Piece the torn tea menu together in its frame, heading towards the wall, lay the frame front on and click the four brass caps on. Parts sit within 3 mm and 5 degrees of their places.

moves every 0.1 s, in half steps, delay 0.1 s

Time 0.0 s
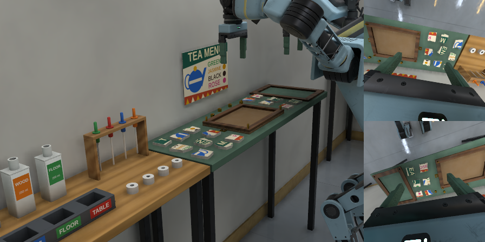C518 R610577691499600500435499424110e657539750 L539572619501600500435501424110e581531556

hold
R509508517500498500500
R522518546500496500500
R536530573500494500500
R545538592500492500500
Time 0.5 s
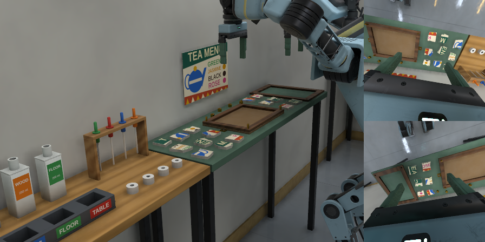C518 R613579698499600500436499423110e660541754 L539572618501600500435501424110e581531556

R548542600500490500500e576542575
R550542600500488498500e583544569
R550542600500486498500e583546559
R550542600500484498500e586548551
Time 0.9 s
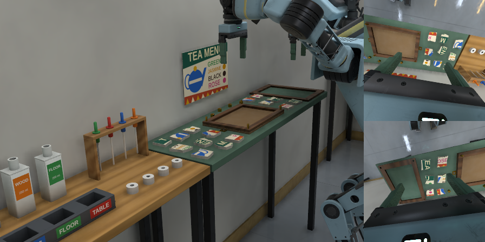C518 R623589720499600499443499418110e675550770 L539572619501600500435501424110e581531556

R550542602500486498500e591546544
R550544600502486500500e595544536
R550544600502486500500e592542526
R550542600500488500500e593540518
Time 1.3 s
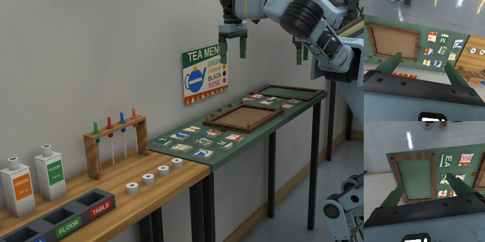C518 R634598742499600500452500412110e695560780 L539572619501600500435501424110e581531556

R547538592500490498500
R539532582500492498500
R531528565502494500500
R522520548502496500500
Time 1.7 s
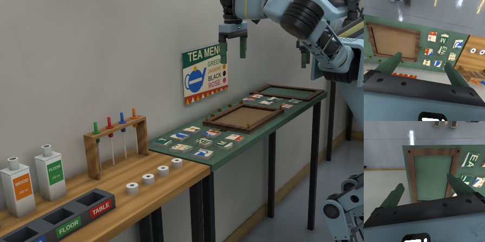C518 R643606761500600499459499409110e713568783 L539572619501600500435501424110e581531556

R514512529
hold
hold
hold
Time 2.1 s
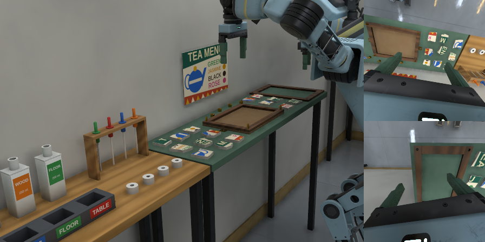C518 R646608767500600500460500408110e719571783 L539572619501600500435501424110e581531556

hold
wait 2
L500500496502498500500
L499502492504496498500
L499504488506494499500
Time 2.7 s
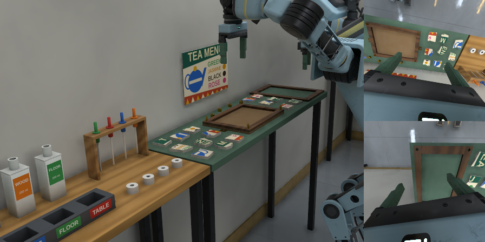C518 R646608767500600500460500408110e719571783 L539572618501600500435501424110e581531555

L499506486506494497500e503514482
L499506484508492497500e506516480
L499508484510490497500e504524476
L501512484512490495500e504530472
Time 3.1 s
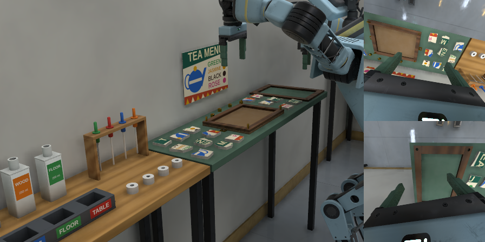C518 R646608767500600500460500408110e719571783 L539573615503600506439506421110e582535551

L501514484513490493500
L501516486515490493500
L501518488517490493500
L502520494517492491500
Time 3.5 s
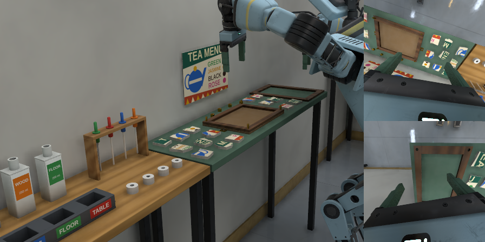C518 R646608767500600500460500408110e719570783 L539575612506598516446517418110e582543545

L504522500517492489500
L505522506517494489500
L507522515517496489500e487554491
L508522523517498487500e480556498
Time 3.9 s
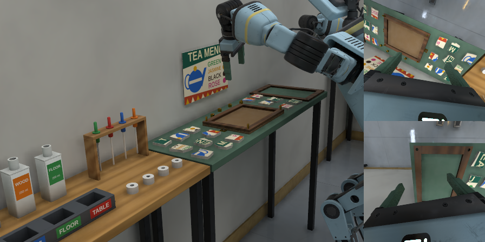C518 R646608767500600500460500408110e719570783 L540580612512595530453532418110e581554541

L509520531517500487500e476560504
L513518539517502487500e473558510
L514516545515504489500e468552517
L514514547511508491500e466546523
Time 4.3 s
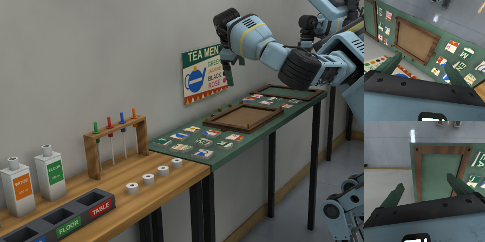C518 R646608767500600500460500408110e719571783 L542584619520589542457546423110e576567541

L512516549506512495500e463542533
L508522549502514498500e461536539
L504526547498516502500e458532543
L502528546494518503500e460520545
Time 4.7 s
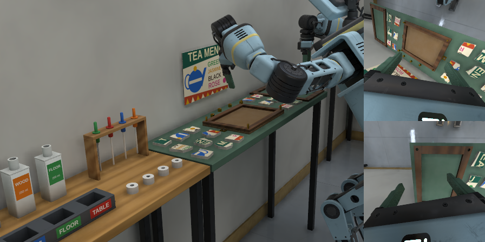C518 R646608767500600500460500408110e719570783 L545588629528585544453552429110e568577548

L502526546489518507500e462510549
L502520544487520511500e464498549
L502516544487520513500e465494553
L501512542487518515500e470490550
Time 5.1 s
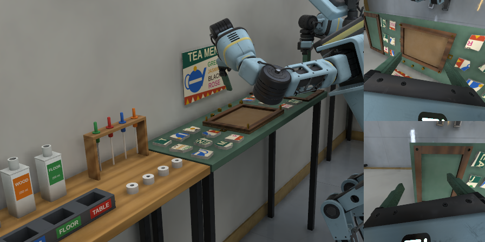C518 R646608767500600500460500408110e719570783 L545594639529589534440545433110e560579558

L501510538487516515500e474484550
L501504534485516515500e476480548
L501502532485516517500e480476545
Re500498502 L500500528487514517500e485474541
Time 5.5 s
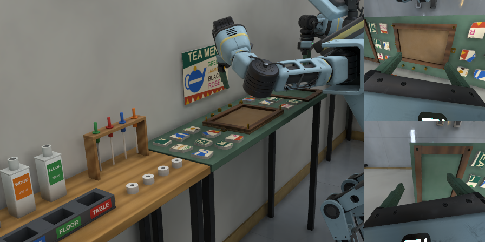C518 R646608767500600500460500408110e719571783 L545596648522595520428530438110e554576570

Re500498502 L498496524487512517500e489472535
L498496520487510517500e491474533
L499494518489508515500e494476530
L497492514491506513500e496476522
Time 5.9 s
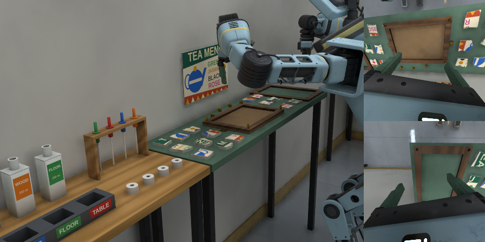C518 R646608767500600500460500408110e719570783 L545595653511599508419514443110e551570578

L497492510493506511500e499476518
L497494508493504509500e499482512
L498496506493502507500e499486512
L498496504496502506500
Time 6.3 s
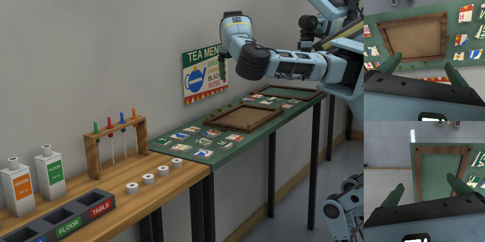C518 R646608767500600500460500408110e719571783 L545594656502600502416503446110e550565582

hold
hold
hold
hold
B500504501
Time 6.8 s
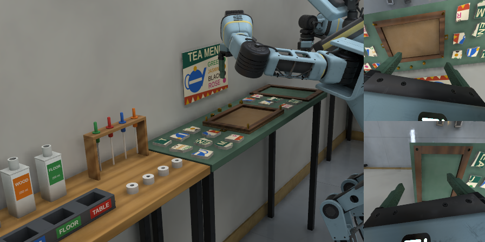C518 R646608767500600500460500408110e719571783 L544593656500600500415500447110e550564584

B501509501
B501513502
B501518503
B502522503
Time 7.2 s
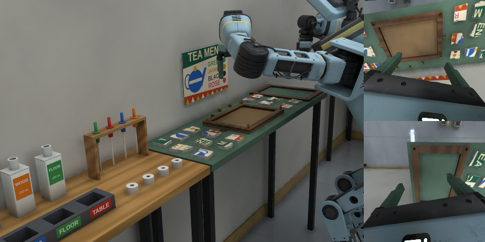C518 R643608764500600500460500408110e716571781 L542593653500600500415500447110e548564581

B502526504
B502529504
B503532505
B503535505
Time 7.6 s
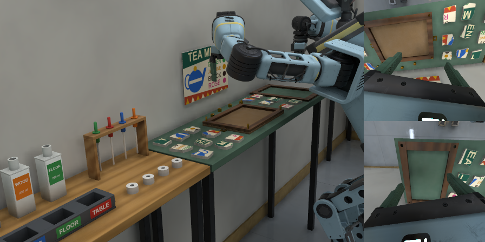C518 R634608756500600500461500408110e707571773 L534593644500600500416500446110e541564571

B503536505
B503537505
B502537506
B502536506
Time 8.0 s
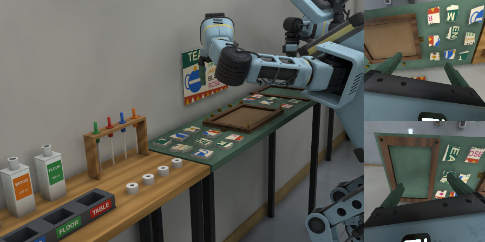C518 R621608744500600500463500407110e693571763 L523593630500600500417500444110e531564558

B503535505
B503533505
B502531505
B502528504
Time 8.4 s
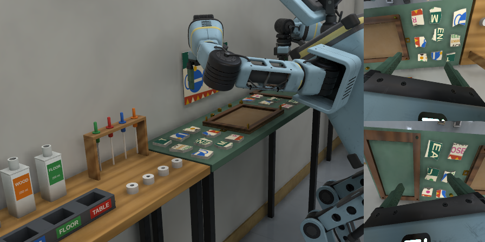C518 R608608732500600500464500407110e680571752 L512593617500600500418500443110e521564544

B502525504
B502521503
B501516502
B501511502
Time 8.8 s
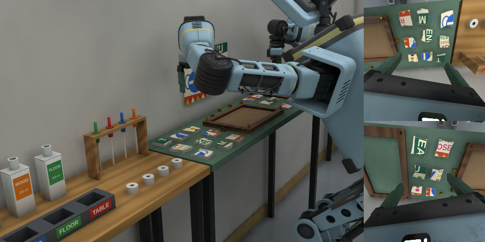C518 R599608723500600500465500406110e671571744 L504593607500600500419500442110e514564534

B501507501
hold
hold
hold
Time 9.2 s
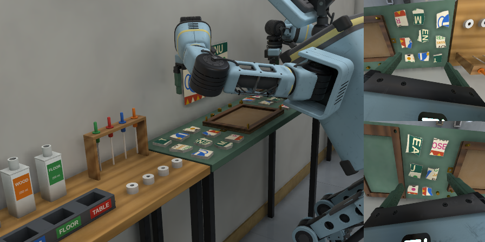C518 R596608720500600500466500406110e668571741 L502593604500600500419500442110e512564532

hold
hold
R484500529500512500465 L520500522500496500470
R467500559500526500500 L542502546500488500500
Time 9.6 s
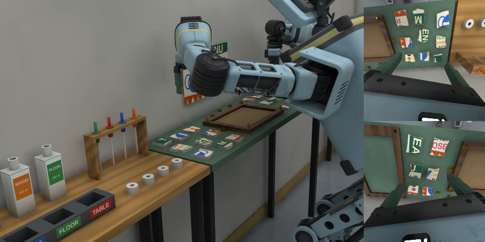C518 R597608720500600500466500406110e668571741 L502593604500600500419500442110e512564532

R455504585500544500500 L559510565500480500500
R448510594500558500500 L564522572500476500500
R448530590502562502500 L550554554500474498500e491506539
R458554575502558502500 L528586530500474498500e493524515
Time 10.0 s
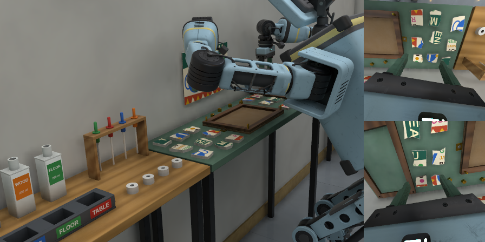C518 R588609737500600499439500421075e662572741 L514596616500600499427499432080e510563543

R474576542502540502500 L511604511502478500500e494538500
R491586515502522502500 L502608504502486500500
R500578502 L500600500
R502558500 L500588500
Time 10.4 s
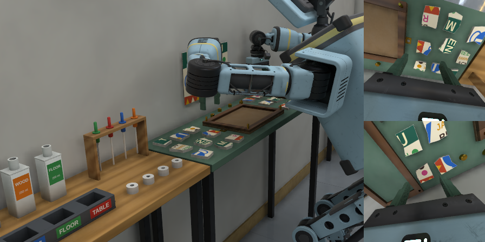C518 R582624747499600500418499443075e658577741 L518617620500600500439500421080e508570544

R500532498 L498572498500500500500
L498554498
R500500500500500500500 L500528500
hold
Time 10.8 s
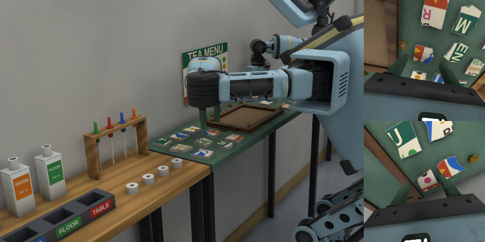C518 R582632747499600500417499444075e659580741 L518633620501600500439500421080e508578544

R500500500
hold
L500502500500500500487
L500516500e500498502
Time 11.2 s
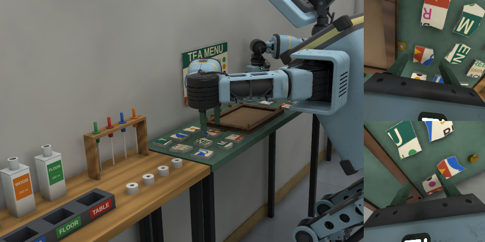C518 R582632747499600500417499444075e659580741 L518634620501600500439500421077e508578544

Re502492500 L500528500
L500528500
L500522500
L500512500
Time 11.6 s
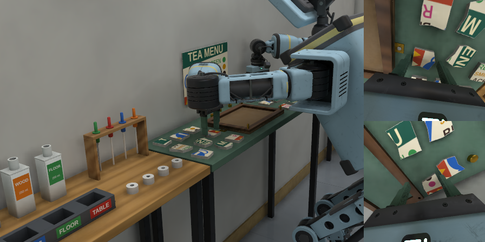C518 R582632747499600500417499444075e659579741 L518639620501600500439500421067e508579544

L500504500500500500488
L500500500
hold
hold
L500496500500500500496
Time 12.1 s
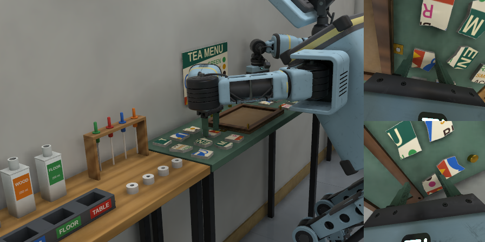C518 R582632747499600500417499444075e659579741 L518640620501600500439500421058e508580544

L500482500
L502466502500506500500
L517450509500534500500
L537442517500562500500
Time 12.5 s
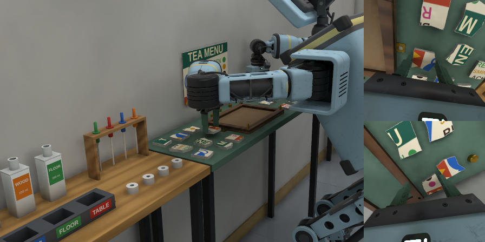C518 R582632747499600500417499444075e659579741 L518635621501600500436500424058e508578544

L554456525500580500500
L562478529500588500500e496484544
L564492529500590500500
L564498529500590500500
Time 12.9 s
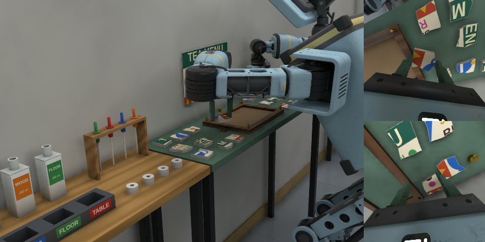C518 R582632747499600500417499444075e659579741 L530627626500600500403500475058e507574551

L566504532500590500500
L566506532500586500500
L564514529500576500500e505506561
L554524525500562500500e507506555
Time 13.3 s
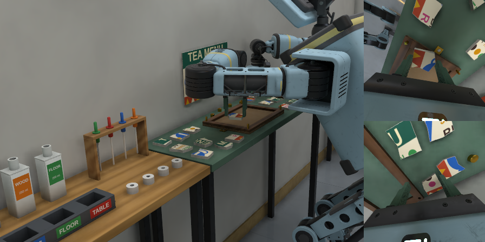C518 R582632747499600500417499444075e659579741 L544628633500600500408500539058e507575563

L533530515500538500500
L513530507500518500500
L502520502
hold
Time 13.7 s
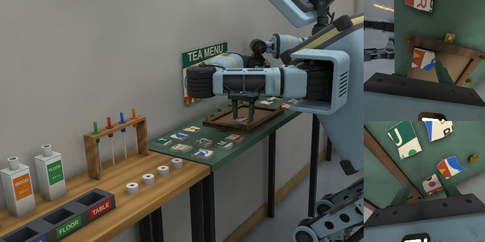C518 R582632747499600500417499444075e659579741 L550634636500600500421501561058e508577571

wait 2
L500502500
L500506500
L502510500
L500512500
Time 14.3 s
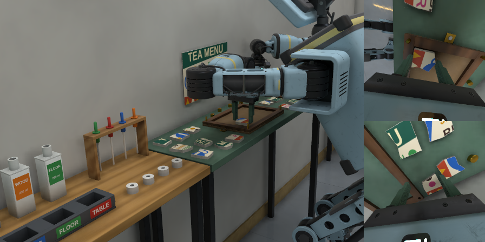C518 R582632747499600500417499444075e659579741 L550635636500600500421500561058e508578571

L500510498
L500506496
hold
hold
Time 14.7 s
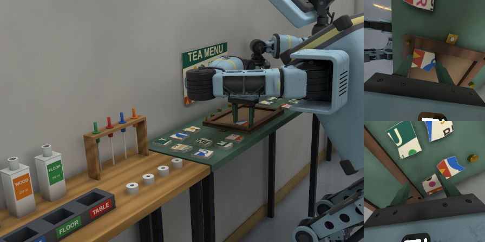C518 R582632747499600500417499444075e659579741 L550637635500600500421500561058e508580571

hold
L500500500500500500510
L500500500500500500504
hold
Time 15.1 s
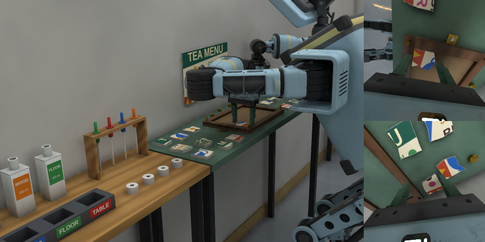C518 R582632747499600500417499444075e659579741 L550637635500600500421500561068e508580571

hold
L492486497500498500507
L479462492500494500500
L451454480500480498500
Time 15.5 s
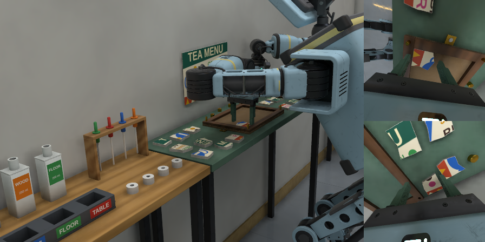C518 R582632747499600500417499444075e659579741 L549634635500600500420500560069e508579570

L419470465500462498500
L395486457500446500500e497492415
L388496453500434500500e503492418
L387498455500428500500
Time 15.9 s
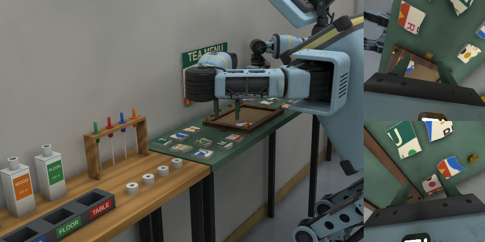C518 R582632747499600500417499444075e659580741 L531629627501600500405501532069e507576556

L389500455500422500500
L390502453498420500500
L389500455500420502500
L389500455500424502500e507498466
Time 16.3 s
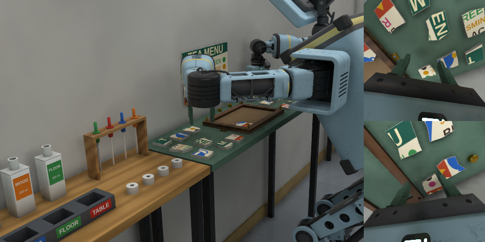C518 R582632747499600500417499444075e659579741 L506629617501600500404501473069e509576541

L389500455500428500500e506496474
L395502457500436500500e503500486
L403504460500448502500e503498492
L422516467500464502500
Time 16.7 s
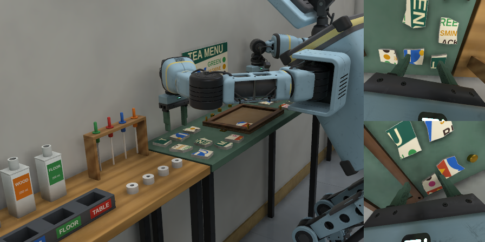C518 R582632747499600500417499444075e659580741 L483629607501600500430501429069e510576535

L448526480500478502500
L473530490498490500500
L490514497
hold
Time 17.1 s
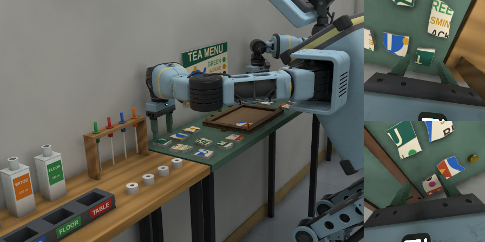C518 R582632747499600500417499444075e659579741 L473634603501600500441501419069e510578536

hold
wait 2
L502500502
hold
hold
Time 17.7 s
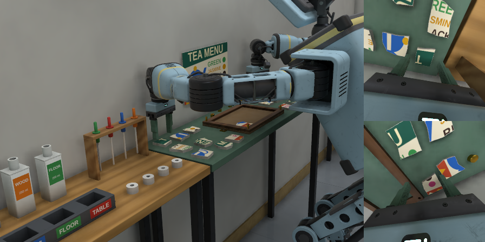C518 R582632747499600500417499444075e659579741 L473634603501600500441500419069e510578536

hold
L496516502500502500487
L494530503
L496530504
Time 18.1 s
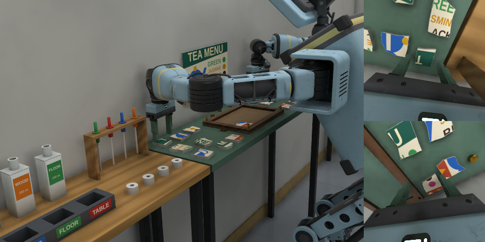C518 R582632747499600500417499444075e659579741 L473636604501600500440500420059e510578536

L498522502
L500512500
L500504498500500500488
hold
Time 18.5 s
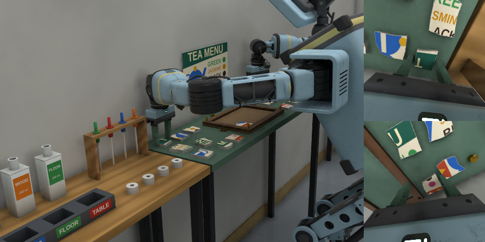C518 R582632747499600500417499444075e659579741 L472640604501600500440500420050e509580537

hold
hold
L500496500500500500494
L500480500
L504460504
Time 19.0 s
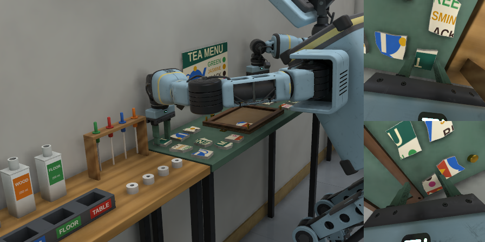C518 R582632747499600500417499444075e659579741 L472639604501600500440500420048e510580537

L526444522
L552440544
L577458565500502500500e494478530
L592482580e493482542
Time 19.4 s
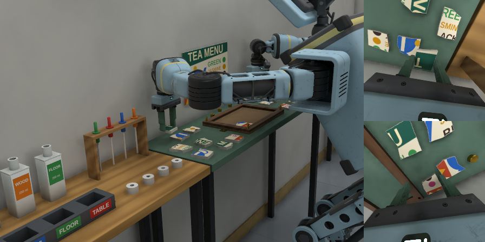C518 R582632747499600500417499444075e659579741 L480628611501600500440500420048e509577538

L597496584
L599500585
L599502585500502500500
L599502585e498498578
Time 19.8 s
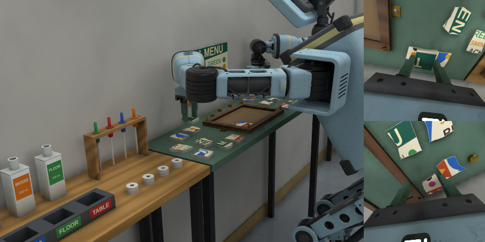C518 R582632747499600500417499444075e659579741 L501627629500600500439500420048e507575550

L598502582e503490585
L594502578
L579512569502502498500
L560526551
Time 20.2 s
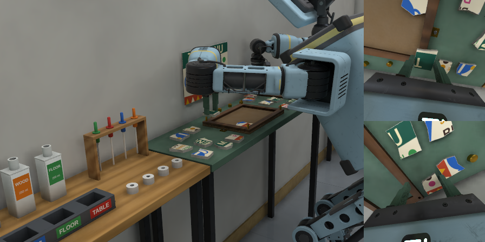C518 R582632747499600500417499444075e659579741 L522627646500600499439500421048e508574568

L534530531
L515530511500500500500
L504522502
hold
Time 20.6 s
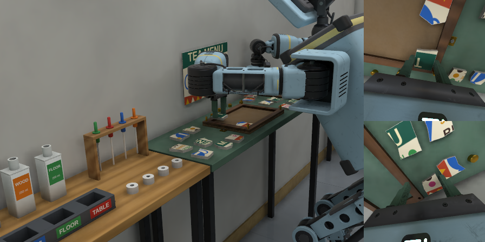C518 R582632747499600500417499444075e659579741 L529634652501600500438500421048e509577577

hold
hold
R490504505504490502487 L502502500500498500500
R479506510509478507500 L502506500500496500500
R475510512511470509500 L502510500
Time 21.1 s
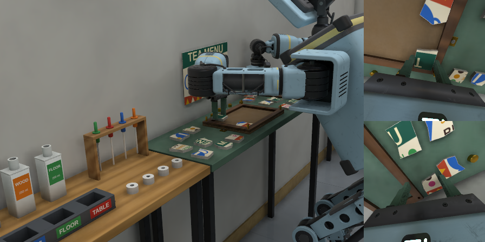C518 R581632748498600501419499442074e658580741 L529634652501600500439500421048e509578577

R477512512511468509500 L500512500
R481516510509472509500 L498510500
R485518507505478506500 L496506500
R492520505504488504500
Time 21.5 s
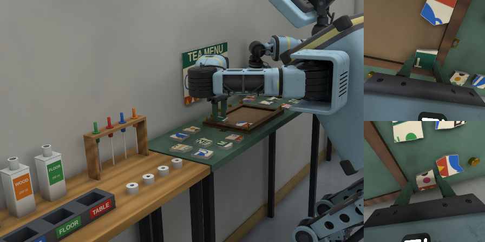C518 R576635750491599508433500425062e658581741 L529636652501600500440500420048e509579577

R494518501 L498502500
R498512502
hold
hold
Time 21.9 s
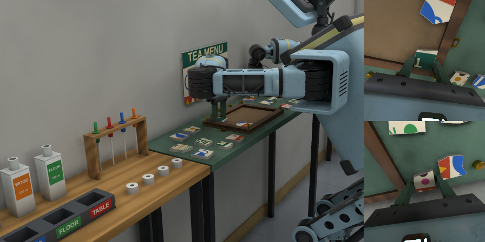C518 R574638751488599509438500422062e657582741 L528637652501600500440500420048e509579577

hold
R500500500500500500488 L500498500500500500510
L500500500500500500505
L500500500
hold
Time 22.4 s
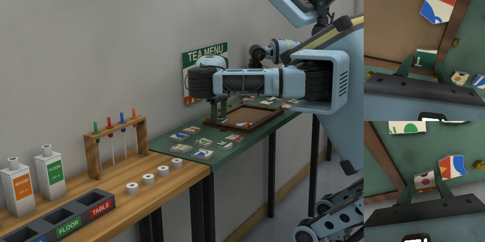C518 R575638751488599509437500422053e658583741 L528637652501600500440500420053e509579577

R500490500500502500500 L499486492500500500521
R500472500500504500496 L496460478e496472480
R501454484500522500500 L488452449
R504446454500554500500 L479468414
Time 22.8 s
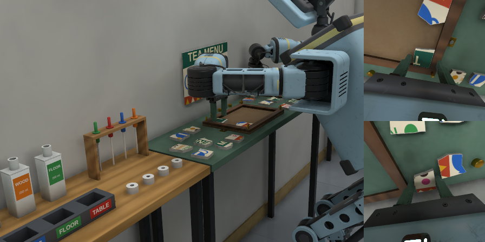C518 R575636751489599509436500423053e658581741 L528633650501600500440500420070e509577575

R503456434500576500500 L475488394500498500500
R504476428500584498500e478486498 L473496389
R506492430500586498500e472488496 L475500392e505500386
R508498430500590500500 L473500391500498498500e516500383
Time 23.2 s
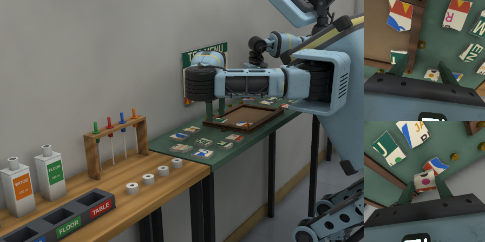C518 R575627739494599514407500463053e655578741 L523629629500600500440500420074e507576553

R506498432500592502500 L473500391e526498386
R506502432498594500500 L473504385498498500500
R506498432498594500500 L471500385
R508502432500596500500 L472502383498498500500
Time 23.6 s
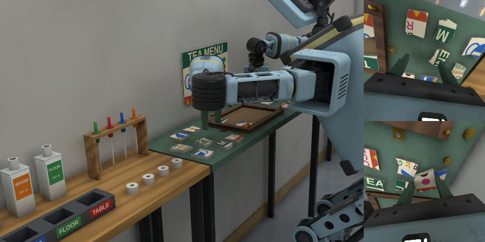C518 R577626724504599514405500530053e648577740 L517628605501600501441501419074e513576527

R506500432500596500500e469500491 L473500385
R504500432500596500500e471498492 L475504394500498500500
R504500432500596500500e473500492 L479512410
R504500430500596500500 L485524439
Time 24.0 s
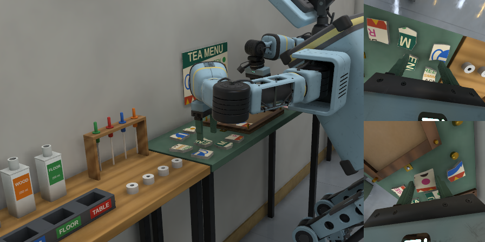C518 R578627709512599507448500585053e641578738 L512629580501600501442501418074e526577504

R504500426500594502500e479494492 L491528465
R502502422500594502500e481478492 L495518486
R503504420500590500500e473480488
R502510422500580500500 L500500500
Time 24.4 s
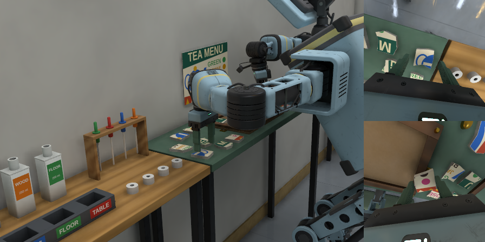C518 R579627693513599498515500599053e636576736 L509634571501600501442501418074e533579497

R502518430500564500500
R502526456500542500500
R500528480500520500500
R500518494
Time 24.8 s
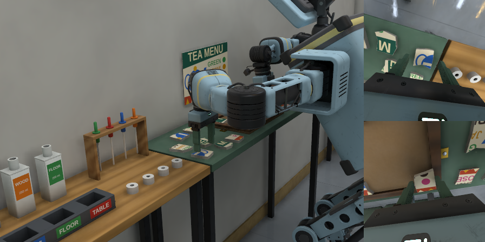C518 R579631678511599492559500581053e631577734 L509634571501600501443501418074e533578497

hold
hold
R498502502498500500500 L500516500500500500487
R496506502 L500530500
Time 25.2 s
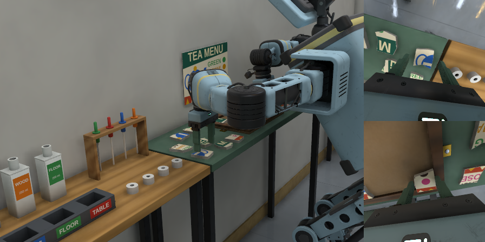C518 R580633677511599492561500579053e630578734 L509634571501600501443501418074e533578497

R498508502498502500500 L498530500498500500500
R500508500 L498522502
R502508500 L500512500
R504506500
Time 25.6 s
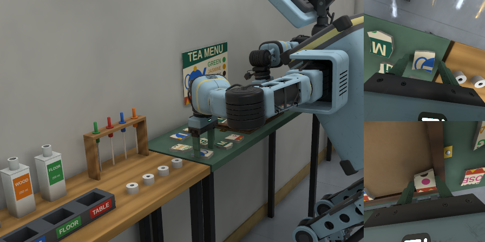C518 R579634678511599490562501579053e631579734 L509639571501600500443500418070e532579498

R504502500
hold
hold
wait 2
R500500500500500500510 L500500500500500500489
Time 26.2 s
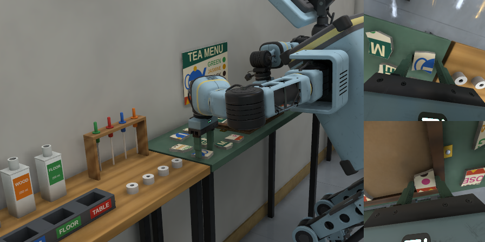C518 R580635678511599490562501579053e631580734 L509640571501600500443500418061e532579498

R500500500500500500504
hold
hold
R503488508500504500522 L502490502
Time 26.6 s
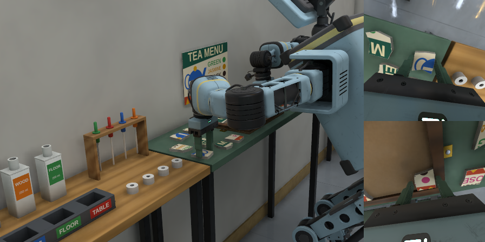C518 R580635678511599491562501579057e631580734 L509640571501600500443500418053e532579498

R508468525500512500500 L502472504500502500496
R518462548502532502500 L510460523500522500500
R528476575506560502500 L524456554500554500500
R531490587506578502500e592484526 L530466577500580500500
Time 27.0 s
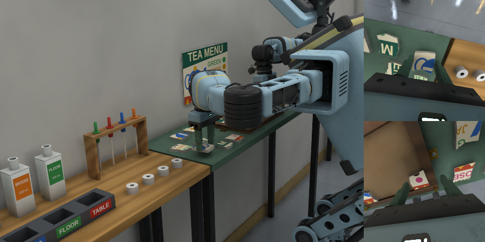C518 R582629685508599490575501566079e637577737 L511634574501600500433501426053e531579499

R529498585506586502500 L533482583500592500500
R528500577508586503500 L532496579500594500500e450492570
R528502573508584501500 L530502573500596500500e456492571
R528500575508586499500 L528500569500596502500
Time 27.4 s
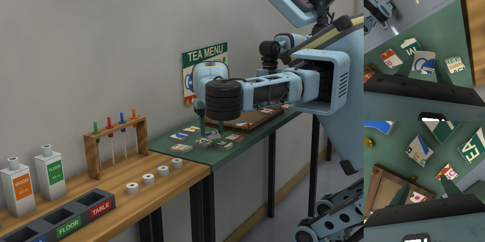C518 R589629703500600492600501508079e656575741 L518630592501600500401501485053e520577513

R530500579508586499500e558496501 L527500566500596502500
R529500581506582497500e552492498 L527498564500596500500
R531504583506576497500 L527500562500596498500
R528512573504560496500 L525502564500596500500
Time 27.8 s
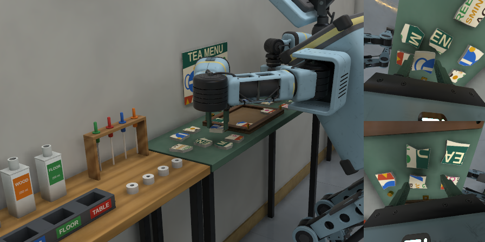C518 R595628721498600498585500448079e669575742 L524630606500600500417500555053e512576528

R522522552502538498500 L527502564502596500500
R514518529502518498500 L527498566502596500500
R505510512 L528498569500596500500
L530500573500596500500e491500584
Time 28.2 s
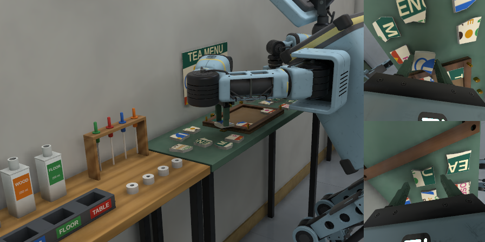C518 R599632731499600500569500428079e676576741 L529630621501600500474500597053e508576544

R500500500500500500500 L532502577500596500500e497498590
Re500494500 L532502579500590500500e501498586
L532504577500576500500
L525512560500554500500
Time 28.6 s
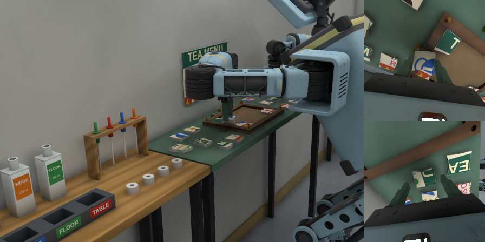C518 R599632731499600500569500428079e676577741 L536630637501600499542500591053e507576563

L517520538502530500500
L507518517502512500500
L502508504
hold
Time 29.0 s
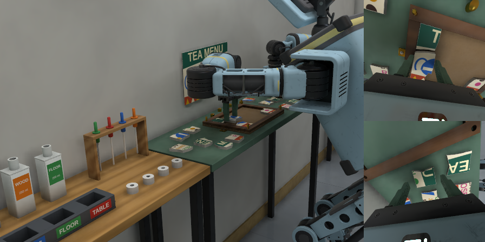C518 R599632731500600500569500428079e676576741 L539634645501600500559500581053e508578573

L500500500500500500500
hold
R500508500500500500487 L500502500500502500500
R500524500 L500504500500504500500
R500530500 L502508502
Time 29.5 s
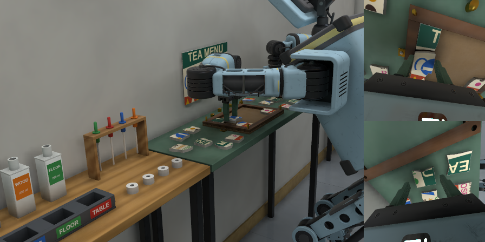C518 R599633731499600500569500428069e676576741 L539634645501600500560500580053e508579574

R500526500 L500512502
R500516500 L500512500
R500508500 L498508498500498500500
L498506498
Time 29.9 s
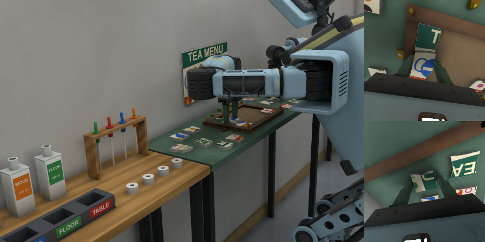C518 R599638731500600500569500428066e675578741 L539636645501600500561500579053e508580574

hold
hold
hold
R500500500500500500488 L500498500500500500510
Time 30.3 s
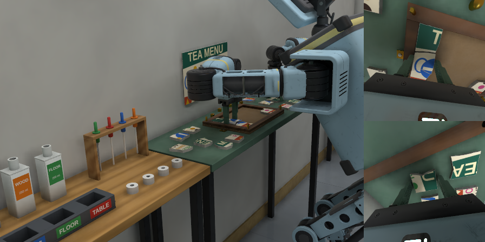C518 R599638731500600500569500428066e675578741 L539637645501600500560500580053e508580574

L500498500500500500504
hold
hold
R500490500500498500493 L492488497500494500511
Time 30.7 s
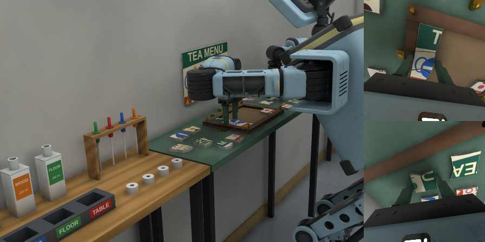C518 R599638731500600500569500428059e675578741 L539637645501600500560500580057e508580573

R500472500500496500504 L480464494500488500500
R491456491500474500500 L461454491500468500500
R474450476500438500500 L439468485500440500500e495478465
R461458465500414500500 L427486482500420500500e495484461
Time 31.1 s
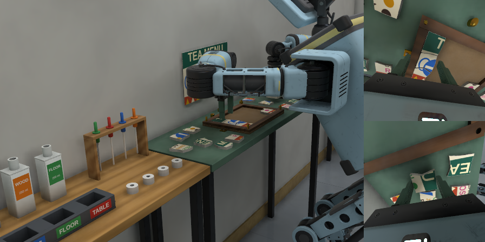C518 R598632729499600500579500439059e675577741 L533630643501600500545500589068e508577571

R455476460500406500500 L429494482500414500500
R457492462500404500500 L433498482500414500500
R461498465500404500500e448494498 L435500485500412500500
R463498465500406500500e454494498 L433504484500414500500
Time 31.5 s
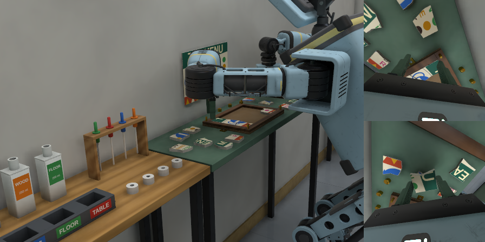C518 R589627721500600500600500506059e664575742 L518629639501600500481500598068e507576563

R463500465500404500500e456498496 L427508482500418500500e498504478
R465502467498404500500e454502494 L437516483500434500500e499502486
R462498469498404500500e452494492 L453520490500458502500
R467502467500404500500 L475530492498480500500
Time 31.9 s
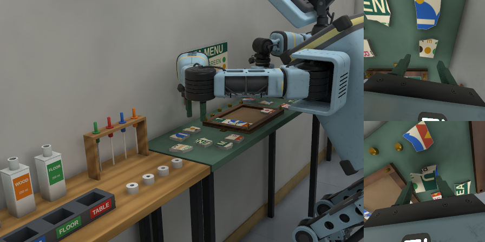C518 R581627714500600500571500570059e654574741 L504631636501600500433501574068e507576559

R465500467500404502500
R463500467500404502500 L498502500
R463500467500404500500
R461500465500404500500
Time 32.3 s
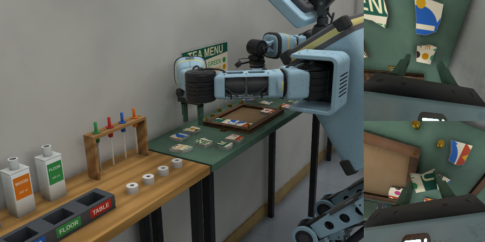C518 R573627706500600500507500600059e644574739 L501634635501600500429501570068e507578558

R457502462500404500500e447500482
R455506458500406502500e448500480
R453512456500410502500e444504475
R461520465500430500500e454508478
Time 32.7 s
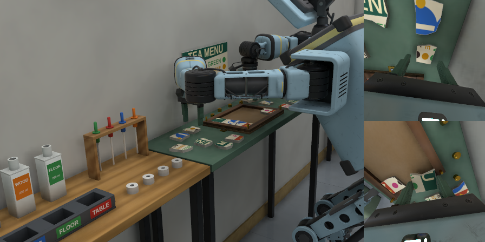C518 R563628697499600500440499580059e633575735 L501634635501600500429501571068e507578558

R476526478498460500500
R491522491498482502500
R498510498
R500502500
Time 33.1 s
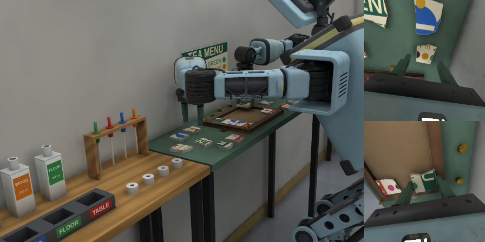C518 R559632693499600499420500560059e626577731 L501634635501600500429501571068e507578558

hold
hold
R500502498 L500516500500500500487
R500506498 L500530500
R500510498500500498500 L500532500
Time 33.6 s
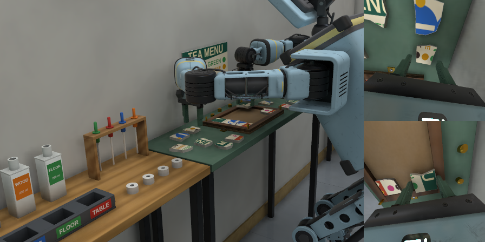C518 R559633693499600499420499560059e626577731 L501636635501600500429501571056e507578558

R500512500 L500522500
R500510502 L500512500
R500506504
R500504502
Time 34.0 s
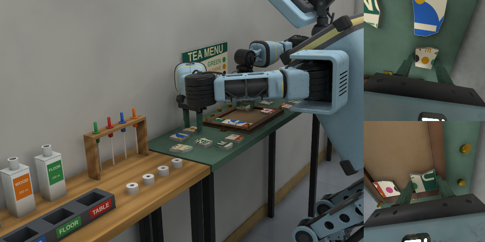C518 R559635693500600500420500560059e626579731 L501640635501600500429501571055e507581558

hold
hold
hold
R500500500500500500510 L500500500500500500489
R500500500500500500504
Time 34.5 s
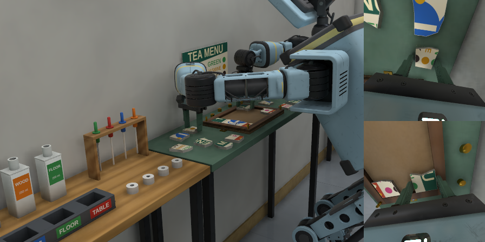C518 R559635693500600500420500560059e626579731 L501640635501600500429501571055e507581558

hold
hold
hold
hold
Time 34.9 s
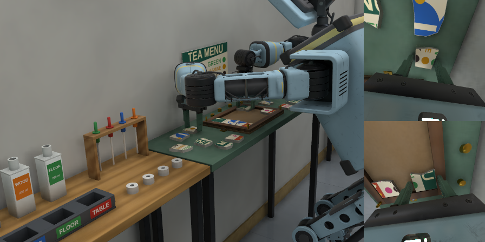C518 R559635693500600500420500560063e626579731 L501640635501600500429501571051e507581558

hold
L500500500500500500495
R512488505500496500507 L500488500
R531466513500488500500 L500470500
R562458523500470500500 L515450511500498500500
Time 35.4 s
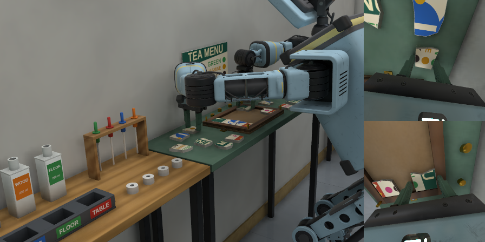C518 R560634694500600500420500559066e627579732 L501639635501600500429501571047e507581558

R595474536500444500500 L542438530e502468528
R617492544500424500500 L570446550500496500500e504466548
R621498546500412500500 L591472564
R621500544500404498500 L602494571500494500500
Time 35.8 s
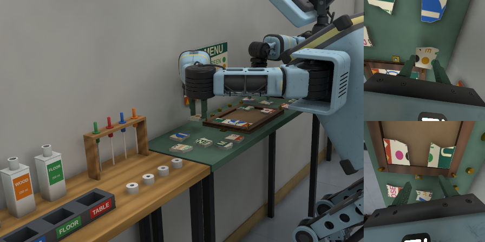C518 R578628701499600500403499525070e645576739 L509628641501600500428501569047e507575564

R619500544500404498500 L604498575500494500500
R617502544500412498500 L604500575500494500500e524492592
R611504541500424498500 L606500575500494500500
R592510534500444498500 L606500575502492500500
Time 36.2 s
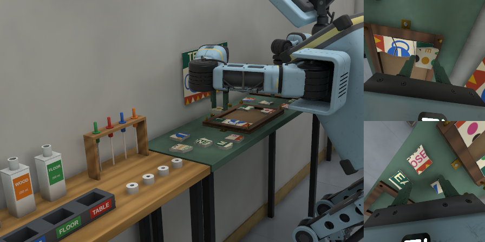C518 R604629711499600500410499457070e675577741 L532627657501600499425501566047e511574583

R564520523500466500500 L606500575502494498500
R537520513500482500500 L602502575500494498500e556496595
R516510505 L600502573500494500500e561494587
R502502502 L591508564e562500577
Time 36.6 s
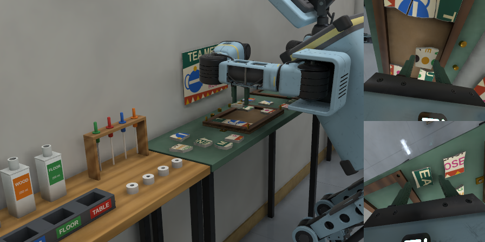C518 R619632716499600500426499432070e694579737 L555627673501600499422501562047e521573604

L576518552502498500500
L549528534
L523534518
L507526507
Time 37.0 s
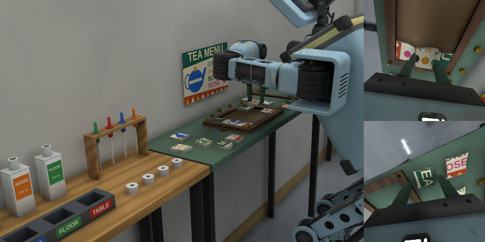C518 R619632717499600501427500432070e694579737 L571630685500600499420501560047e532575618

hold
hold
L498500500500498500500
hold
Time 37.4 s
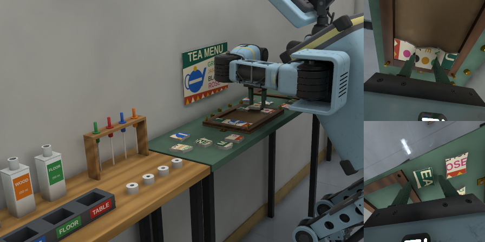C518 R619632717499600501426500432070e694579737 L573634686501600500420501560047e533577619

hold
hold
R500516500500500500488 L500502498
R500532500 L500506496
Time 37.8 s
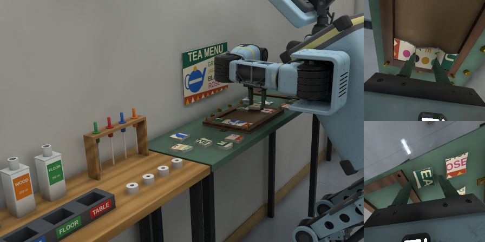C518 R619632717499600501426500432070e694579737 L572634686501600500420501560047e533577619

R500532500 L498510498
R500522500 L498512500
R502512500 L500510502
L502508502
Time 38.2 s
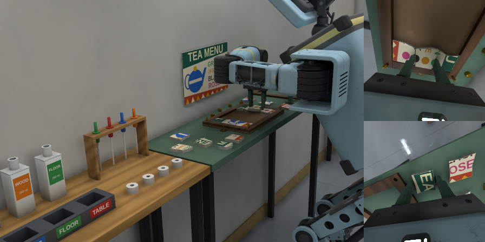C518 R619639717499600501426500432058e694580737 L572636685501600500420501560047e533578618

R500500500
L502502500
hold
hold
R500500500500500500488 L500500500500502500510
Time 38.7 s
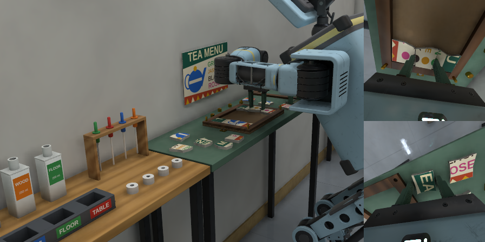C518 R619639717499600501426500432058e694581737 L572637686501600500420501560047e533579619

L500500500500502500505
hold
hold
R500496500500500500494 L498498496500500500527
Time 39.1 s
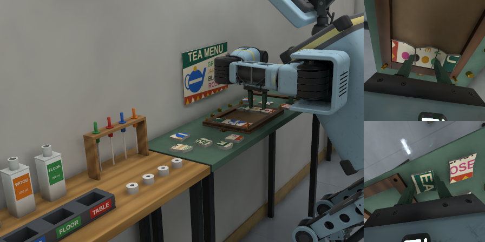C518 R619639717499600501426500432050e694581737 L572637686501600500420501560052e533579619

R498482500 L486482479
R490468495500502500500 L467468457500498500500
R462462475500512498500e449484516 L446474429500496500500e439480433
R431466456500524498500e406482524 L431488408e429486412
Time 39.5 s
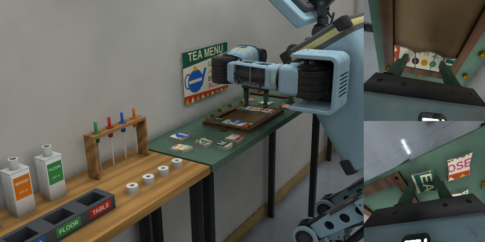C518 R619635716499600501426500433050e693580737 L569633681501600500420500560079e529577614

R408478444500536498500e378488524 L424498397498496500500e430494398
R401492438500544500500e364496515 L424500397498496500500e439500391
R397500435500550502500e363498503 L424500397500496500500e447500385
R397502435500556502500e366498491 L426502398500494500500e456502378
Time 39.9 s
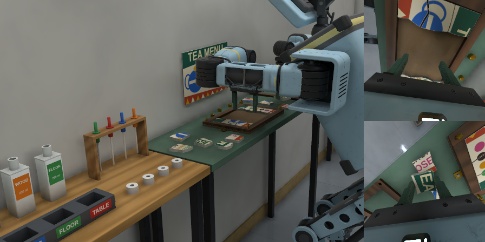C518 R601630705500600501412501453050e668577742 L554632660500600500418500558079e515575593

R397500435500558500500e369498479 L426500398498494500500e468500381
R397500435500560500500e376498468 L424500397498494500500e476500376
R397500435500562502500e383498458 L424500397e487502372
R397500433500560502500e390498451 L426500396498496500500e498502375
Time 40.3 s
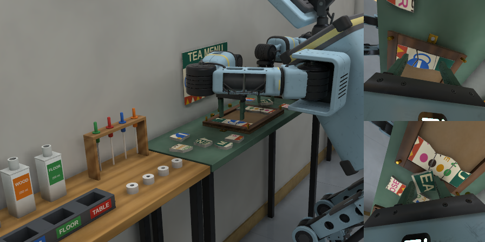C518 R578630691501600500400501494050e639577737 L538632637501600500416500554079e507575566

R397502435500558502500e394498443 L426500398498494500500e510504378
R397500435500556502500 L426500398500494500500e520504381
R399500437500548502500 L430502404500496500500e525506390
R406502442500540502500 L437502412e528506408
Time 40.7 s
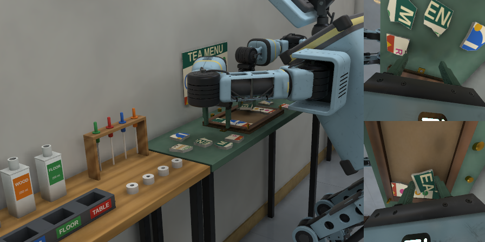C518 R556630676501600500407501538050e615576724 L521632615501600500414501551079e509576538

R420504451500532502500 L450506430498498500500e526504430
R435502462500522502500 L464508451
R454508474500512502500 L482508476
R475518486500506500500 L495506494
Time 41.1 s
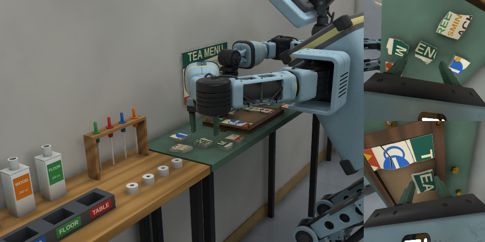C518 R538630665500600499419500559050e600576710 L510633599501600500413501550079e515577522

R488508495
hold
hold
R500500502
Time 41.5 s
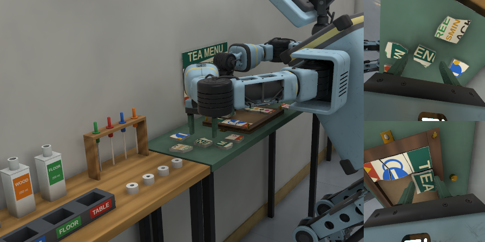C518 R535632662500600499421500561050e598577706 L510634598501600500413501550079e515577521

hold
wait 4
R502502502 L500516500500500500488
R502506502 L500532500
R502510500500502500500 L500532498
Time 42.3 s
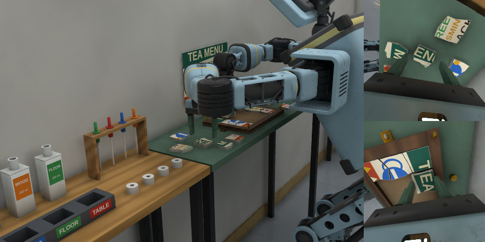C518 R535633663500600500421500561050e598577706 L510635599501600500413501550076e515578521

R500512500 L500522498
R498510500 L500512500
R496506500
hold
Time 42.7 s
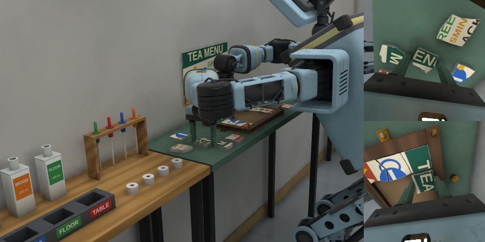C518 R535635663500600500421500562050e598578706 L510640598501600500413501550067e515580521

R498502500
hold
hold
R500500500500500500510 L500500500500500500488
R500500500500500500504
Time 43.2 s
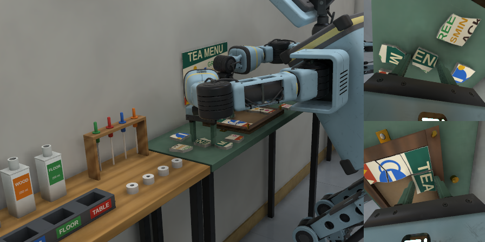C518 R534635663500600499421500562050e598579706 L510640598501600500413501550067e515580522

hold
hold
R502496504500500500520 L500496500500500500495
R510478521 L500484500
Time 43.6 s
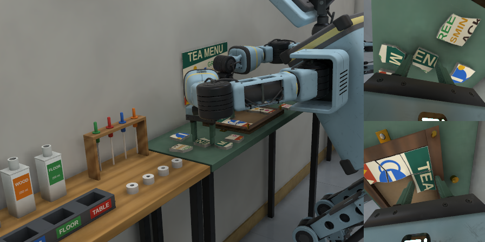C518 R534635663500600499421500562054e598579706 L510640598501600500413501550059e515580522

R522460544 L503468506500502500500
R538466577500498502500 L517458534500512500500
R550484604 L533456563500526500500e475482560
R557496615500498500500 L545470588500538500500e469484586
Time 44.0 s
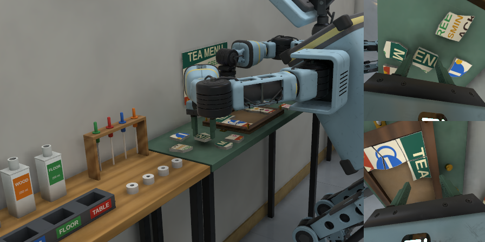C518 R539629672499600500421500561074e604576714 L511634601501600500415501553058e514578524

R557500615500498498500e581498565 L550488600500546500500e471488606
R557498615500498498500 L554496605500554500500e477496612
R557500615500498500500 L553500607500558500500e486494619
R559504615500496500500 L556504605500562500500
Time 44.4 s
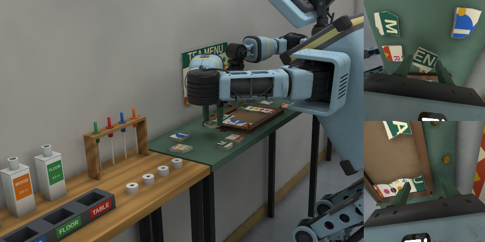C518 R551628698499600500420500560074e622575729 L521630622501600500438501578058e508575546

R555500615 L553500607502564500500
R553504607 L554500605502564500500
R548504596 L554498605502562500500e521500612
R538512575502498498500 L554500605500560500500e531496613
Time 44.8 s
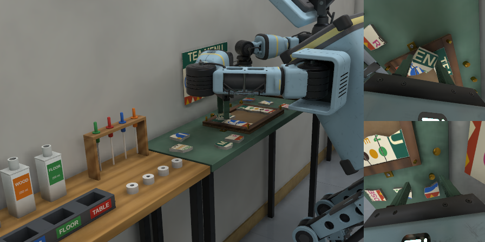C518 R563629722499600499419499558074e639576737 L533630645501600499481501598058e508575572

R524520552 L554500603500558500500e539500610
R510514525 L550500600502552500500e544498598
R503506506 L547502592502544500500
R500500500 L540504580502532500500
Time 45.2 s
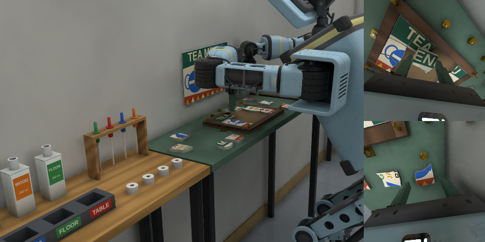C518 R569632734500600500418500558074e646578739 L545630668501600499524501597058e516575596

L531512563502522500500
L519518540502512500500
L508520519500506500500
L501514506
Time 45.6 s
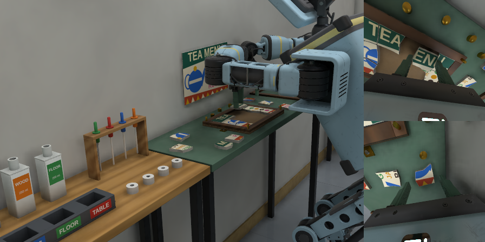C518 R569632735500600500418500558074e646578739 L552632682501600499542500591058e524577609

hold
L500500500
hold
R500502500500500500487 L500500500
R500516498 L500502498
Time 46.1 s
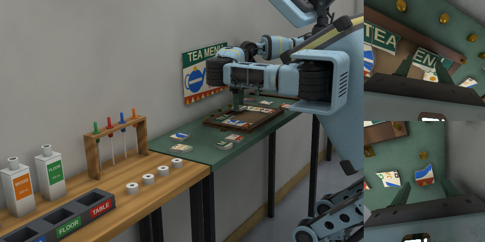C518 R569632734500600500418499558074e646578739 L552634682501600499542500591058e525578610

R500530498 L498506496
R500530498498500500500 L498510498
R500522500 L500512500
R500512500 L500510502
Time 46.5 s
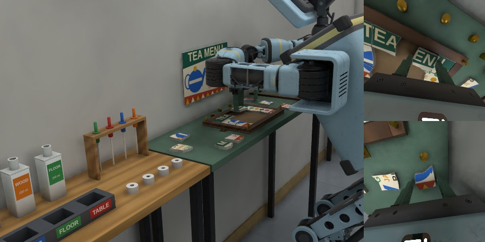C518 R569637734500600500418500558061e646580739 L552635682501600499542500591058e525579610

L500508504
R500500500
hold
hold
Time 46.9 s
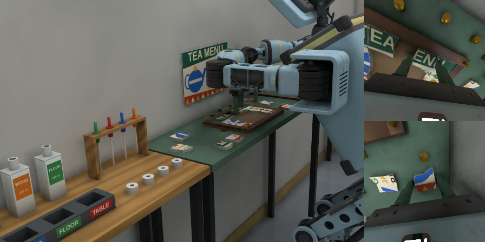C518 R569638734500600500418500558061e646581739 L552637683501600499542500591058e525580610

R500500500500500500489 L500500500500500500510
L500500500500500500504
hold
R500500500500500500495
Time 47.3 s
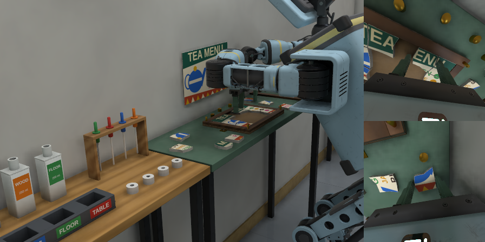C518 R569638734500600500418500558053e646581739 L552637683501600499542500591062e525580610

R500490500 L499486494500498500513
R500470500 L494460479500496500500e486472481
R498454480500512500500 L486452451500488500500
R491446443502528500500 L475466414500478500500
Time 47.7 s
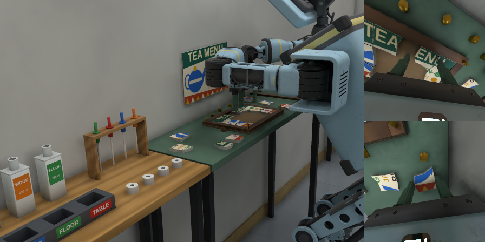C518 R569636734500600499418500558053e646580739 L551633681501600499541500591075e524577608

R486456406502544500500e471472492 L469486389500468500500
R484476384500556500500 L466496383500460500500
R484494376498566500500 L467500385500456500500e455494388
R484500378498572500500 L467502387500452498500
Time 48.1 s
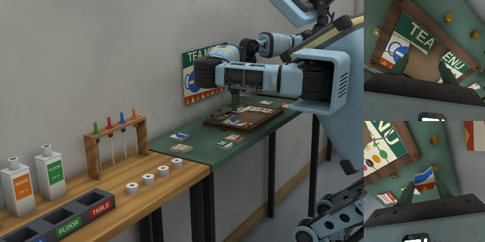C518 R566627716499600501440499580053e641575738 L545628659500600500520500598075e513575589

R484498380500576500500 L467500389498452498500
R482498378500578500500 L467500387498450500500
R482500376500578500500e425492460 L469500387498450500500
R484500374500578500500e424488454 L467502385498450500500e502500376
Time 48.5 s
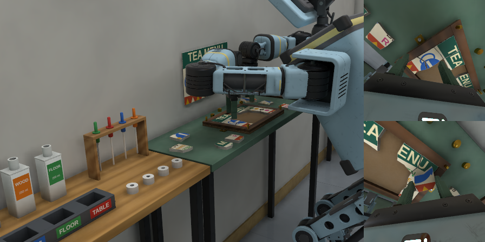C518 R563627690499600500491500600053e627575732 L538628635501600500483500599075e507575564

R484500374500576500500e422488445 L466502383500452500500e515496369
R482502378498568500500e425494440 L468500383500454500500
R483504386498558500500e431498438 L469502387498458498500
R488510405500544500500e443504443 L471506395498466498500
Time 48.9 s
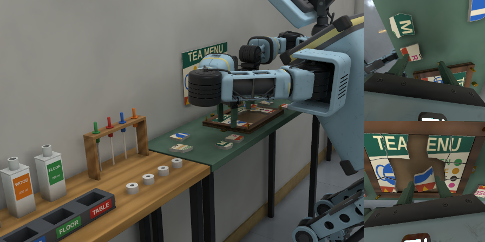C518 R559627662500600500544500590053e610572720 L531629609500600501449500586075e510575535

R492518431500528502500e458506452 L475512412498476500500
R495526461500516502500 L483522438498486500500
R497526484498508500500 L491528467498492500500
R498518496 L495518488
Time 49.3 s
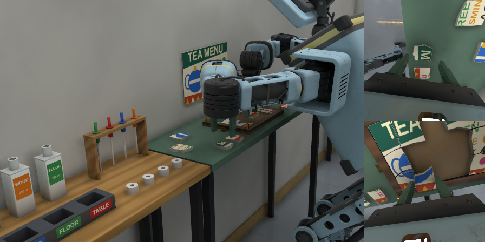C518 R558630646499600501564500577053e601573710 L526631590501600500433501574075e520577513

hold
L500500500
hold
R500500502 L500506500500500500488
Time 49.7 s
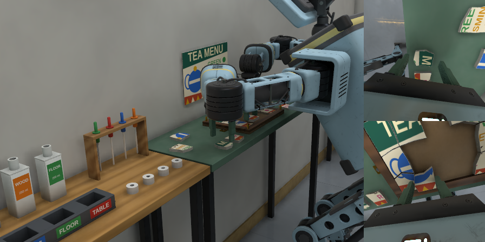C518 R557633646500600500565500576053e600575709 L526634589501600500432501573075e521577512

R500502502 L500520500
R500506502 L500530500
R500510502 L500528500
R500512500 L500518500
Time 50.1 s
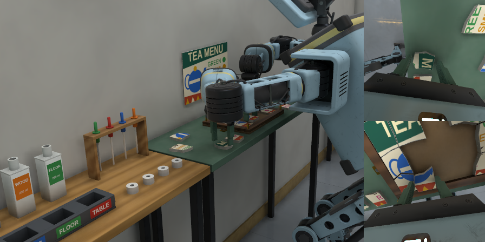C518 R557634646500600500565500576053e600575710 L526638589501600500432501573063e521579512

R500510496 L500508500
R500506494
hold
hold
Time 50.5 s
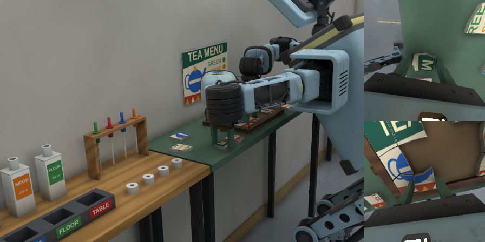C518 R557635645500600500565500576053e600576709 L526640589501600500432501573063e521579512

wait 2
R502502500500500500510 L500500500500500500488
R502502500500500500505
R500500500
hold
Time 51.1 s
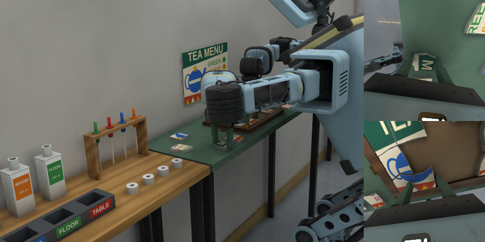C518 R557636645500600500565500576058e600576709 L526640589501600500432501573055e521579512

R504490504500500500512 L500492500
R514470519 L500476500500500500496
R533460539500502500500 L503458510
R557470565 L511442539
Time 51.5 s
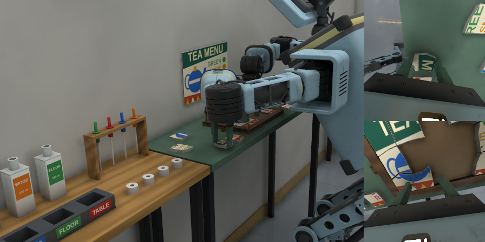C518 R559633647500600500565500576070e602575711 L526637589501600500432501573055e521579512

R573486582500504500500 L516444572
R581496591500504500500 L522464602500498500500e449482610
R581500589500504500500e604496571 L526486621e453480635
R581500589500506498500e615496566 L528498625500496500500
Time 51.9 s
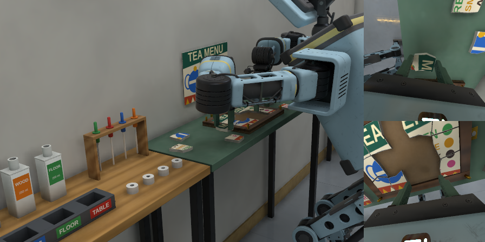C518 R573629663499600500567501574070e618573726 L529627603501600500432501573055e513575527

R579500589500506498500e618502554 L528500623
R581502589500504498500e627506545 L528502623502498500500
R577500585500504500500e630502533 L528500623502498500500
R572502580500504500500 L528500623502496500500
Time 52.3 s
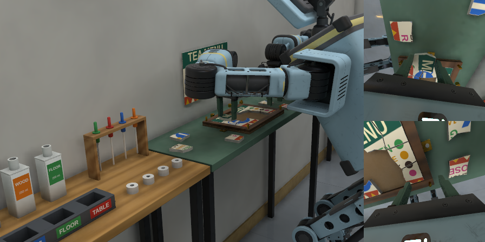C518 R591629683499600500569501572070e644573739 L535627630501600499430501571055e507573558

R563510567 L526502621
R544518548502502498500 L524500618
R526520530 L523506608502498502500
R511512513 L519518588e535502583
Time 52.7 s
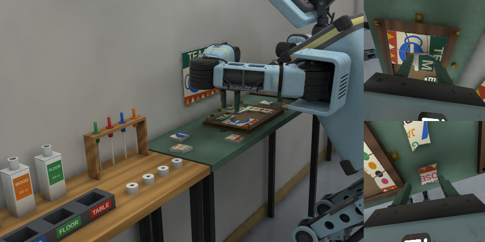C518 R604631698499600500571501570070e667575742 L541627656501600499429501570055e511573585

R502504502500500500500 L511528561
L503532532
L499528510
R500500500 L498514502500500500500
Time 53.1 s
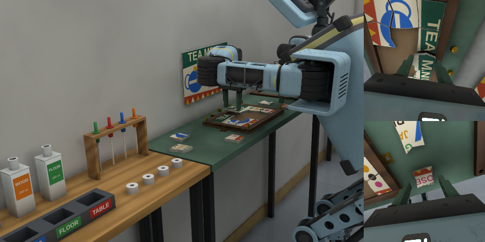C518 R605632699499600500571500570070e670576742 L544632671501600500428501569055e517575598

L500504500
hold
hold
hold
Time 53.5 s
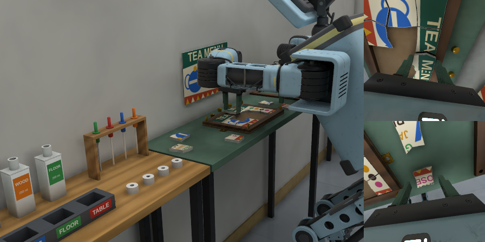C518 R605632699499600500571500570070e670576742 L544634671501600500428501569055e517576598

hold
L498500498
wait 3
L500504500
L500508500
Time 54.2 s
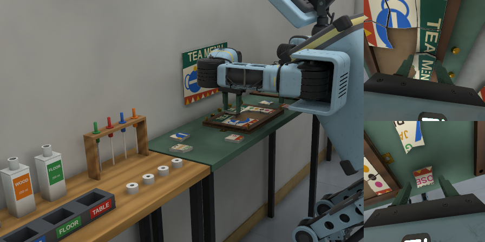C518 R605632699499600500571500570070e670576742 L543634671501600500428501569055e517576598

L500510500
L500512502
L500510502
L498506500
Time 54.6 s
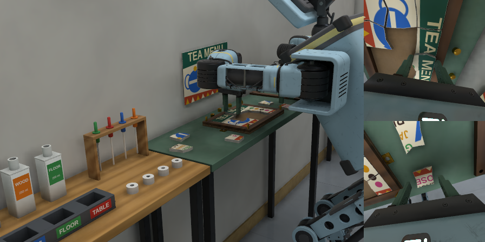C518 R605632699499600500571500570070e670576742 L543636671501600500428501569055e517577598

L498502500
hold
hold
L500500500500500500510
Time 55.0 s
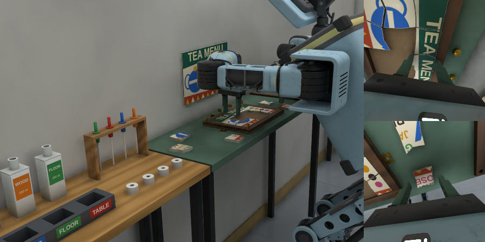C518 R605632699499600500571500570070e670576742 L543637671501600500428501569055e517578598

L500500500500500500505
hold
hold
L498496498500500500514
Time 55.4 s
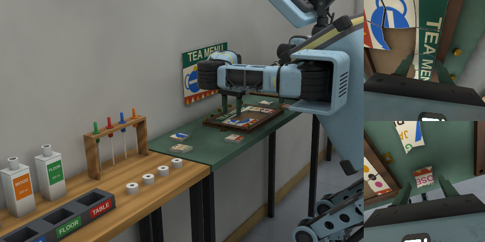C518 R605632699499600500571500570070e670576742 L543637671501600500428501569060e517578598

L489472487
L472450474500498500500
L444458447500496500500
L420480423500496500500e463490411
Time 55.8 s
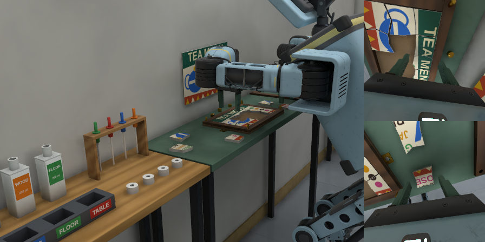C518 R605632699499600500571500570070e670576742 L539630667500600500427500569074e515575595

L407494414500494498500e466490401
L407498412500492498500
L409500412500492500500
L409502412498492500500
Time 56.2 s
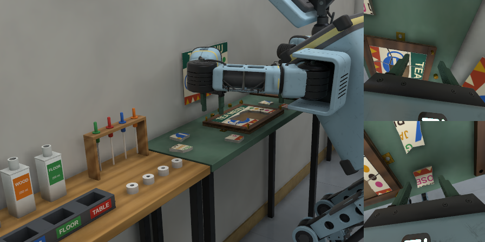C518 R605632699499600500571500570070e670576742 L519628648501600500424501565074e508574574

L409500412498492500500
L409500412500492502500e499496416
L414504419500494502500
L422508427500494500500
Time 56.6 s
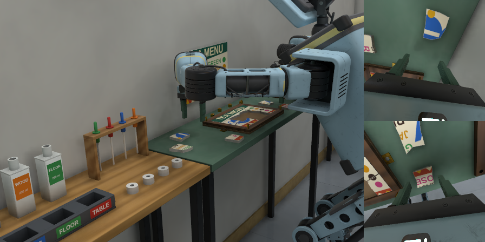C518 R605632699499600500571500570070e670576742 L499629629501600500420500561074e507575554

L444522447
L467530467
L485522487
L494508496
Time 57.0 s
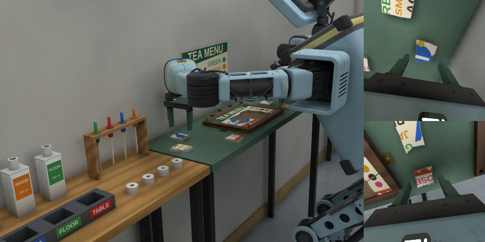C518 R605632699499600500571500570070e670576742 L489634619501600500419501559074e508577544

hold
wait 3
L502498502
hold
L500500502
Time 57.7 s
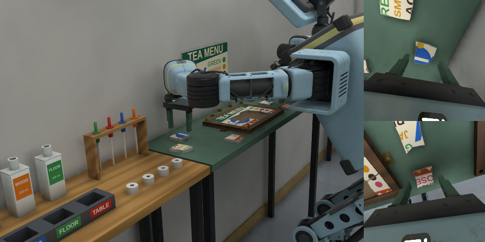C518 R605632699499600500571500570070e670576742 L489634619501600500419501559074e508577544

hold
hold
L500516498498500500486
L498530496
L498530498500500500500
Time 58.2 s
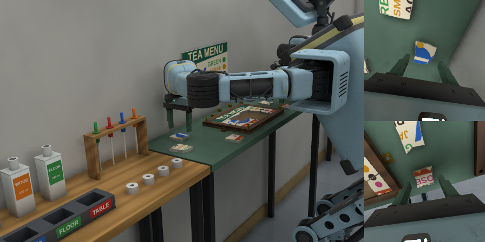C518 R605632699499600500571500570070e670576742 L489635619501600500419501559065e508578544

L500522500
L500512500
L500504500500500500489
hold
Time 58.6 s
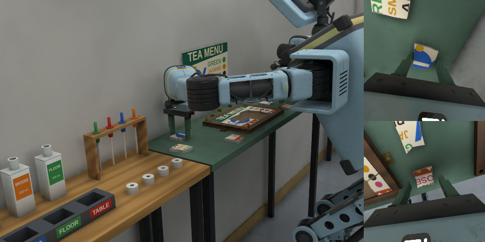C518 R605632699499600500571500570070e670576742 L489640618501600500419501559060e508580544

L500498500
L500482500
L506462502500504500495e500478498
L527444514500522500500
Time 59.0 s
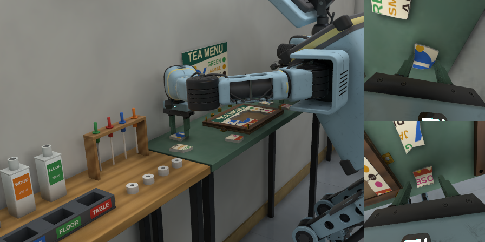C518 R605632699499600500571500570070e670576742 L489638618501600500419501559052e508580544

L554438531500540500500
L582456549500558500500
L601482561500572500500
L609498565500582500500e497492564
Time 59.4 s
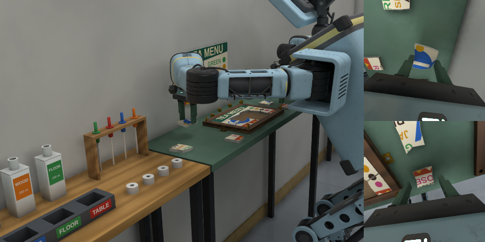C518 R605632699499600500571500570070e670576742 L499627625501600500439500579052e507575548

L609500565500586500500e498494568
L609500563500586500500e502498576
L609502563500584498500e507500585
L607500563500578498500e513496587
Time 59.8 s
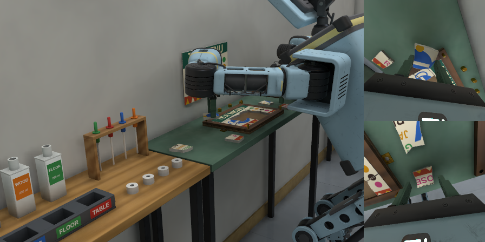C518 R605633699500600500571500570070e670577742 L523627639500600500498500600052e507574563

L601504559500568500500
L584514549500552500500
L565526538500536498500
L536530523500520498500
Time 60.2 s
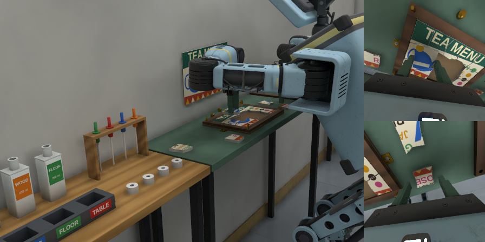C518 R606632699499600500571500570070e670576742 L545628651500600499547501588052e510574582

L513530509502508500500
L504520502502502500500
hold
hold
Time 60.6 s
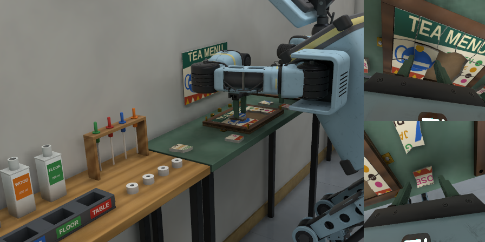C518 R605632699499600500571500570070e670576742 L550634654501600500556500583052e512578586

hold
R500516500500500500487 L498502498
R498530500 L498506498
R500530500 L500512500
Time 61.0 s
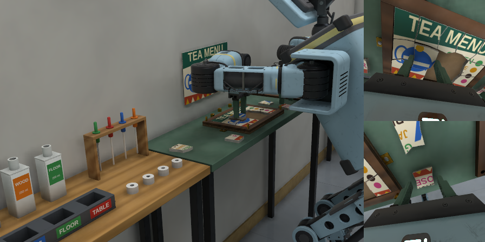C518 R605635699499600500571500570057e670577742 L549634654501600500555500583052e512578586

R500522500 L500514500
R500512500 L500510500
L498506500
L498504500
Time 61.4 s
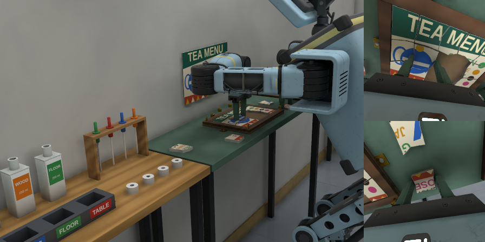C518 R605639699500600500571500570057e669579742 L549637654501600500555500583052e512579586

L500502500
hold
hold
R500500500500500500489 L500500500500500500510
L500500500500500500505
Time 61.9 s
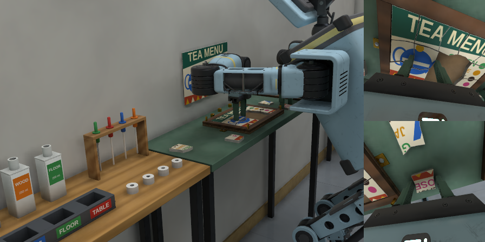C518 R605639699499600500571500570057e669579742 L549637654501600500555500583052e512579586

hold
hold
R500490500500500500495 L499484490500500500514
R500474500500498500500 L494458471e490470473
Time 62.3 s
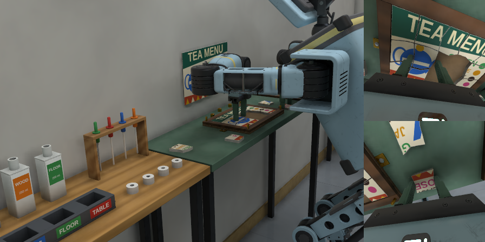C518 R605638699500600500571500570049e669579742 L549637654501600500555500583058e512579586

R493458493500476500500e492478501 L487450439
R482452480500440500500e468470499 L482468402
R470458471500416500500 L476488378
R467474467500410498500 L473500369
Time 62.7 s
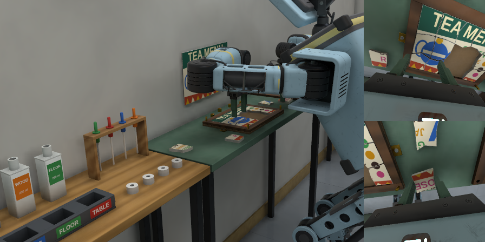C518 R603630697499600500547500588049e667575742 L546629638501600500555500583071e508574574

R467486467500408498500 L474502375498502500500
R469496467498408500500 L478506382
R468500469498408500500e450498494 L482514400
R468500469500408500500e451494492 L488526433e515510417
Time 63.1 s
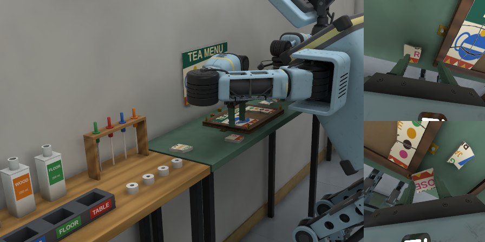C518 R596627690500600500480500598049e654574741 L541629611501600500556500583071e508576544

R468500471500408502500e451496488 L493528463
R470500471500408502500 L497514486
R472502472500408500500
R470500471500408500500
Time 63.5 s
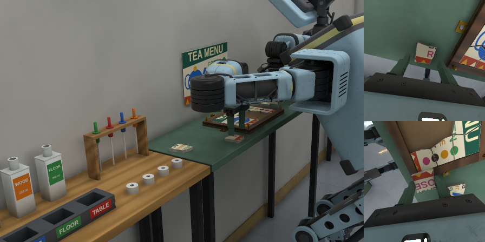C518 R589627683500600500422500562049e644574739 L540633604501600500556500583071e511577533

R468500471500406500500
R468500469500406500500e453502482
R469500467500408500500e453498480
R467502467500408500500e455500480
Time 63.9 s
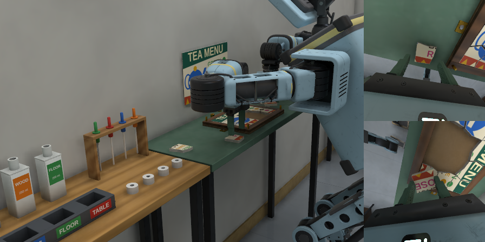C518 R582627676500600500400500497049e633575735 L540633604501600499556500583071e511578533

R463508465498410500500e450506474
R461514461498412500500e448512472
R467520467500430502500e460512477
R482526480500460502500 L500500500
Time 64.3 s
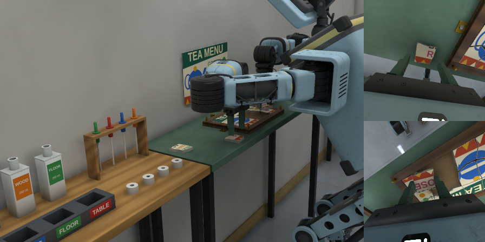C518 R574629668500600500423500436049e623576730 L540633604501600499556500583071e511578533

R493522493500482500500
R498512500
R500502500
hold
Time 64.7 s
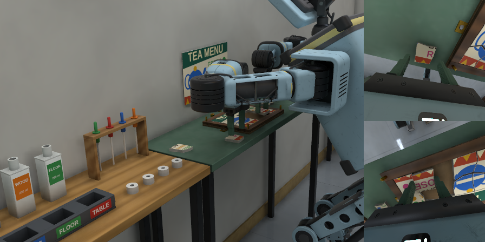C518 R572633667500600500432500427049e620578727 L540633604501600499556500583071e511578533

hold
R500502500 L500516500500500500487
R498506500 L498530500
R498510500 L498530500
R500512500 L500524500
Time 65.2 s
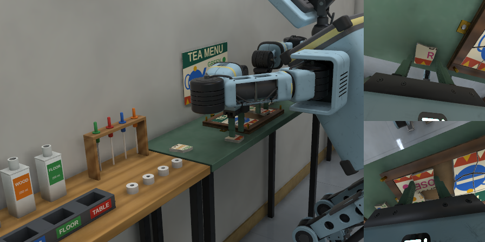C518 R572633667500600500432500427049e619578727 L540637604501600499556500583058e511579533

R502510500
R504508500
L500500500
hold
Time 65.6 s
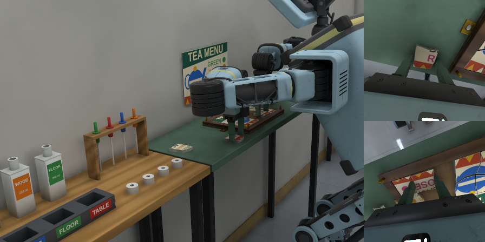C518 R573635667500600500432500427049e620580728 L540640604501600499556500583058e511581533

hold
hold
R500500500500498500510 L500500500500500500489
R500500500500498500504
R500500500500500500500
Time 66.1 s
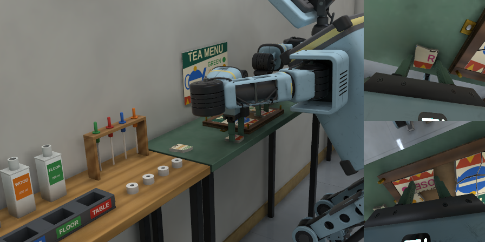C518 R573636667500600500432500427050e620580728 L540640604501600499556500583054e511581533

hold
R502496502500500500513 L500496500
R506476521 L500480500500500500496
R512458547 L504462504
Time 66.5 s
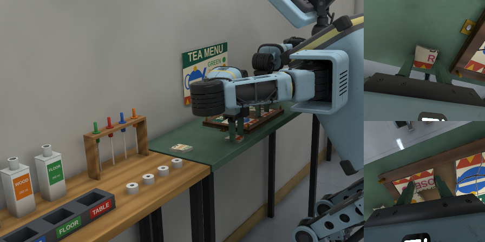C518 R573635667500600500432500427061e620580728 L540639604501600499556500583050e511581533

R523466582 L518446530500502500500
R533484609 L531440559500504500500e481466579
R538496624 L547460586500506500500e482472619
R538500626 L558482603500506500500e488482640
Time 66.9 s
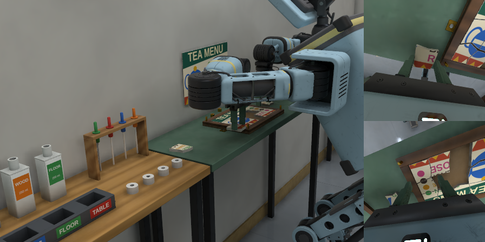C518 R577629683499600500432500427066e634577735 L543629610501600500557500582050e508576541

R534502617 L561496609500508500500e502488647
R531504605500498500500 L561500611500508500500
R525516580 L561504609500506498500
R515524555 L558506603502506498500
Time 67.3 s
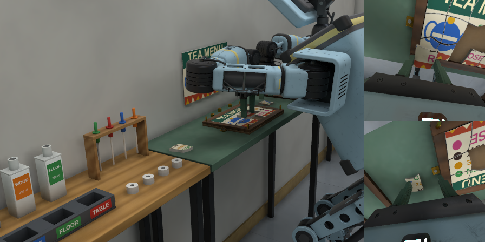C518 R585629709499600499433499426066e655577741 L556627634500600499562501579050e508572573

R506516527 L547514586502506500500
R501504508 L537524565e530508571
L521530538e519512540
L507530517e507516515
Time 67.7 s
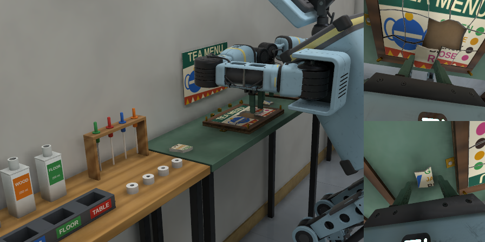C518 R587632716499600499433499426066e660579742 L567630653501600499565501576050e516574595

L500520502e500510500
hold
hold
L500500500500502500500
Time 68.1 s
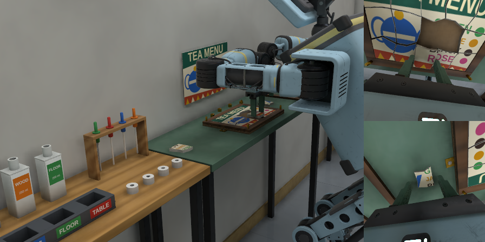C518 R587632716499600500433499426066e660579742 L567634655501600499564500576050e516576596

hold
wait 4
R500500498
hold
hold
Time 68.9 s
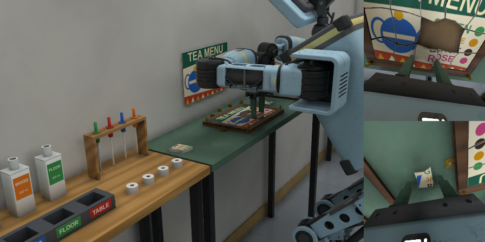C518 R587632716499600500433499426066e660579742 L567634655501600499565500576050e516576596

hold
R498516504500506500489 L500504500
R496530506500512500500 L498506500500498500500
R496532504 L498510500
R498522500 L500512500
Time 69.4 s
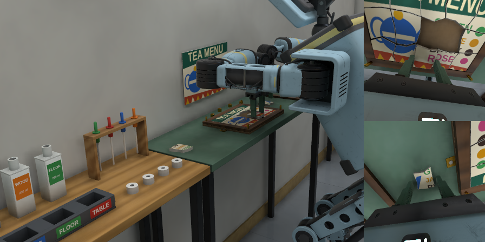C518 R587635717499600500430499429055e660580741 L567635655501600500565500576050e516577596

R500512500 L502512500
L502508498
hold
hold
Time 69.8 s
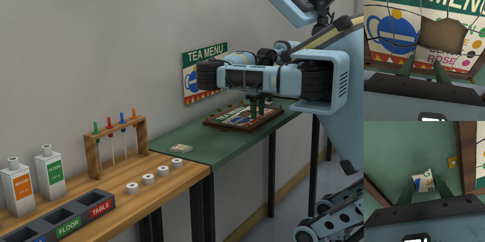C518 R586638717499600500429499430055e659582741 L568637654501600499564500576050e516578596

hold
R500500500500500500489 L500500500500500500510
L500500500500500500504
hold
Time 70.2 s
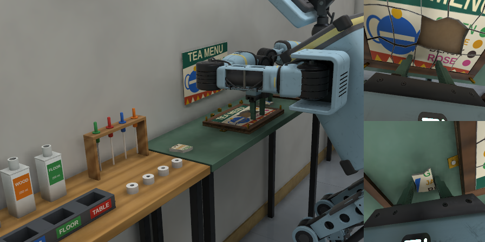C518 R586638717499600500429499430047e659582741 L568637654501600500564500576057e516578596

R500500500500500500496
R500490498 L493486493500500500514
R498474498500502500500 L481460482
R487464483502522500500e480478498 L457452462500498500500
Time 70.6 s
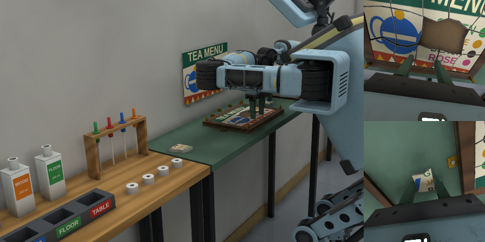C518 R586637717499600500429499430046e659582741 L566635653501600499565500576062e516578596

R473464460502554500500e460478497 L429468438500496500500
R464472447500578500500e448486494 L408486422500494500500
R464486445500588500500e441492489 L404496418500494500500
R468494449500590500500e443496487 L406500418500492500500
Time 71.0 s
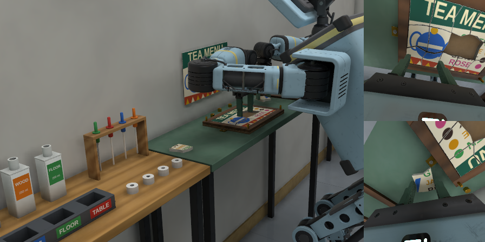C518 R581630708499600500406499467046e652578741 L550628640501600500562500579068e509574578

R470500453500590500500e449498488 L407502416498492500500
R470500455500592500500e455498488 L405500416498492500500
R472500455500592500500e455498486 L404498418500492500500
R474500456500592502500e457498484 L404500418500490500500
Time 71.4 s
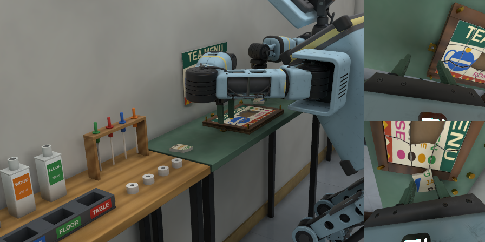C518 R574630698500600501406500534046e641577738 L530629621501600500557499582068e507575550

R473500458500590502500e459500485 L404500418498490502500
R471500459500592500500e457498482 L405500416498492502500
R471500457498592500500e454498478 L405500416500492500500
R472500455500592502500 L408502420500494500500
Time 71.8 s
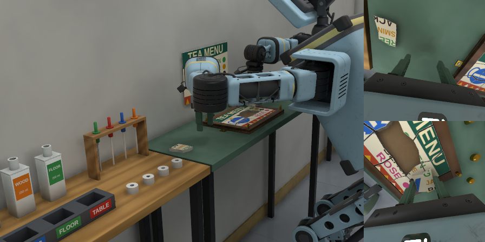C518 R568630688500600500449500586046e631577734 L509629603501600500552500586068e512576528

R472500455500592502500 L416506427500494502500
R470500453500590500500 L431514440
R468500451500590500500 L453526460500498500500
R466502447500588500500e451494466 L474528478
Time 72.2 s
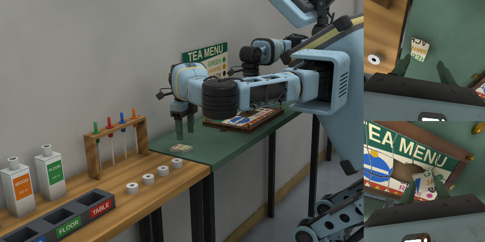C518 R562630678500600500514500599046e621577729 L493631589501600500548499588068e518577516

R464504445500580502500 L491514491
R470508453500562502500
R481514468500534500500
R489512483500514500500 L500500502
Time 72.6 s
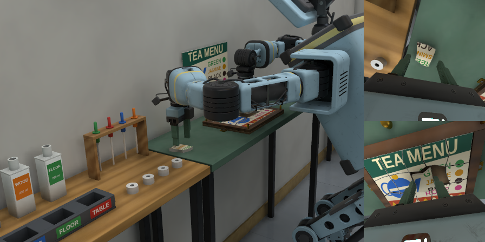C518 R555631667499600500562500579046e611576721 L491634587501600500548499588068e519578515

hold
hold
R500500500
hold
R500502500 L500508500500500500487
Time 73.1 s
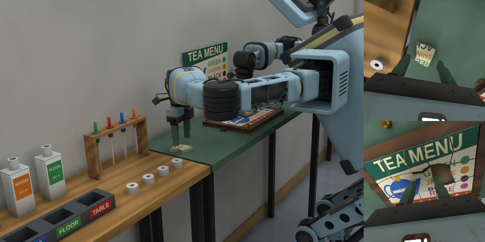C518 R554632666499600500564501577046e609577719 L490634587501600500548499588068e519578515

R500504502 L500522500
R500508502500498500500 L500530500
R500512502 L500528500
R500512500 L500518500
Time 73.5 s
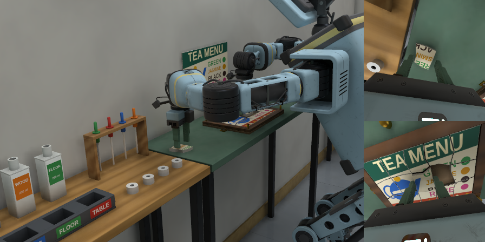C518 R554633666499600500564500577046e609578719 L491637587501600500548499588055e519579515

R500510498
R500506498500502500500
hold
hold
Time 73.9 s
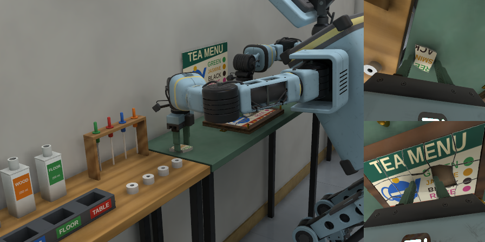C518 R554636666499600500564500577046e609579719 L491640587501600500548499588055e519580515

R500500500500500500510 L500500500500498500489
R500500500500500500505
hold
hold
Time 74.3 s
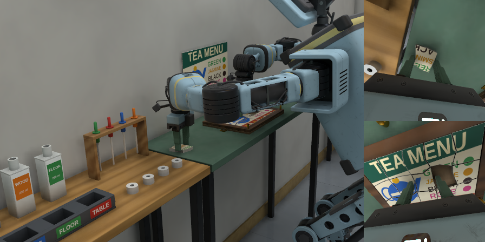C518 R554636666499600500564500577056e609579719 L491640587501600500547499588047e519580515

R502496502500498500509 L500498500500500500495
R518480520500486500500 L502484500
R537466539500468500500 L507466507500496500500
R559474561500440500500 L527456532500476500500e488484521
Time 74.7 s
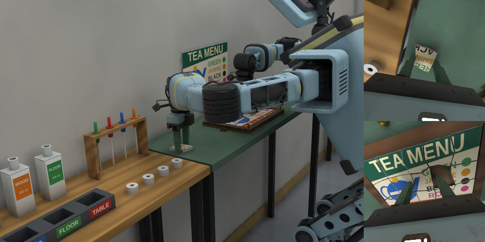C518 R555634667499600500561500579060e611578721 L491639587501600500547499588047e519580515

R574488576500416498500 L547456560500454500500e479482540
R572498576500410498500 L562472577500438500500e474488552
R563500565498412498500 L565490582500430500500e473494560
R555500557500414498500 L564498578500424500500e472496568
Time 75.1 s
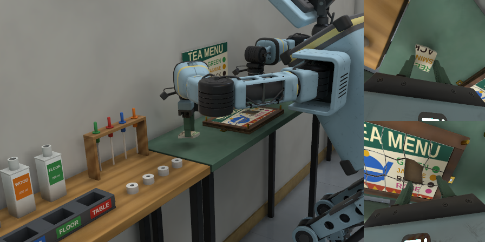C518 R570630682499600500510500599060e628577732 L500630598500600500519500598047e515577522

R552500554500416500500e572500528 L562500575500420500500e478494570
R554502555500414498500 L562502573500418500500e478498570
R552496554500412500500 L558498575502416500500e482494573
R554504553500410498500 L558504569502414498500
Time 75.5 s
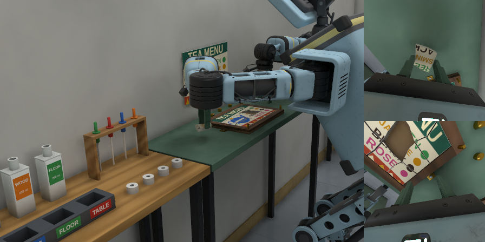C518 R581630695500600500448500586060e644577739 L513630615500600500461500592047e509575537

R552498556500408500500e579494511 L556496571502412500500
R553500557500406500500 L556500571500412500500
R553500557500408500500 L556500571500412500500
R553502557500410498500 L557502567500414498500
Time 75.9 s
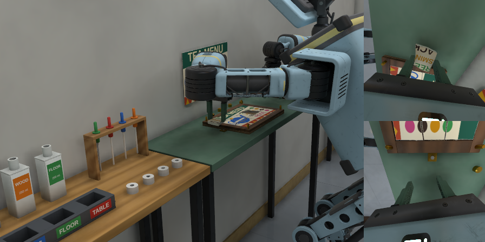C518 R593630707499600500406499533060e662577742 L526630630499600500413500550047e507574555

R555500559500412498500 L557500567502416498500
R557500559500412500500 L557500567502418500500e513496583
R561500563500414500500 L558500571502416500500e521490590
R563500567500420500500 L562498575500416500500
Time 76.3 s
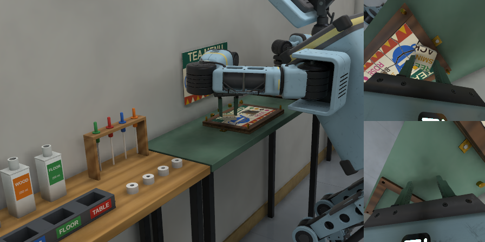C518 R605630720499600500405500468060e679578741 L538630645500600499401500489047e508574574

R561500563500430500500 L566500580500418498500
R554500555500446500500 L569502584502420498500
R537500539500464500500 L566502580502430500500e545498588
R517500517 L556506569502446500500e542496572
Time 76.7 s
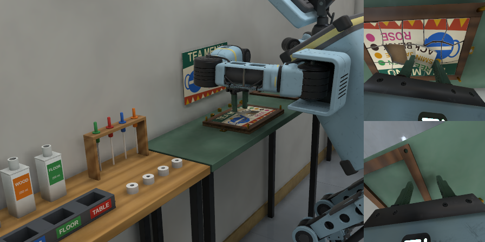C518 R618630733499600500434499425060e695579737 L552630662501600499426500433047e515574594

R504500504500496498500 L542512552502464500500
L526518530500482500500
L511518515500492500500
L503510506
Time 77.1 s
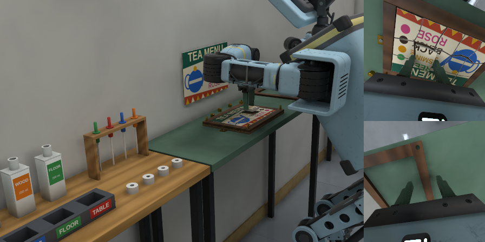C518 R620630736500600500439500421060e697579736 L562633674501600499448499415047e523574607

hold
hold
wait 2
L498500498
hold
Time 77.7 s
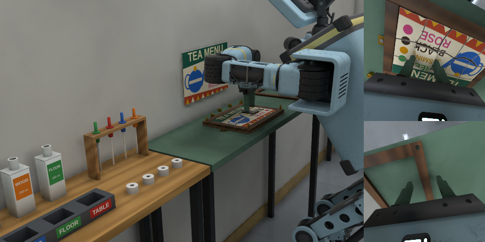C518 R620630736500600500439500421060e697579736 L562634675501600499449500414047e524575608

hold
hold
R500514500500500500479 L500502500
R500530500 L500506500500502500500
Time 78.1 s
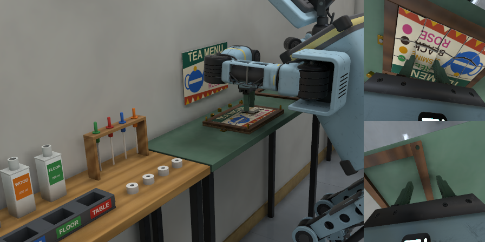C518 R620631736500600500439500421060e697579736 L562634674501600499449500414047e523575608

R500536498 L500510500
R500534498 L500512500
R500526500 L500512498
R500518500 L500510500
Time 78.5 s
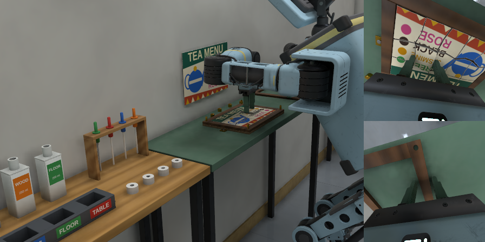C518 R620638736500600500439500421039e697580736 L562636674501600499448500414047e523576608

R500510500
L500502500
hold
hold
R500500500500500502481 L500500500500500500510
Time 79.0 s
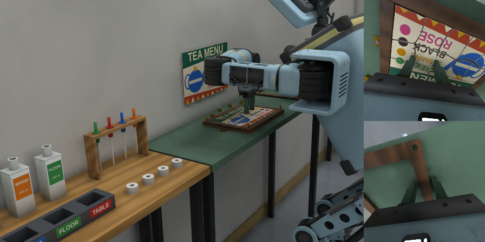C518 R620640736500600500439500421039e697581736 L562637674501600499448500414047e523577608

L500500500500500500505
hold
hold
R502496498 L500494500500500500488
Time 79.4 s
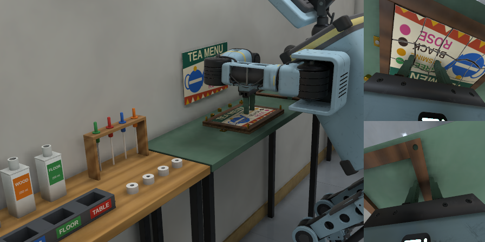C518 R620640736499600500439499421027e697581736 L562637674501600499448500414052e523577608

R513484491 L500464500
R522468482502500500490 L496432498
R520446474502504500500 L469422483502502502500e484454473
R507432466500510498500 L437430467503502506500e470456449
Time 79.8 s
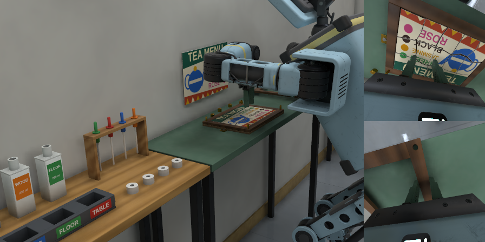C518 R623635733499600500439499421026e700580735 L561627674500600500448500415040e523573607

R472446450500520498500e465484515 L408456452505504508500e456472428
R439470433502528498500e427484530 L392484445507504511500e453490414
R424488429502534500500 L384498444509504511500e458496406
R417496431500538500500 L386500444509506513500
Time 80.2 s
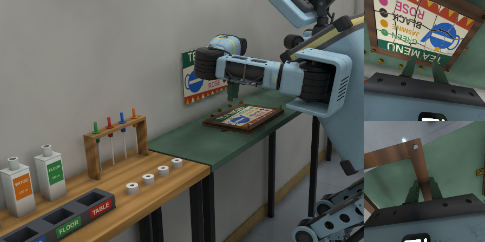C518 R616626721500600501426500433026e693577737 L541620663494600505446500416040e515567592

R411500432500542500500 L386498444509506515500
R409500436500546500500 L386500442507504515500
R405500440500548502500 L386500442507504513500
R402500442502550502500e376494492 L388500445509506513500e491508413
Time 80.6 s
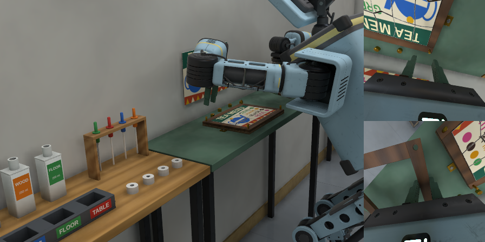C518 R596625706500600500408500461026e668576742 L516620651484598511442500418040e509568572

R400500444502550500500e377488482 L396498447509504511500e495506419
R398498443500550500500e380490472 L406498452505502508500e501502434
R398498445500552500500e385492462 L423498461503502506500
R398500445500550500500 L442500471502502504500
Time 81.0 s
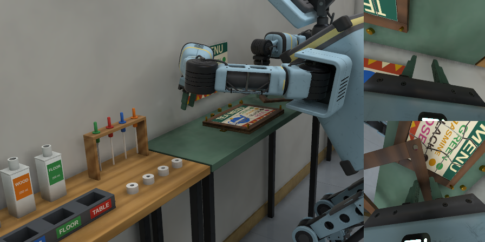C518 R574625693500600500400500499026e641574738 L494619640478596517440500420040e507570554

R398500445502548502500 L469500483
R396500445502546502500
R398500445500544500500
R402500446500540500500 L500500500
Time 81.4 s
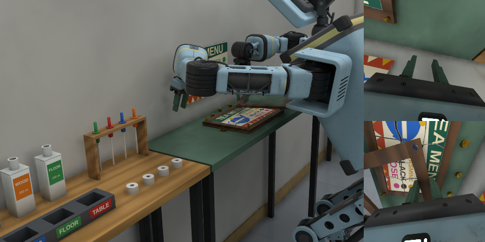C518 R552625681500600500406500535026e618574726 L488619637477596518439500421040e508570550

R408500448500534500500
R417500455500528502500 L500500500
R431504462500520502500
R444506469500514500500
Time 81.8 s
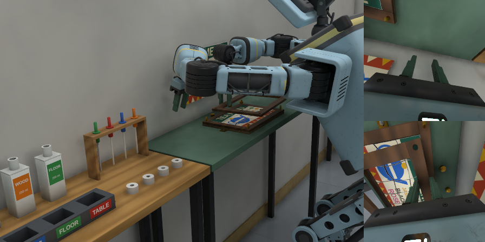C518 R533626670499600499418500557026e601574710 L488619637477596518439500420040e508570550

R463512481500508500500
R481514490
R492510497
hold
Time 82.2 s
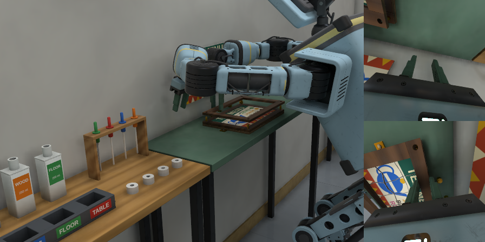C518 R526628666499600499421500561026e595575701 L488619637477596518439500420040e508570550

hold
R502498500500500498500
hold
R500500500
R500504500
R500508500502500498500
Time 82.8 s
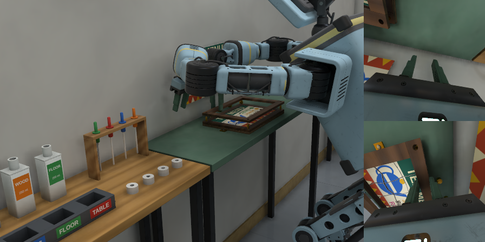C518 R526628666499600500421500561026e595576701 L488619637477596518439500420040e508570550

R502510500
R502510500
R500510500
R500510500
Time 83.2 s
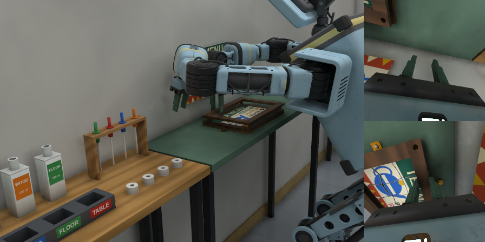C518 R526631666500600500421499561026e594577701 L488619637477596518439500420040e508570550

R500510500
R502510500
R502510500
R500510500
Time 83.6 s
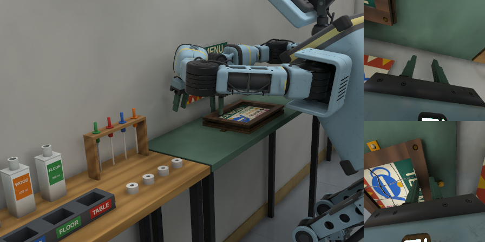C518 R526633666500600501421499561026e594578701 L488619637477596518439500420040e508570550

R500510500
hold
hold
R500500500500500500511
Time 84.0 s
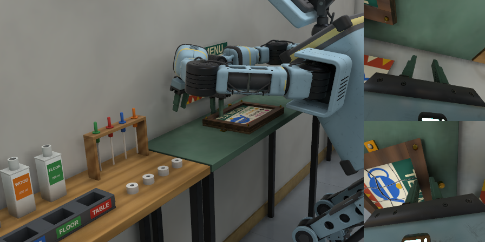C518 R526635666500600500421499561026e594579701 L488619637477596518439500420040e508570550

hold
R500500500500500500507
R505484506500498500500
R515458517500492500500
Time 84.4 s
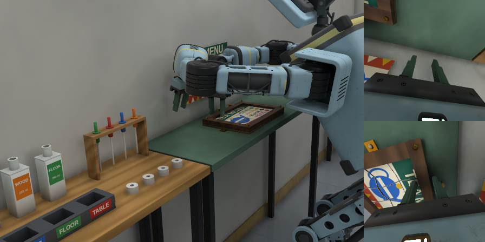C518 R526635666499600500420499561040e594579701 L488619637477596518439500420040e508570550

R532452545500474500500 L514500519
R552468573502450498500 L536500547
R565486592502430498500e566484578 L558500575
R566496596500418498500 L570500594
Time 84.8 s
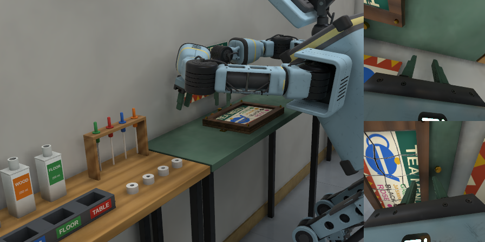C518 R534627678499600501407499537040e601575710 L493619644477596518439500420040e507570555

R562500593500414498500 L576500601502500500500
R557502591502412498500 L578500601e519490606
R550500594502410498500 L578500601e527488605
R548500600502410500500 L578498603e537496611
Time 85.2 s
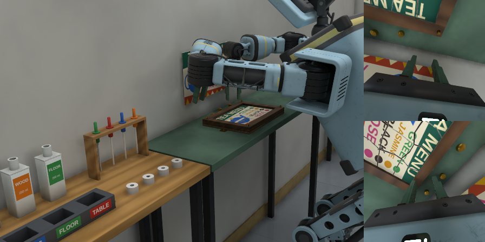C518 R547626698499600502404499473040e617574726 L510619666477595518439501420040e509569576

R544502600502420500500 L578500603e545498608
R542506594502434500500 L578502601e554500605
R532514575502452500500 L571514592e556508595
R522526548500472500500 L562538579e554518579
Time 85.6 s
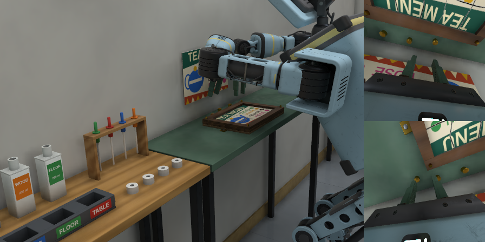C518 R557627720497600502432499427040e632575734 L527620688477595518439500420040e519568600

R510524525500486500500 L540554553
L516558521
L502544502
L498518498
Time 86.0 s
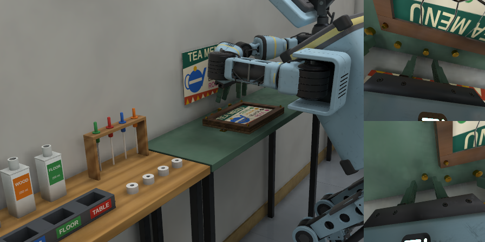C518 R559631724496600502439499420040e636577736 L534631697477595518440500420040e527573612

hold
L500500500
R500500500500500500488 L500500500500500500488
R500514500 L496514502
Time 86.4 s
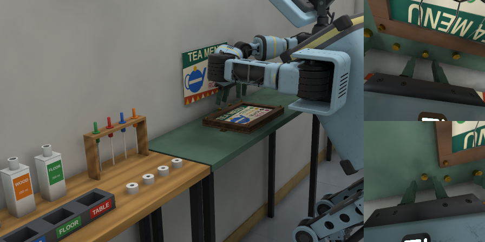C518 R559631724496600502439499421039e636577736 L534632697477595519439501420040e527575612

R500534502 L492532503
R500542502 L492542503
R500536500 L496536502
R500522500 L498522500
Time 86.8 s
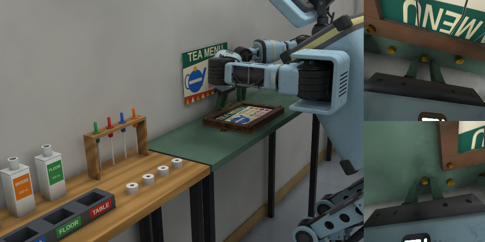C518 R558638724496600502439499421028e636580736 L532639698477595519439501420028e527578612

R500508500
hold
L500500500
R500500500500500500472 L500500500500500500472
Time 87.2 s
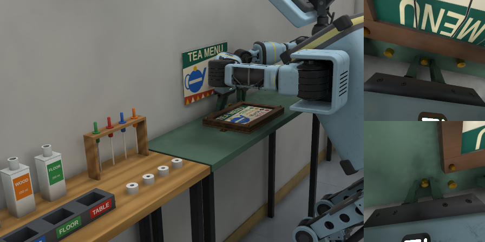C518 R558639724496600502439499421028e636581736 L532641697477595519439501420028e527580612

hold
hold
hold
hold
R500488500 L500490500
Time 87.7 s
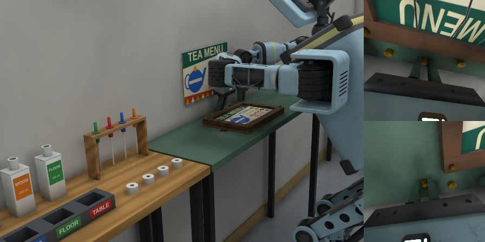C518 R558639724496600502439499421017e636581736 L532641697477595519439501420017e527580612

R500468500 L500472500
R499450486 L497452488e491470491
R497440464 L491438469e478462474
R495452443 L479448442e460464445
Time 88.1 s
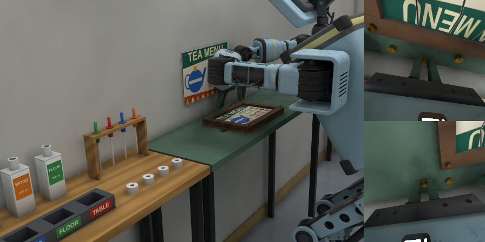C518 R558633724496600502439499421017e636579736 L532635697476595519439501420017e526577611

R492478433 L467474415
R493500439 L460496396
R495510459 L459500392
R498510478 L460500396e458498400
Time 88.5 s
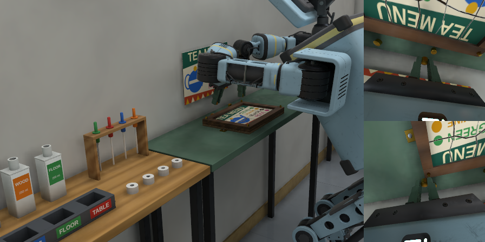C518 R557627711496600502439500421017e632576734 L526628680476595519439501420017e516572595

L464502403e468492403
L469504415
L474502430
L480506450
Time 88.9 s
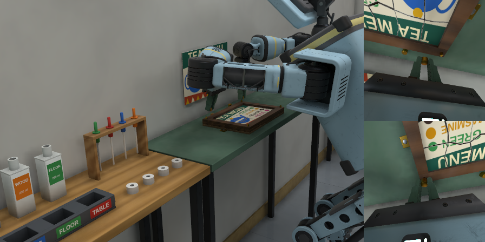C518 R557629708496600502439499420017e631577734 L518628659476595519439501420017e509571574

L487510467
L495510484
L499504494
hold
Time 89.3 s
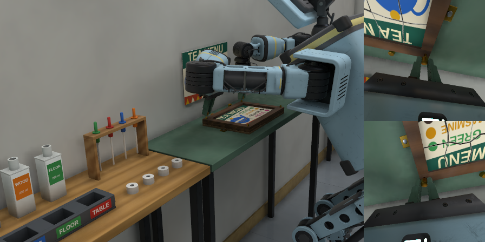C518 R557629708496600502439499421017e631577734 L515630651477595519439501420017e507573566

L500500500
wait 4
L500502502
hold
hold
hold
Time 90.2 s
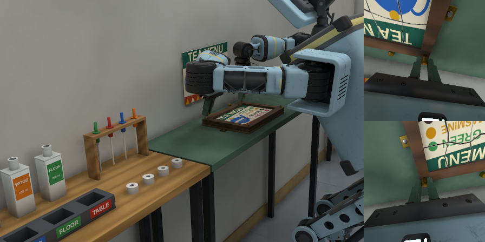C518 R557629708496600502439499421017e631577734 L515630651477595519439501420017e507573566

R500504500 L500502498
R500508500 L500506498
R500510500 L500510500
R500510500 L500510500
R500510500 L500510500500500502500
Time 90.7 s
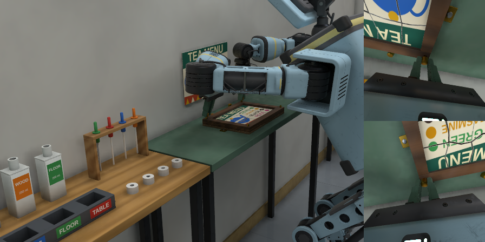C518 R557630708496600502439499421017e631577734 L515631650477595519439501420017e507574566

R500510500 L500510500
hold
hold
hold
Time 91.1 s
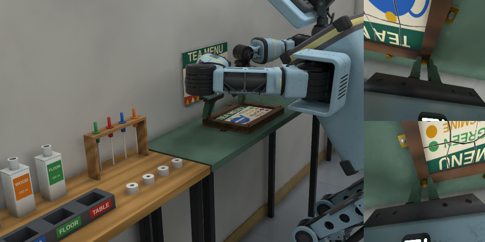C518 R557632708496600502439499421017e631578734 L515633650476595518439500420017e507574566

R500500500500500500510 L500500500500500500510
R500500500500500500508 L500500500500500500508
hold
hold
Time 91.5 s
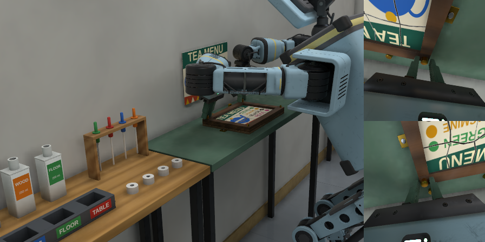C518 R557632708496600502439499421025e631578734 L515633650476595518439500420025e507574566

R500490500 L500492500497500494500
R500474500498500498500 L500478500489500485500
R500470500496500496500e496480498 L500474500484500481500
R498482500496500496500 L502484500484500479500
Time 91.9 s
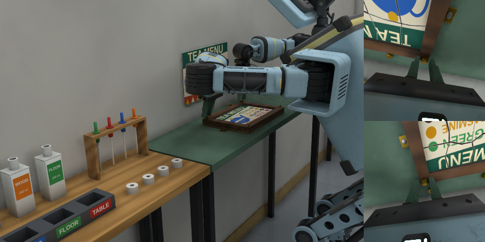C518 R557629708497600502439499421025e630577734 L515631650481597515439500420025e507574567

R498494500 L502496498484500477500
R500498500 L502500498484500477500e504494522
R500500502500500498475 L500500500487500483475
R502504502 L500502500493500493500
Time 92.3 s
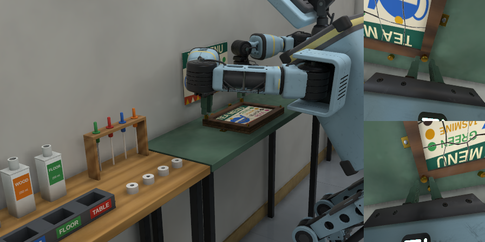C518 R557627708499600500439499420025e630575733 L515629650498600503440501420025e508572572

R500508500500500500500 L500508500
R500510500 L498510500
R500514500 L500514500
R500518500 L500520500
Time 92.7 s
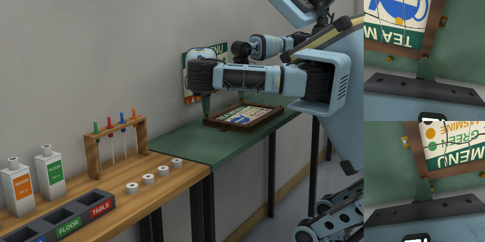C518 R557628708499600500439500420000e629576733 L515630650501600499439500420000e508573574

R500524500 L500524500
R500530500 L500530500
R500532498 L500534500
L500534500
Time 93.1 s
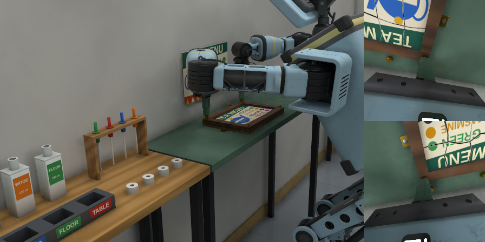C518 R557629708498600501439499421000e630576733 L515630650500600500440500420000e508573573

R500522498 L500522500
R500504498 L500504500
R500494498498500498527 L502494500498500498527
R500490498 L502490500
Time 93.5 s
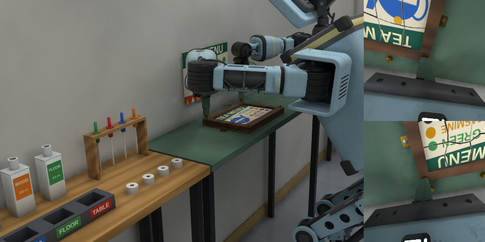C518 R557629708499600500439500421000e629576733 L515631650501600499440500420000e508573573

R502496500 L502496500
R502516500 L500516500
R500524500 L498524500
R498518500 L498518500
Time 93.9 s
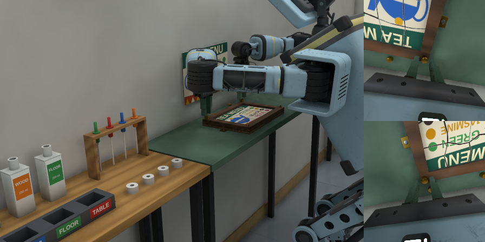C518 R557629708499600500439499421027e630577733 L515631650501600499440500420027e508574574

R500508500 L500508500
hold
hold
R500502500500500500473 L500502500500500500473
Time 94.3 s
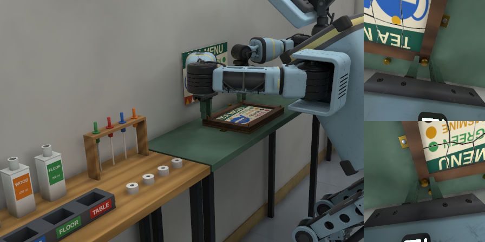C518 R557632708499600500439499421027e630578733 L515633650501600499440500420027e508575574

hold
R500500500
hold
L500500500
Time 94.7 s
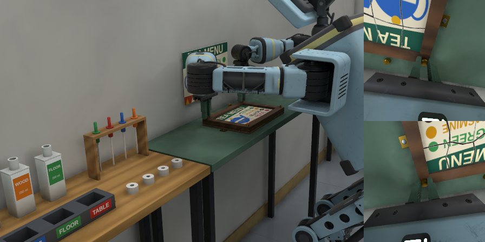C518 R557632708499600500439499421017e630578733 L515633650501600499440500420017e508575573

R500498500 L500498500
R500496500 L500496500
hold
hold
L500500500
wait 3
R500496500500500500510 L500500500500500500510
hold
hold
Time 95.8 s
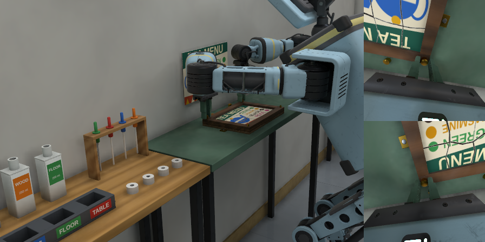C518 R557631708499600500439499421026e630578733 L515633650501600499440500420027e508575573

hold
R490494505504500504514 L503492506500500500513
R466476519515500517500 L508470521502500502500
R452474528522500528500 L514458543504500504500
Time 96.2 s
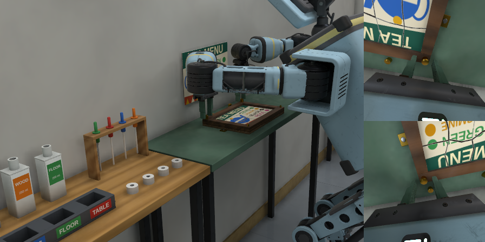C518 R555630709496600502439499421041e629577733 L516632651501600499440500420040e508575574

R452500528522500530500 L524468574505502506500
R462522523516500523500 L528488595507502509500
R479518512509500511500 L528504595507500509500e531494581
L524518576505498508500
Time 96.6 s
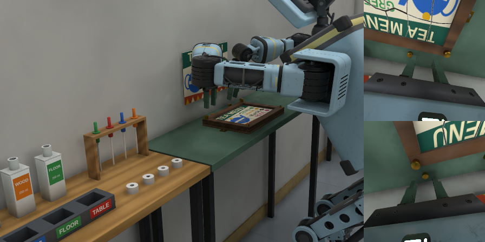C518 R546630714478596516439499421041e629577733 L521627668496600504439500421040e512572587

L516530547
L508532525502500502500
L501518510
L500506502
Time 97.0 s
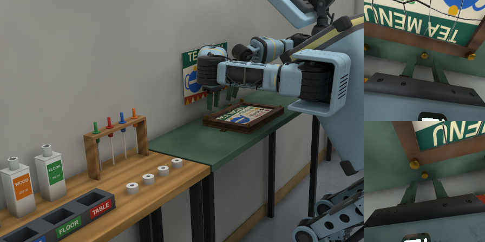C518 R545630714478596517439500421041e629577733 L524632677492600506439500420040e517574597

hold
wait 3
L500500498
hold
hold
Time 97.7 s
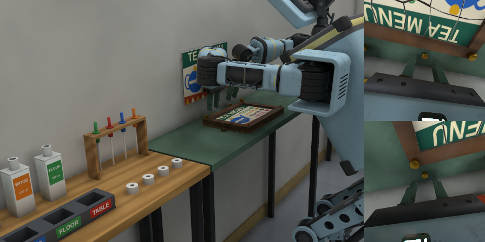C518 R545630714478596517439500421041e629577733 L524633677492600506439500420040e517574597

R496522502500500500488 L496520502500500500488
R492542503 L494540501
R494544501 L496544502
R496530500 L500530502
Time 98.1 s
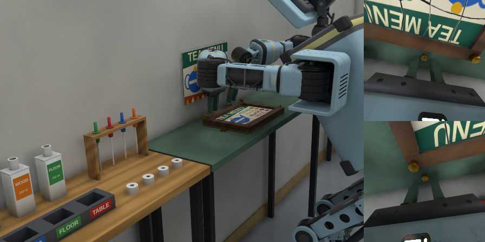C518 R545635715478596517439500421029e628580733 L523637677492600506439500420028e517577598

R500516500500500502500 L502516500
L500504500
hold
hold
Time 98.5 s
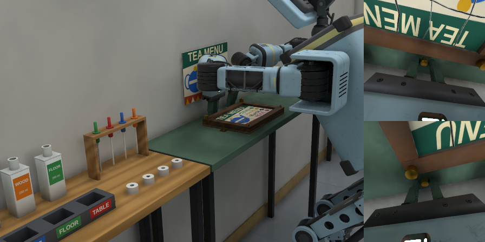C518 R544639715477596517439499421029e628582733 L523641677492600506439500420028e517579598

R500500500500500500472 L500500500500500500472
hold
hold
hold
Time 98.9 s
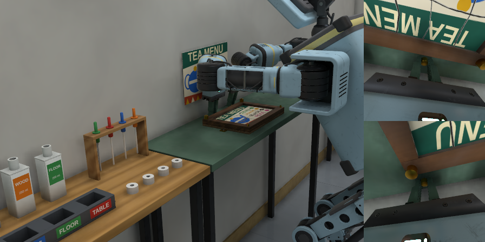C518 R544639715477596517439499421017e628582733 L523641677492600506439500420017e517579598

R500488500 L500488500
R500466500 L500466500
R513446491500510500500 L507448485500490500500e493466483
R536434475500528500500 L524440456500472500500e485460467
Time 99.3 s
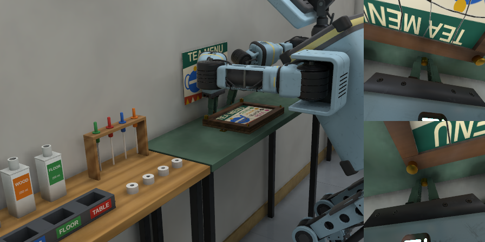C518 R544634715477596517438499421017e628580733 L523636677492600506440500420017e517578598

R564444455500544500500 L541452423500456500500e476464446
R590472437500556498500 L553476398500444500500
R604494426500566498500e512486505 L560494387500434498500
R609502423500572498500e500492500 L562502383498430498500
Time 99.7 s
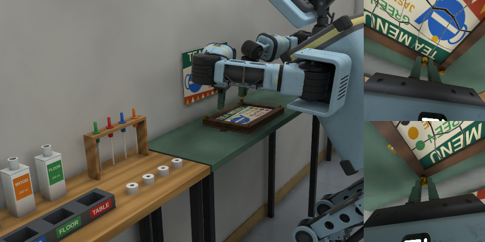C518 R560625704484596523415499448017e631574734 L532628659490599503472500404017e512571587

R609500425500570498500e492488495 L562502383498430498500
R607500425498564498500e489470491 L562502385498434500500
R598502430498556498500e489472491 L557502396498444500500e490492451
R581504441500542498500e487470489 L547502412498458498500e494494457
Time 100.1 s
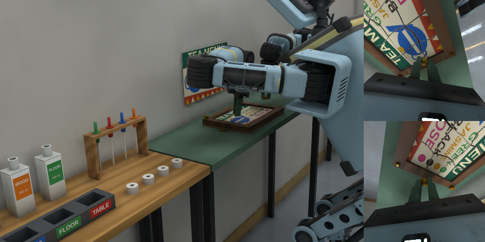C518 R583625688498596528400499494017e631570734 L546628635490599498521500402017e509570573

R560510457500528500500e487472489 L536506435498474498500e497498470
R536522473498516498500e491490493 L524514456498486498500e496504478
R517520487498506498500e492506497 L514510477500494500500
R506510495 L505504490500498500500
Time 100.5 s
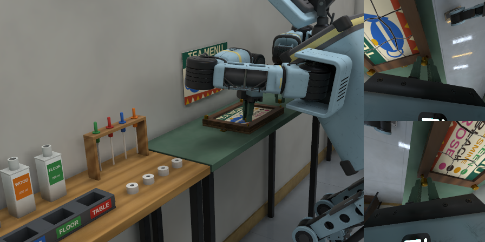C518 R594628680503596528401500513017e629566732 L552630622491600496538499407017e508569565

hold
hold
hold
R498504500 L500504500
R498508498 L502508500
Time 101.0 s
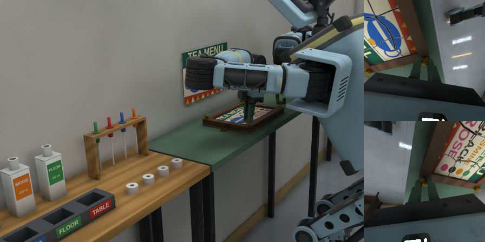C518 R595629679503596527401500513017e628567732 L553630621491600495538499408016e508569565

R500510498 L500512500
R500510500 L500512500
R500510500 L500510500
R500508500 L500508500
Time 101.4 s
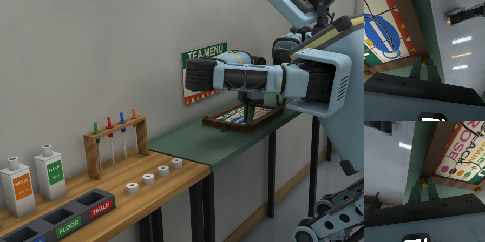C518 R594631679503596528401500513017e627568731 L553632621491600495538499408016e507571565

R500504500
hold
L500500500
hold
R500500500500500502510 L500500500500498500510
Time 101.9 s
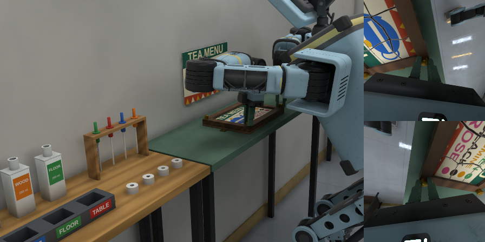C518 R594632679503596527401500513017e627569732 L553633621491600496538499408016e507571565

R500500500500500502509 L500500500500498500508
R500500500500500500500
hold
R500498500498500500500 L500498500
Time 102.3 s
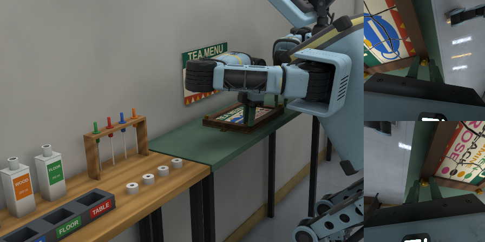C518 R594632679503596527401499513026e628569732 L553633621491600495539499408024e507571565

R500484500484500501500 L500482500502502494500
R500472500470500503500 L500470500505502490500
R500476500465500505500 L502476500505500488500
R500490500467500505475 L502488500505500488475
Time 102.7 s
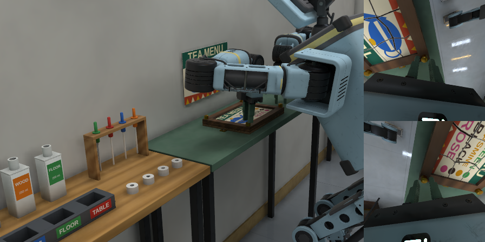C518 R594628679501599513401499513026e634569735 L553629621496600498538500408024e507570562

R498500500478500504500 L500500500503500492500
R500506500 L498506500
R500508500 L500508500
R500510500 L500510500
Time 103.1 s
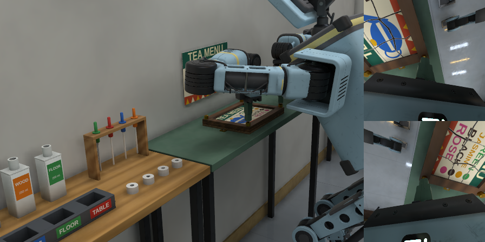C518 R594628679499600500401499513000e644572738 L553629621501600499538499408000e507571559

R500516500 L500516500
R500522500 L500522500
R500528500 L500528500
R500532500 L500532500
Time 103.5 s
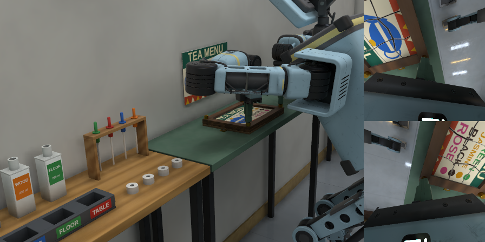C518 R594629679498600500401498513000e644573739 L553630621500600500538500408000e507572559

R500532498 L500532500
R500530500e498510500 L500530500
R500514500e500496500 L500514500
R500496500498500496527e496492498 L500496500498500498527
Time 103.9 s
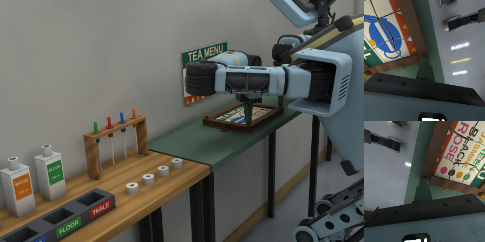C518 R594629679498600501401498513000e644573738 L553630621500600500538500408000e507572559

R500492500 L500490500
hold
R502508498 L502508500
R500522500 L500524500
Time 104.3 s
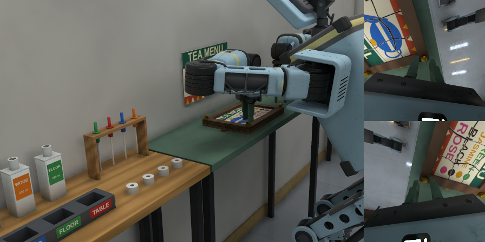C518 R594628679500600500401500513027e643572738 L553629621500600499538499408027e507572559

R500522500 L500522500
R500512500 L500512500
L500504500
hold
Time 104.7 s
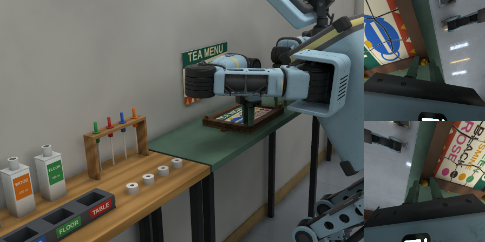C518 R594632679500600500401500513027e643574738 L553633621500600499538499408027e507574559

R500500500500500500473 L500500500500500500473
hold
hold
hold
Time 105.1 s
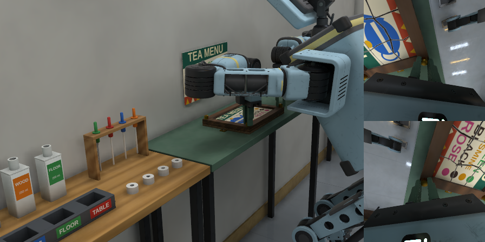C518 R594632679500600500401500513017e643574738 L553633621501600499538499408016e507574559

hold
hold
R500498500 L500498500
hold
hold
R500496500500500500511 L500496500500500500510
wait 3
R500486500500500500533 L500486500500500500533e502482500
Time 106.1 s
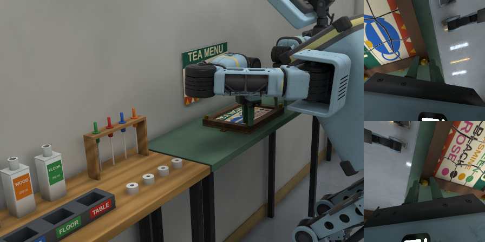C518 R594631679500600500401500513028e643574738 L553633621500600499538499408026e507574559

R500456500 L500456500
R500426502 L500426498
R503404506 L499404494
R514410519500502500500 L488410481
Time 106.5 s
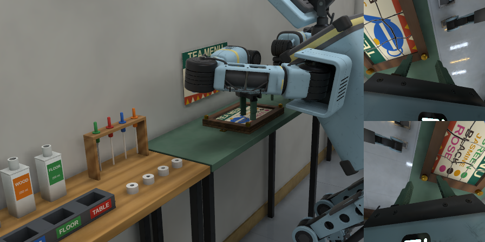C518 R594622679499600500401499513061e644569738 L553624621500600499538499408059e507568559

R531438543e562472507 L471438457
R540468553 L462468445
R536488549 L466488449
R525498534 L477498466
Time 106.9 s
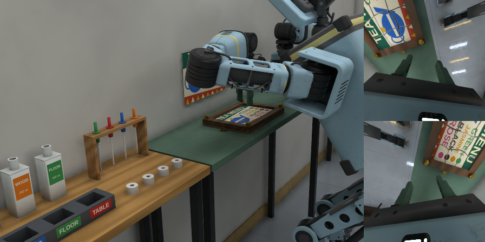C518 R600608687499600500401499513061e656563740 L548609613500600500538500408059e509563547

R511500517 L489502485
hold
hold
hold
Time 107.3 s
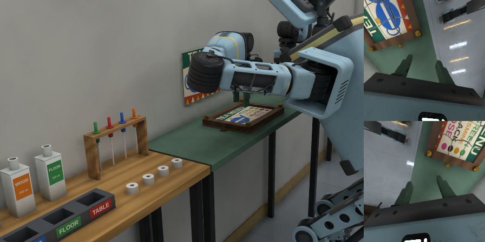C518 R603608691499600500401499513061e662564740 L545609609500600500538499408059e510564541

hold
hold
hold
hold
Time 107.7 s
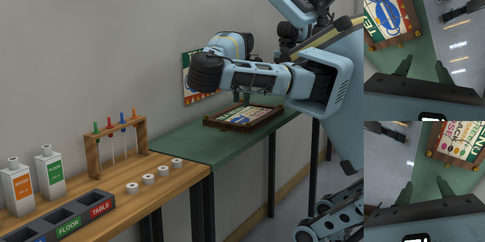C518 R603608691499600500401499513061e662564740 L545609609500600499538499408059e510564541

hold
hold
hold
hold
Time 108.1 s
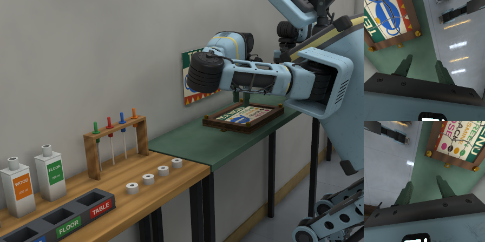C518 R603608691499600500401499513061e662564740 L545609609500600499538499408059e510564541

done
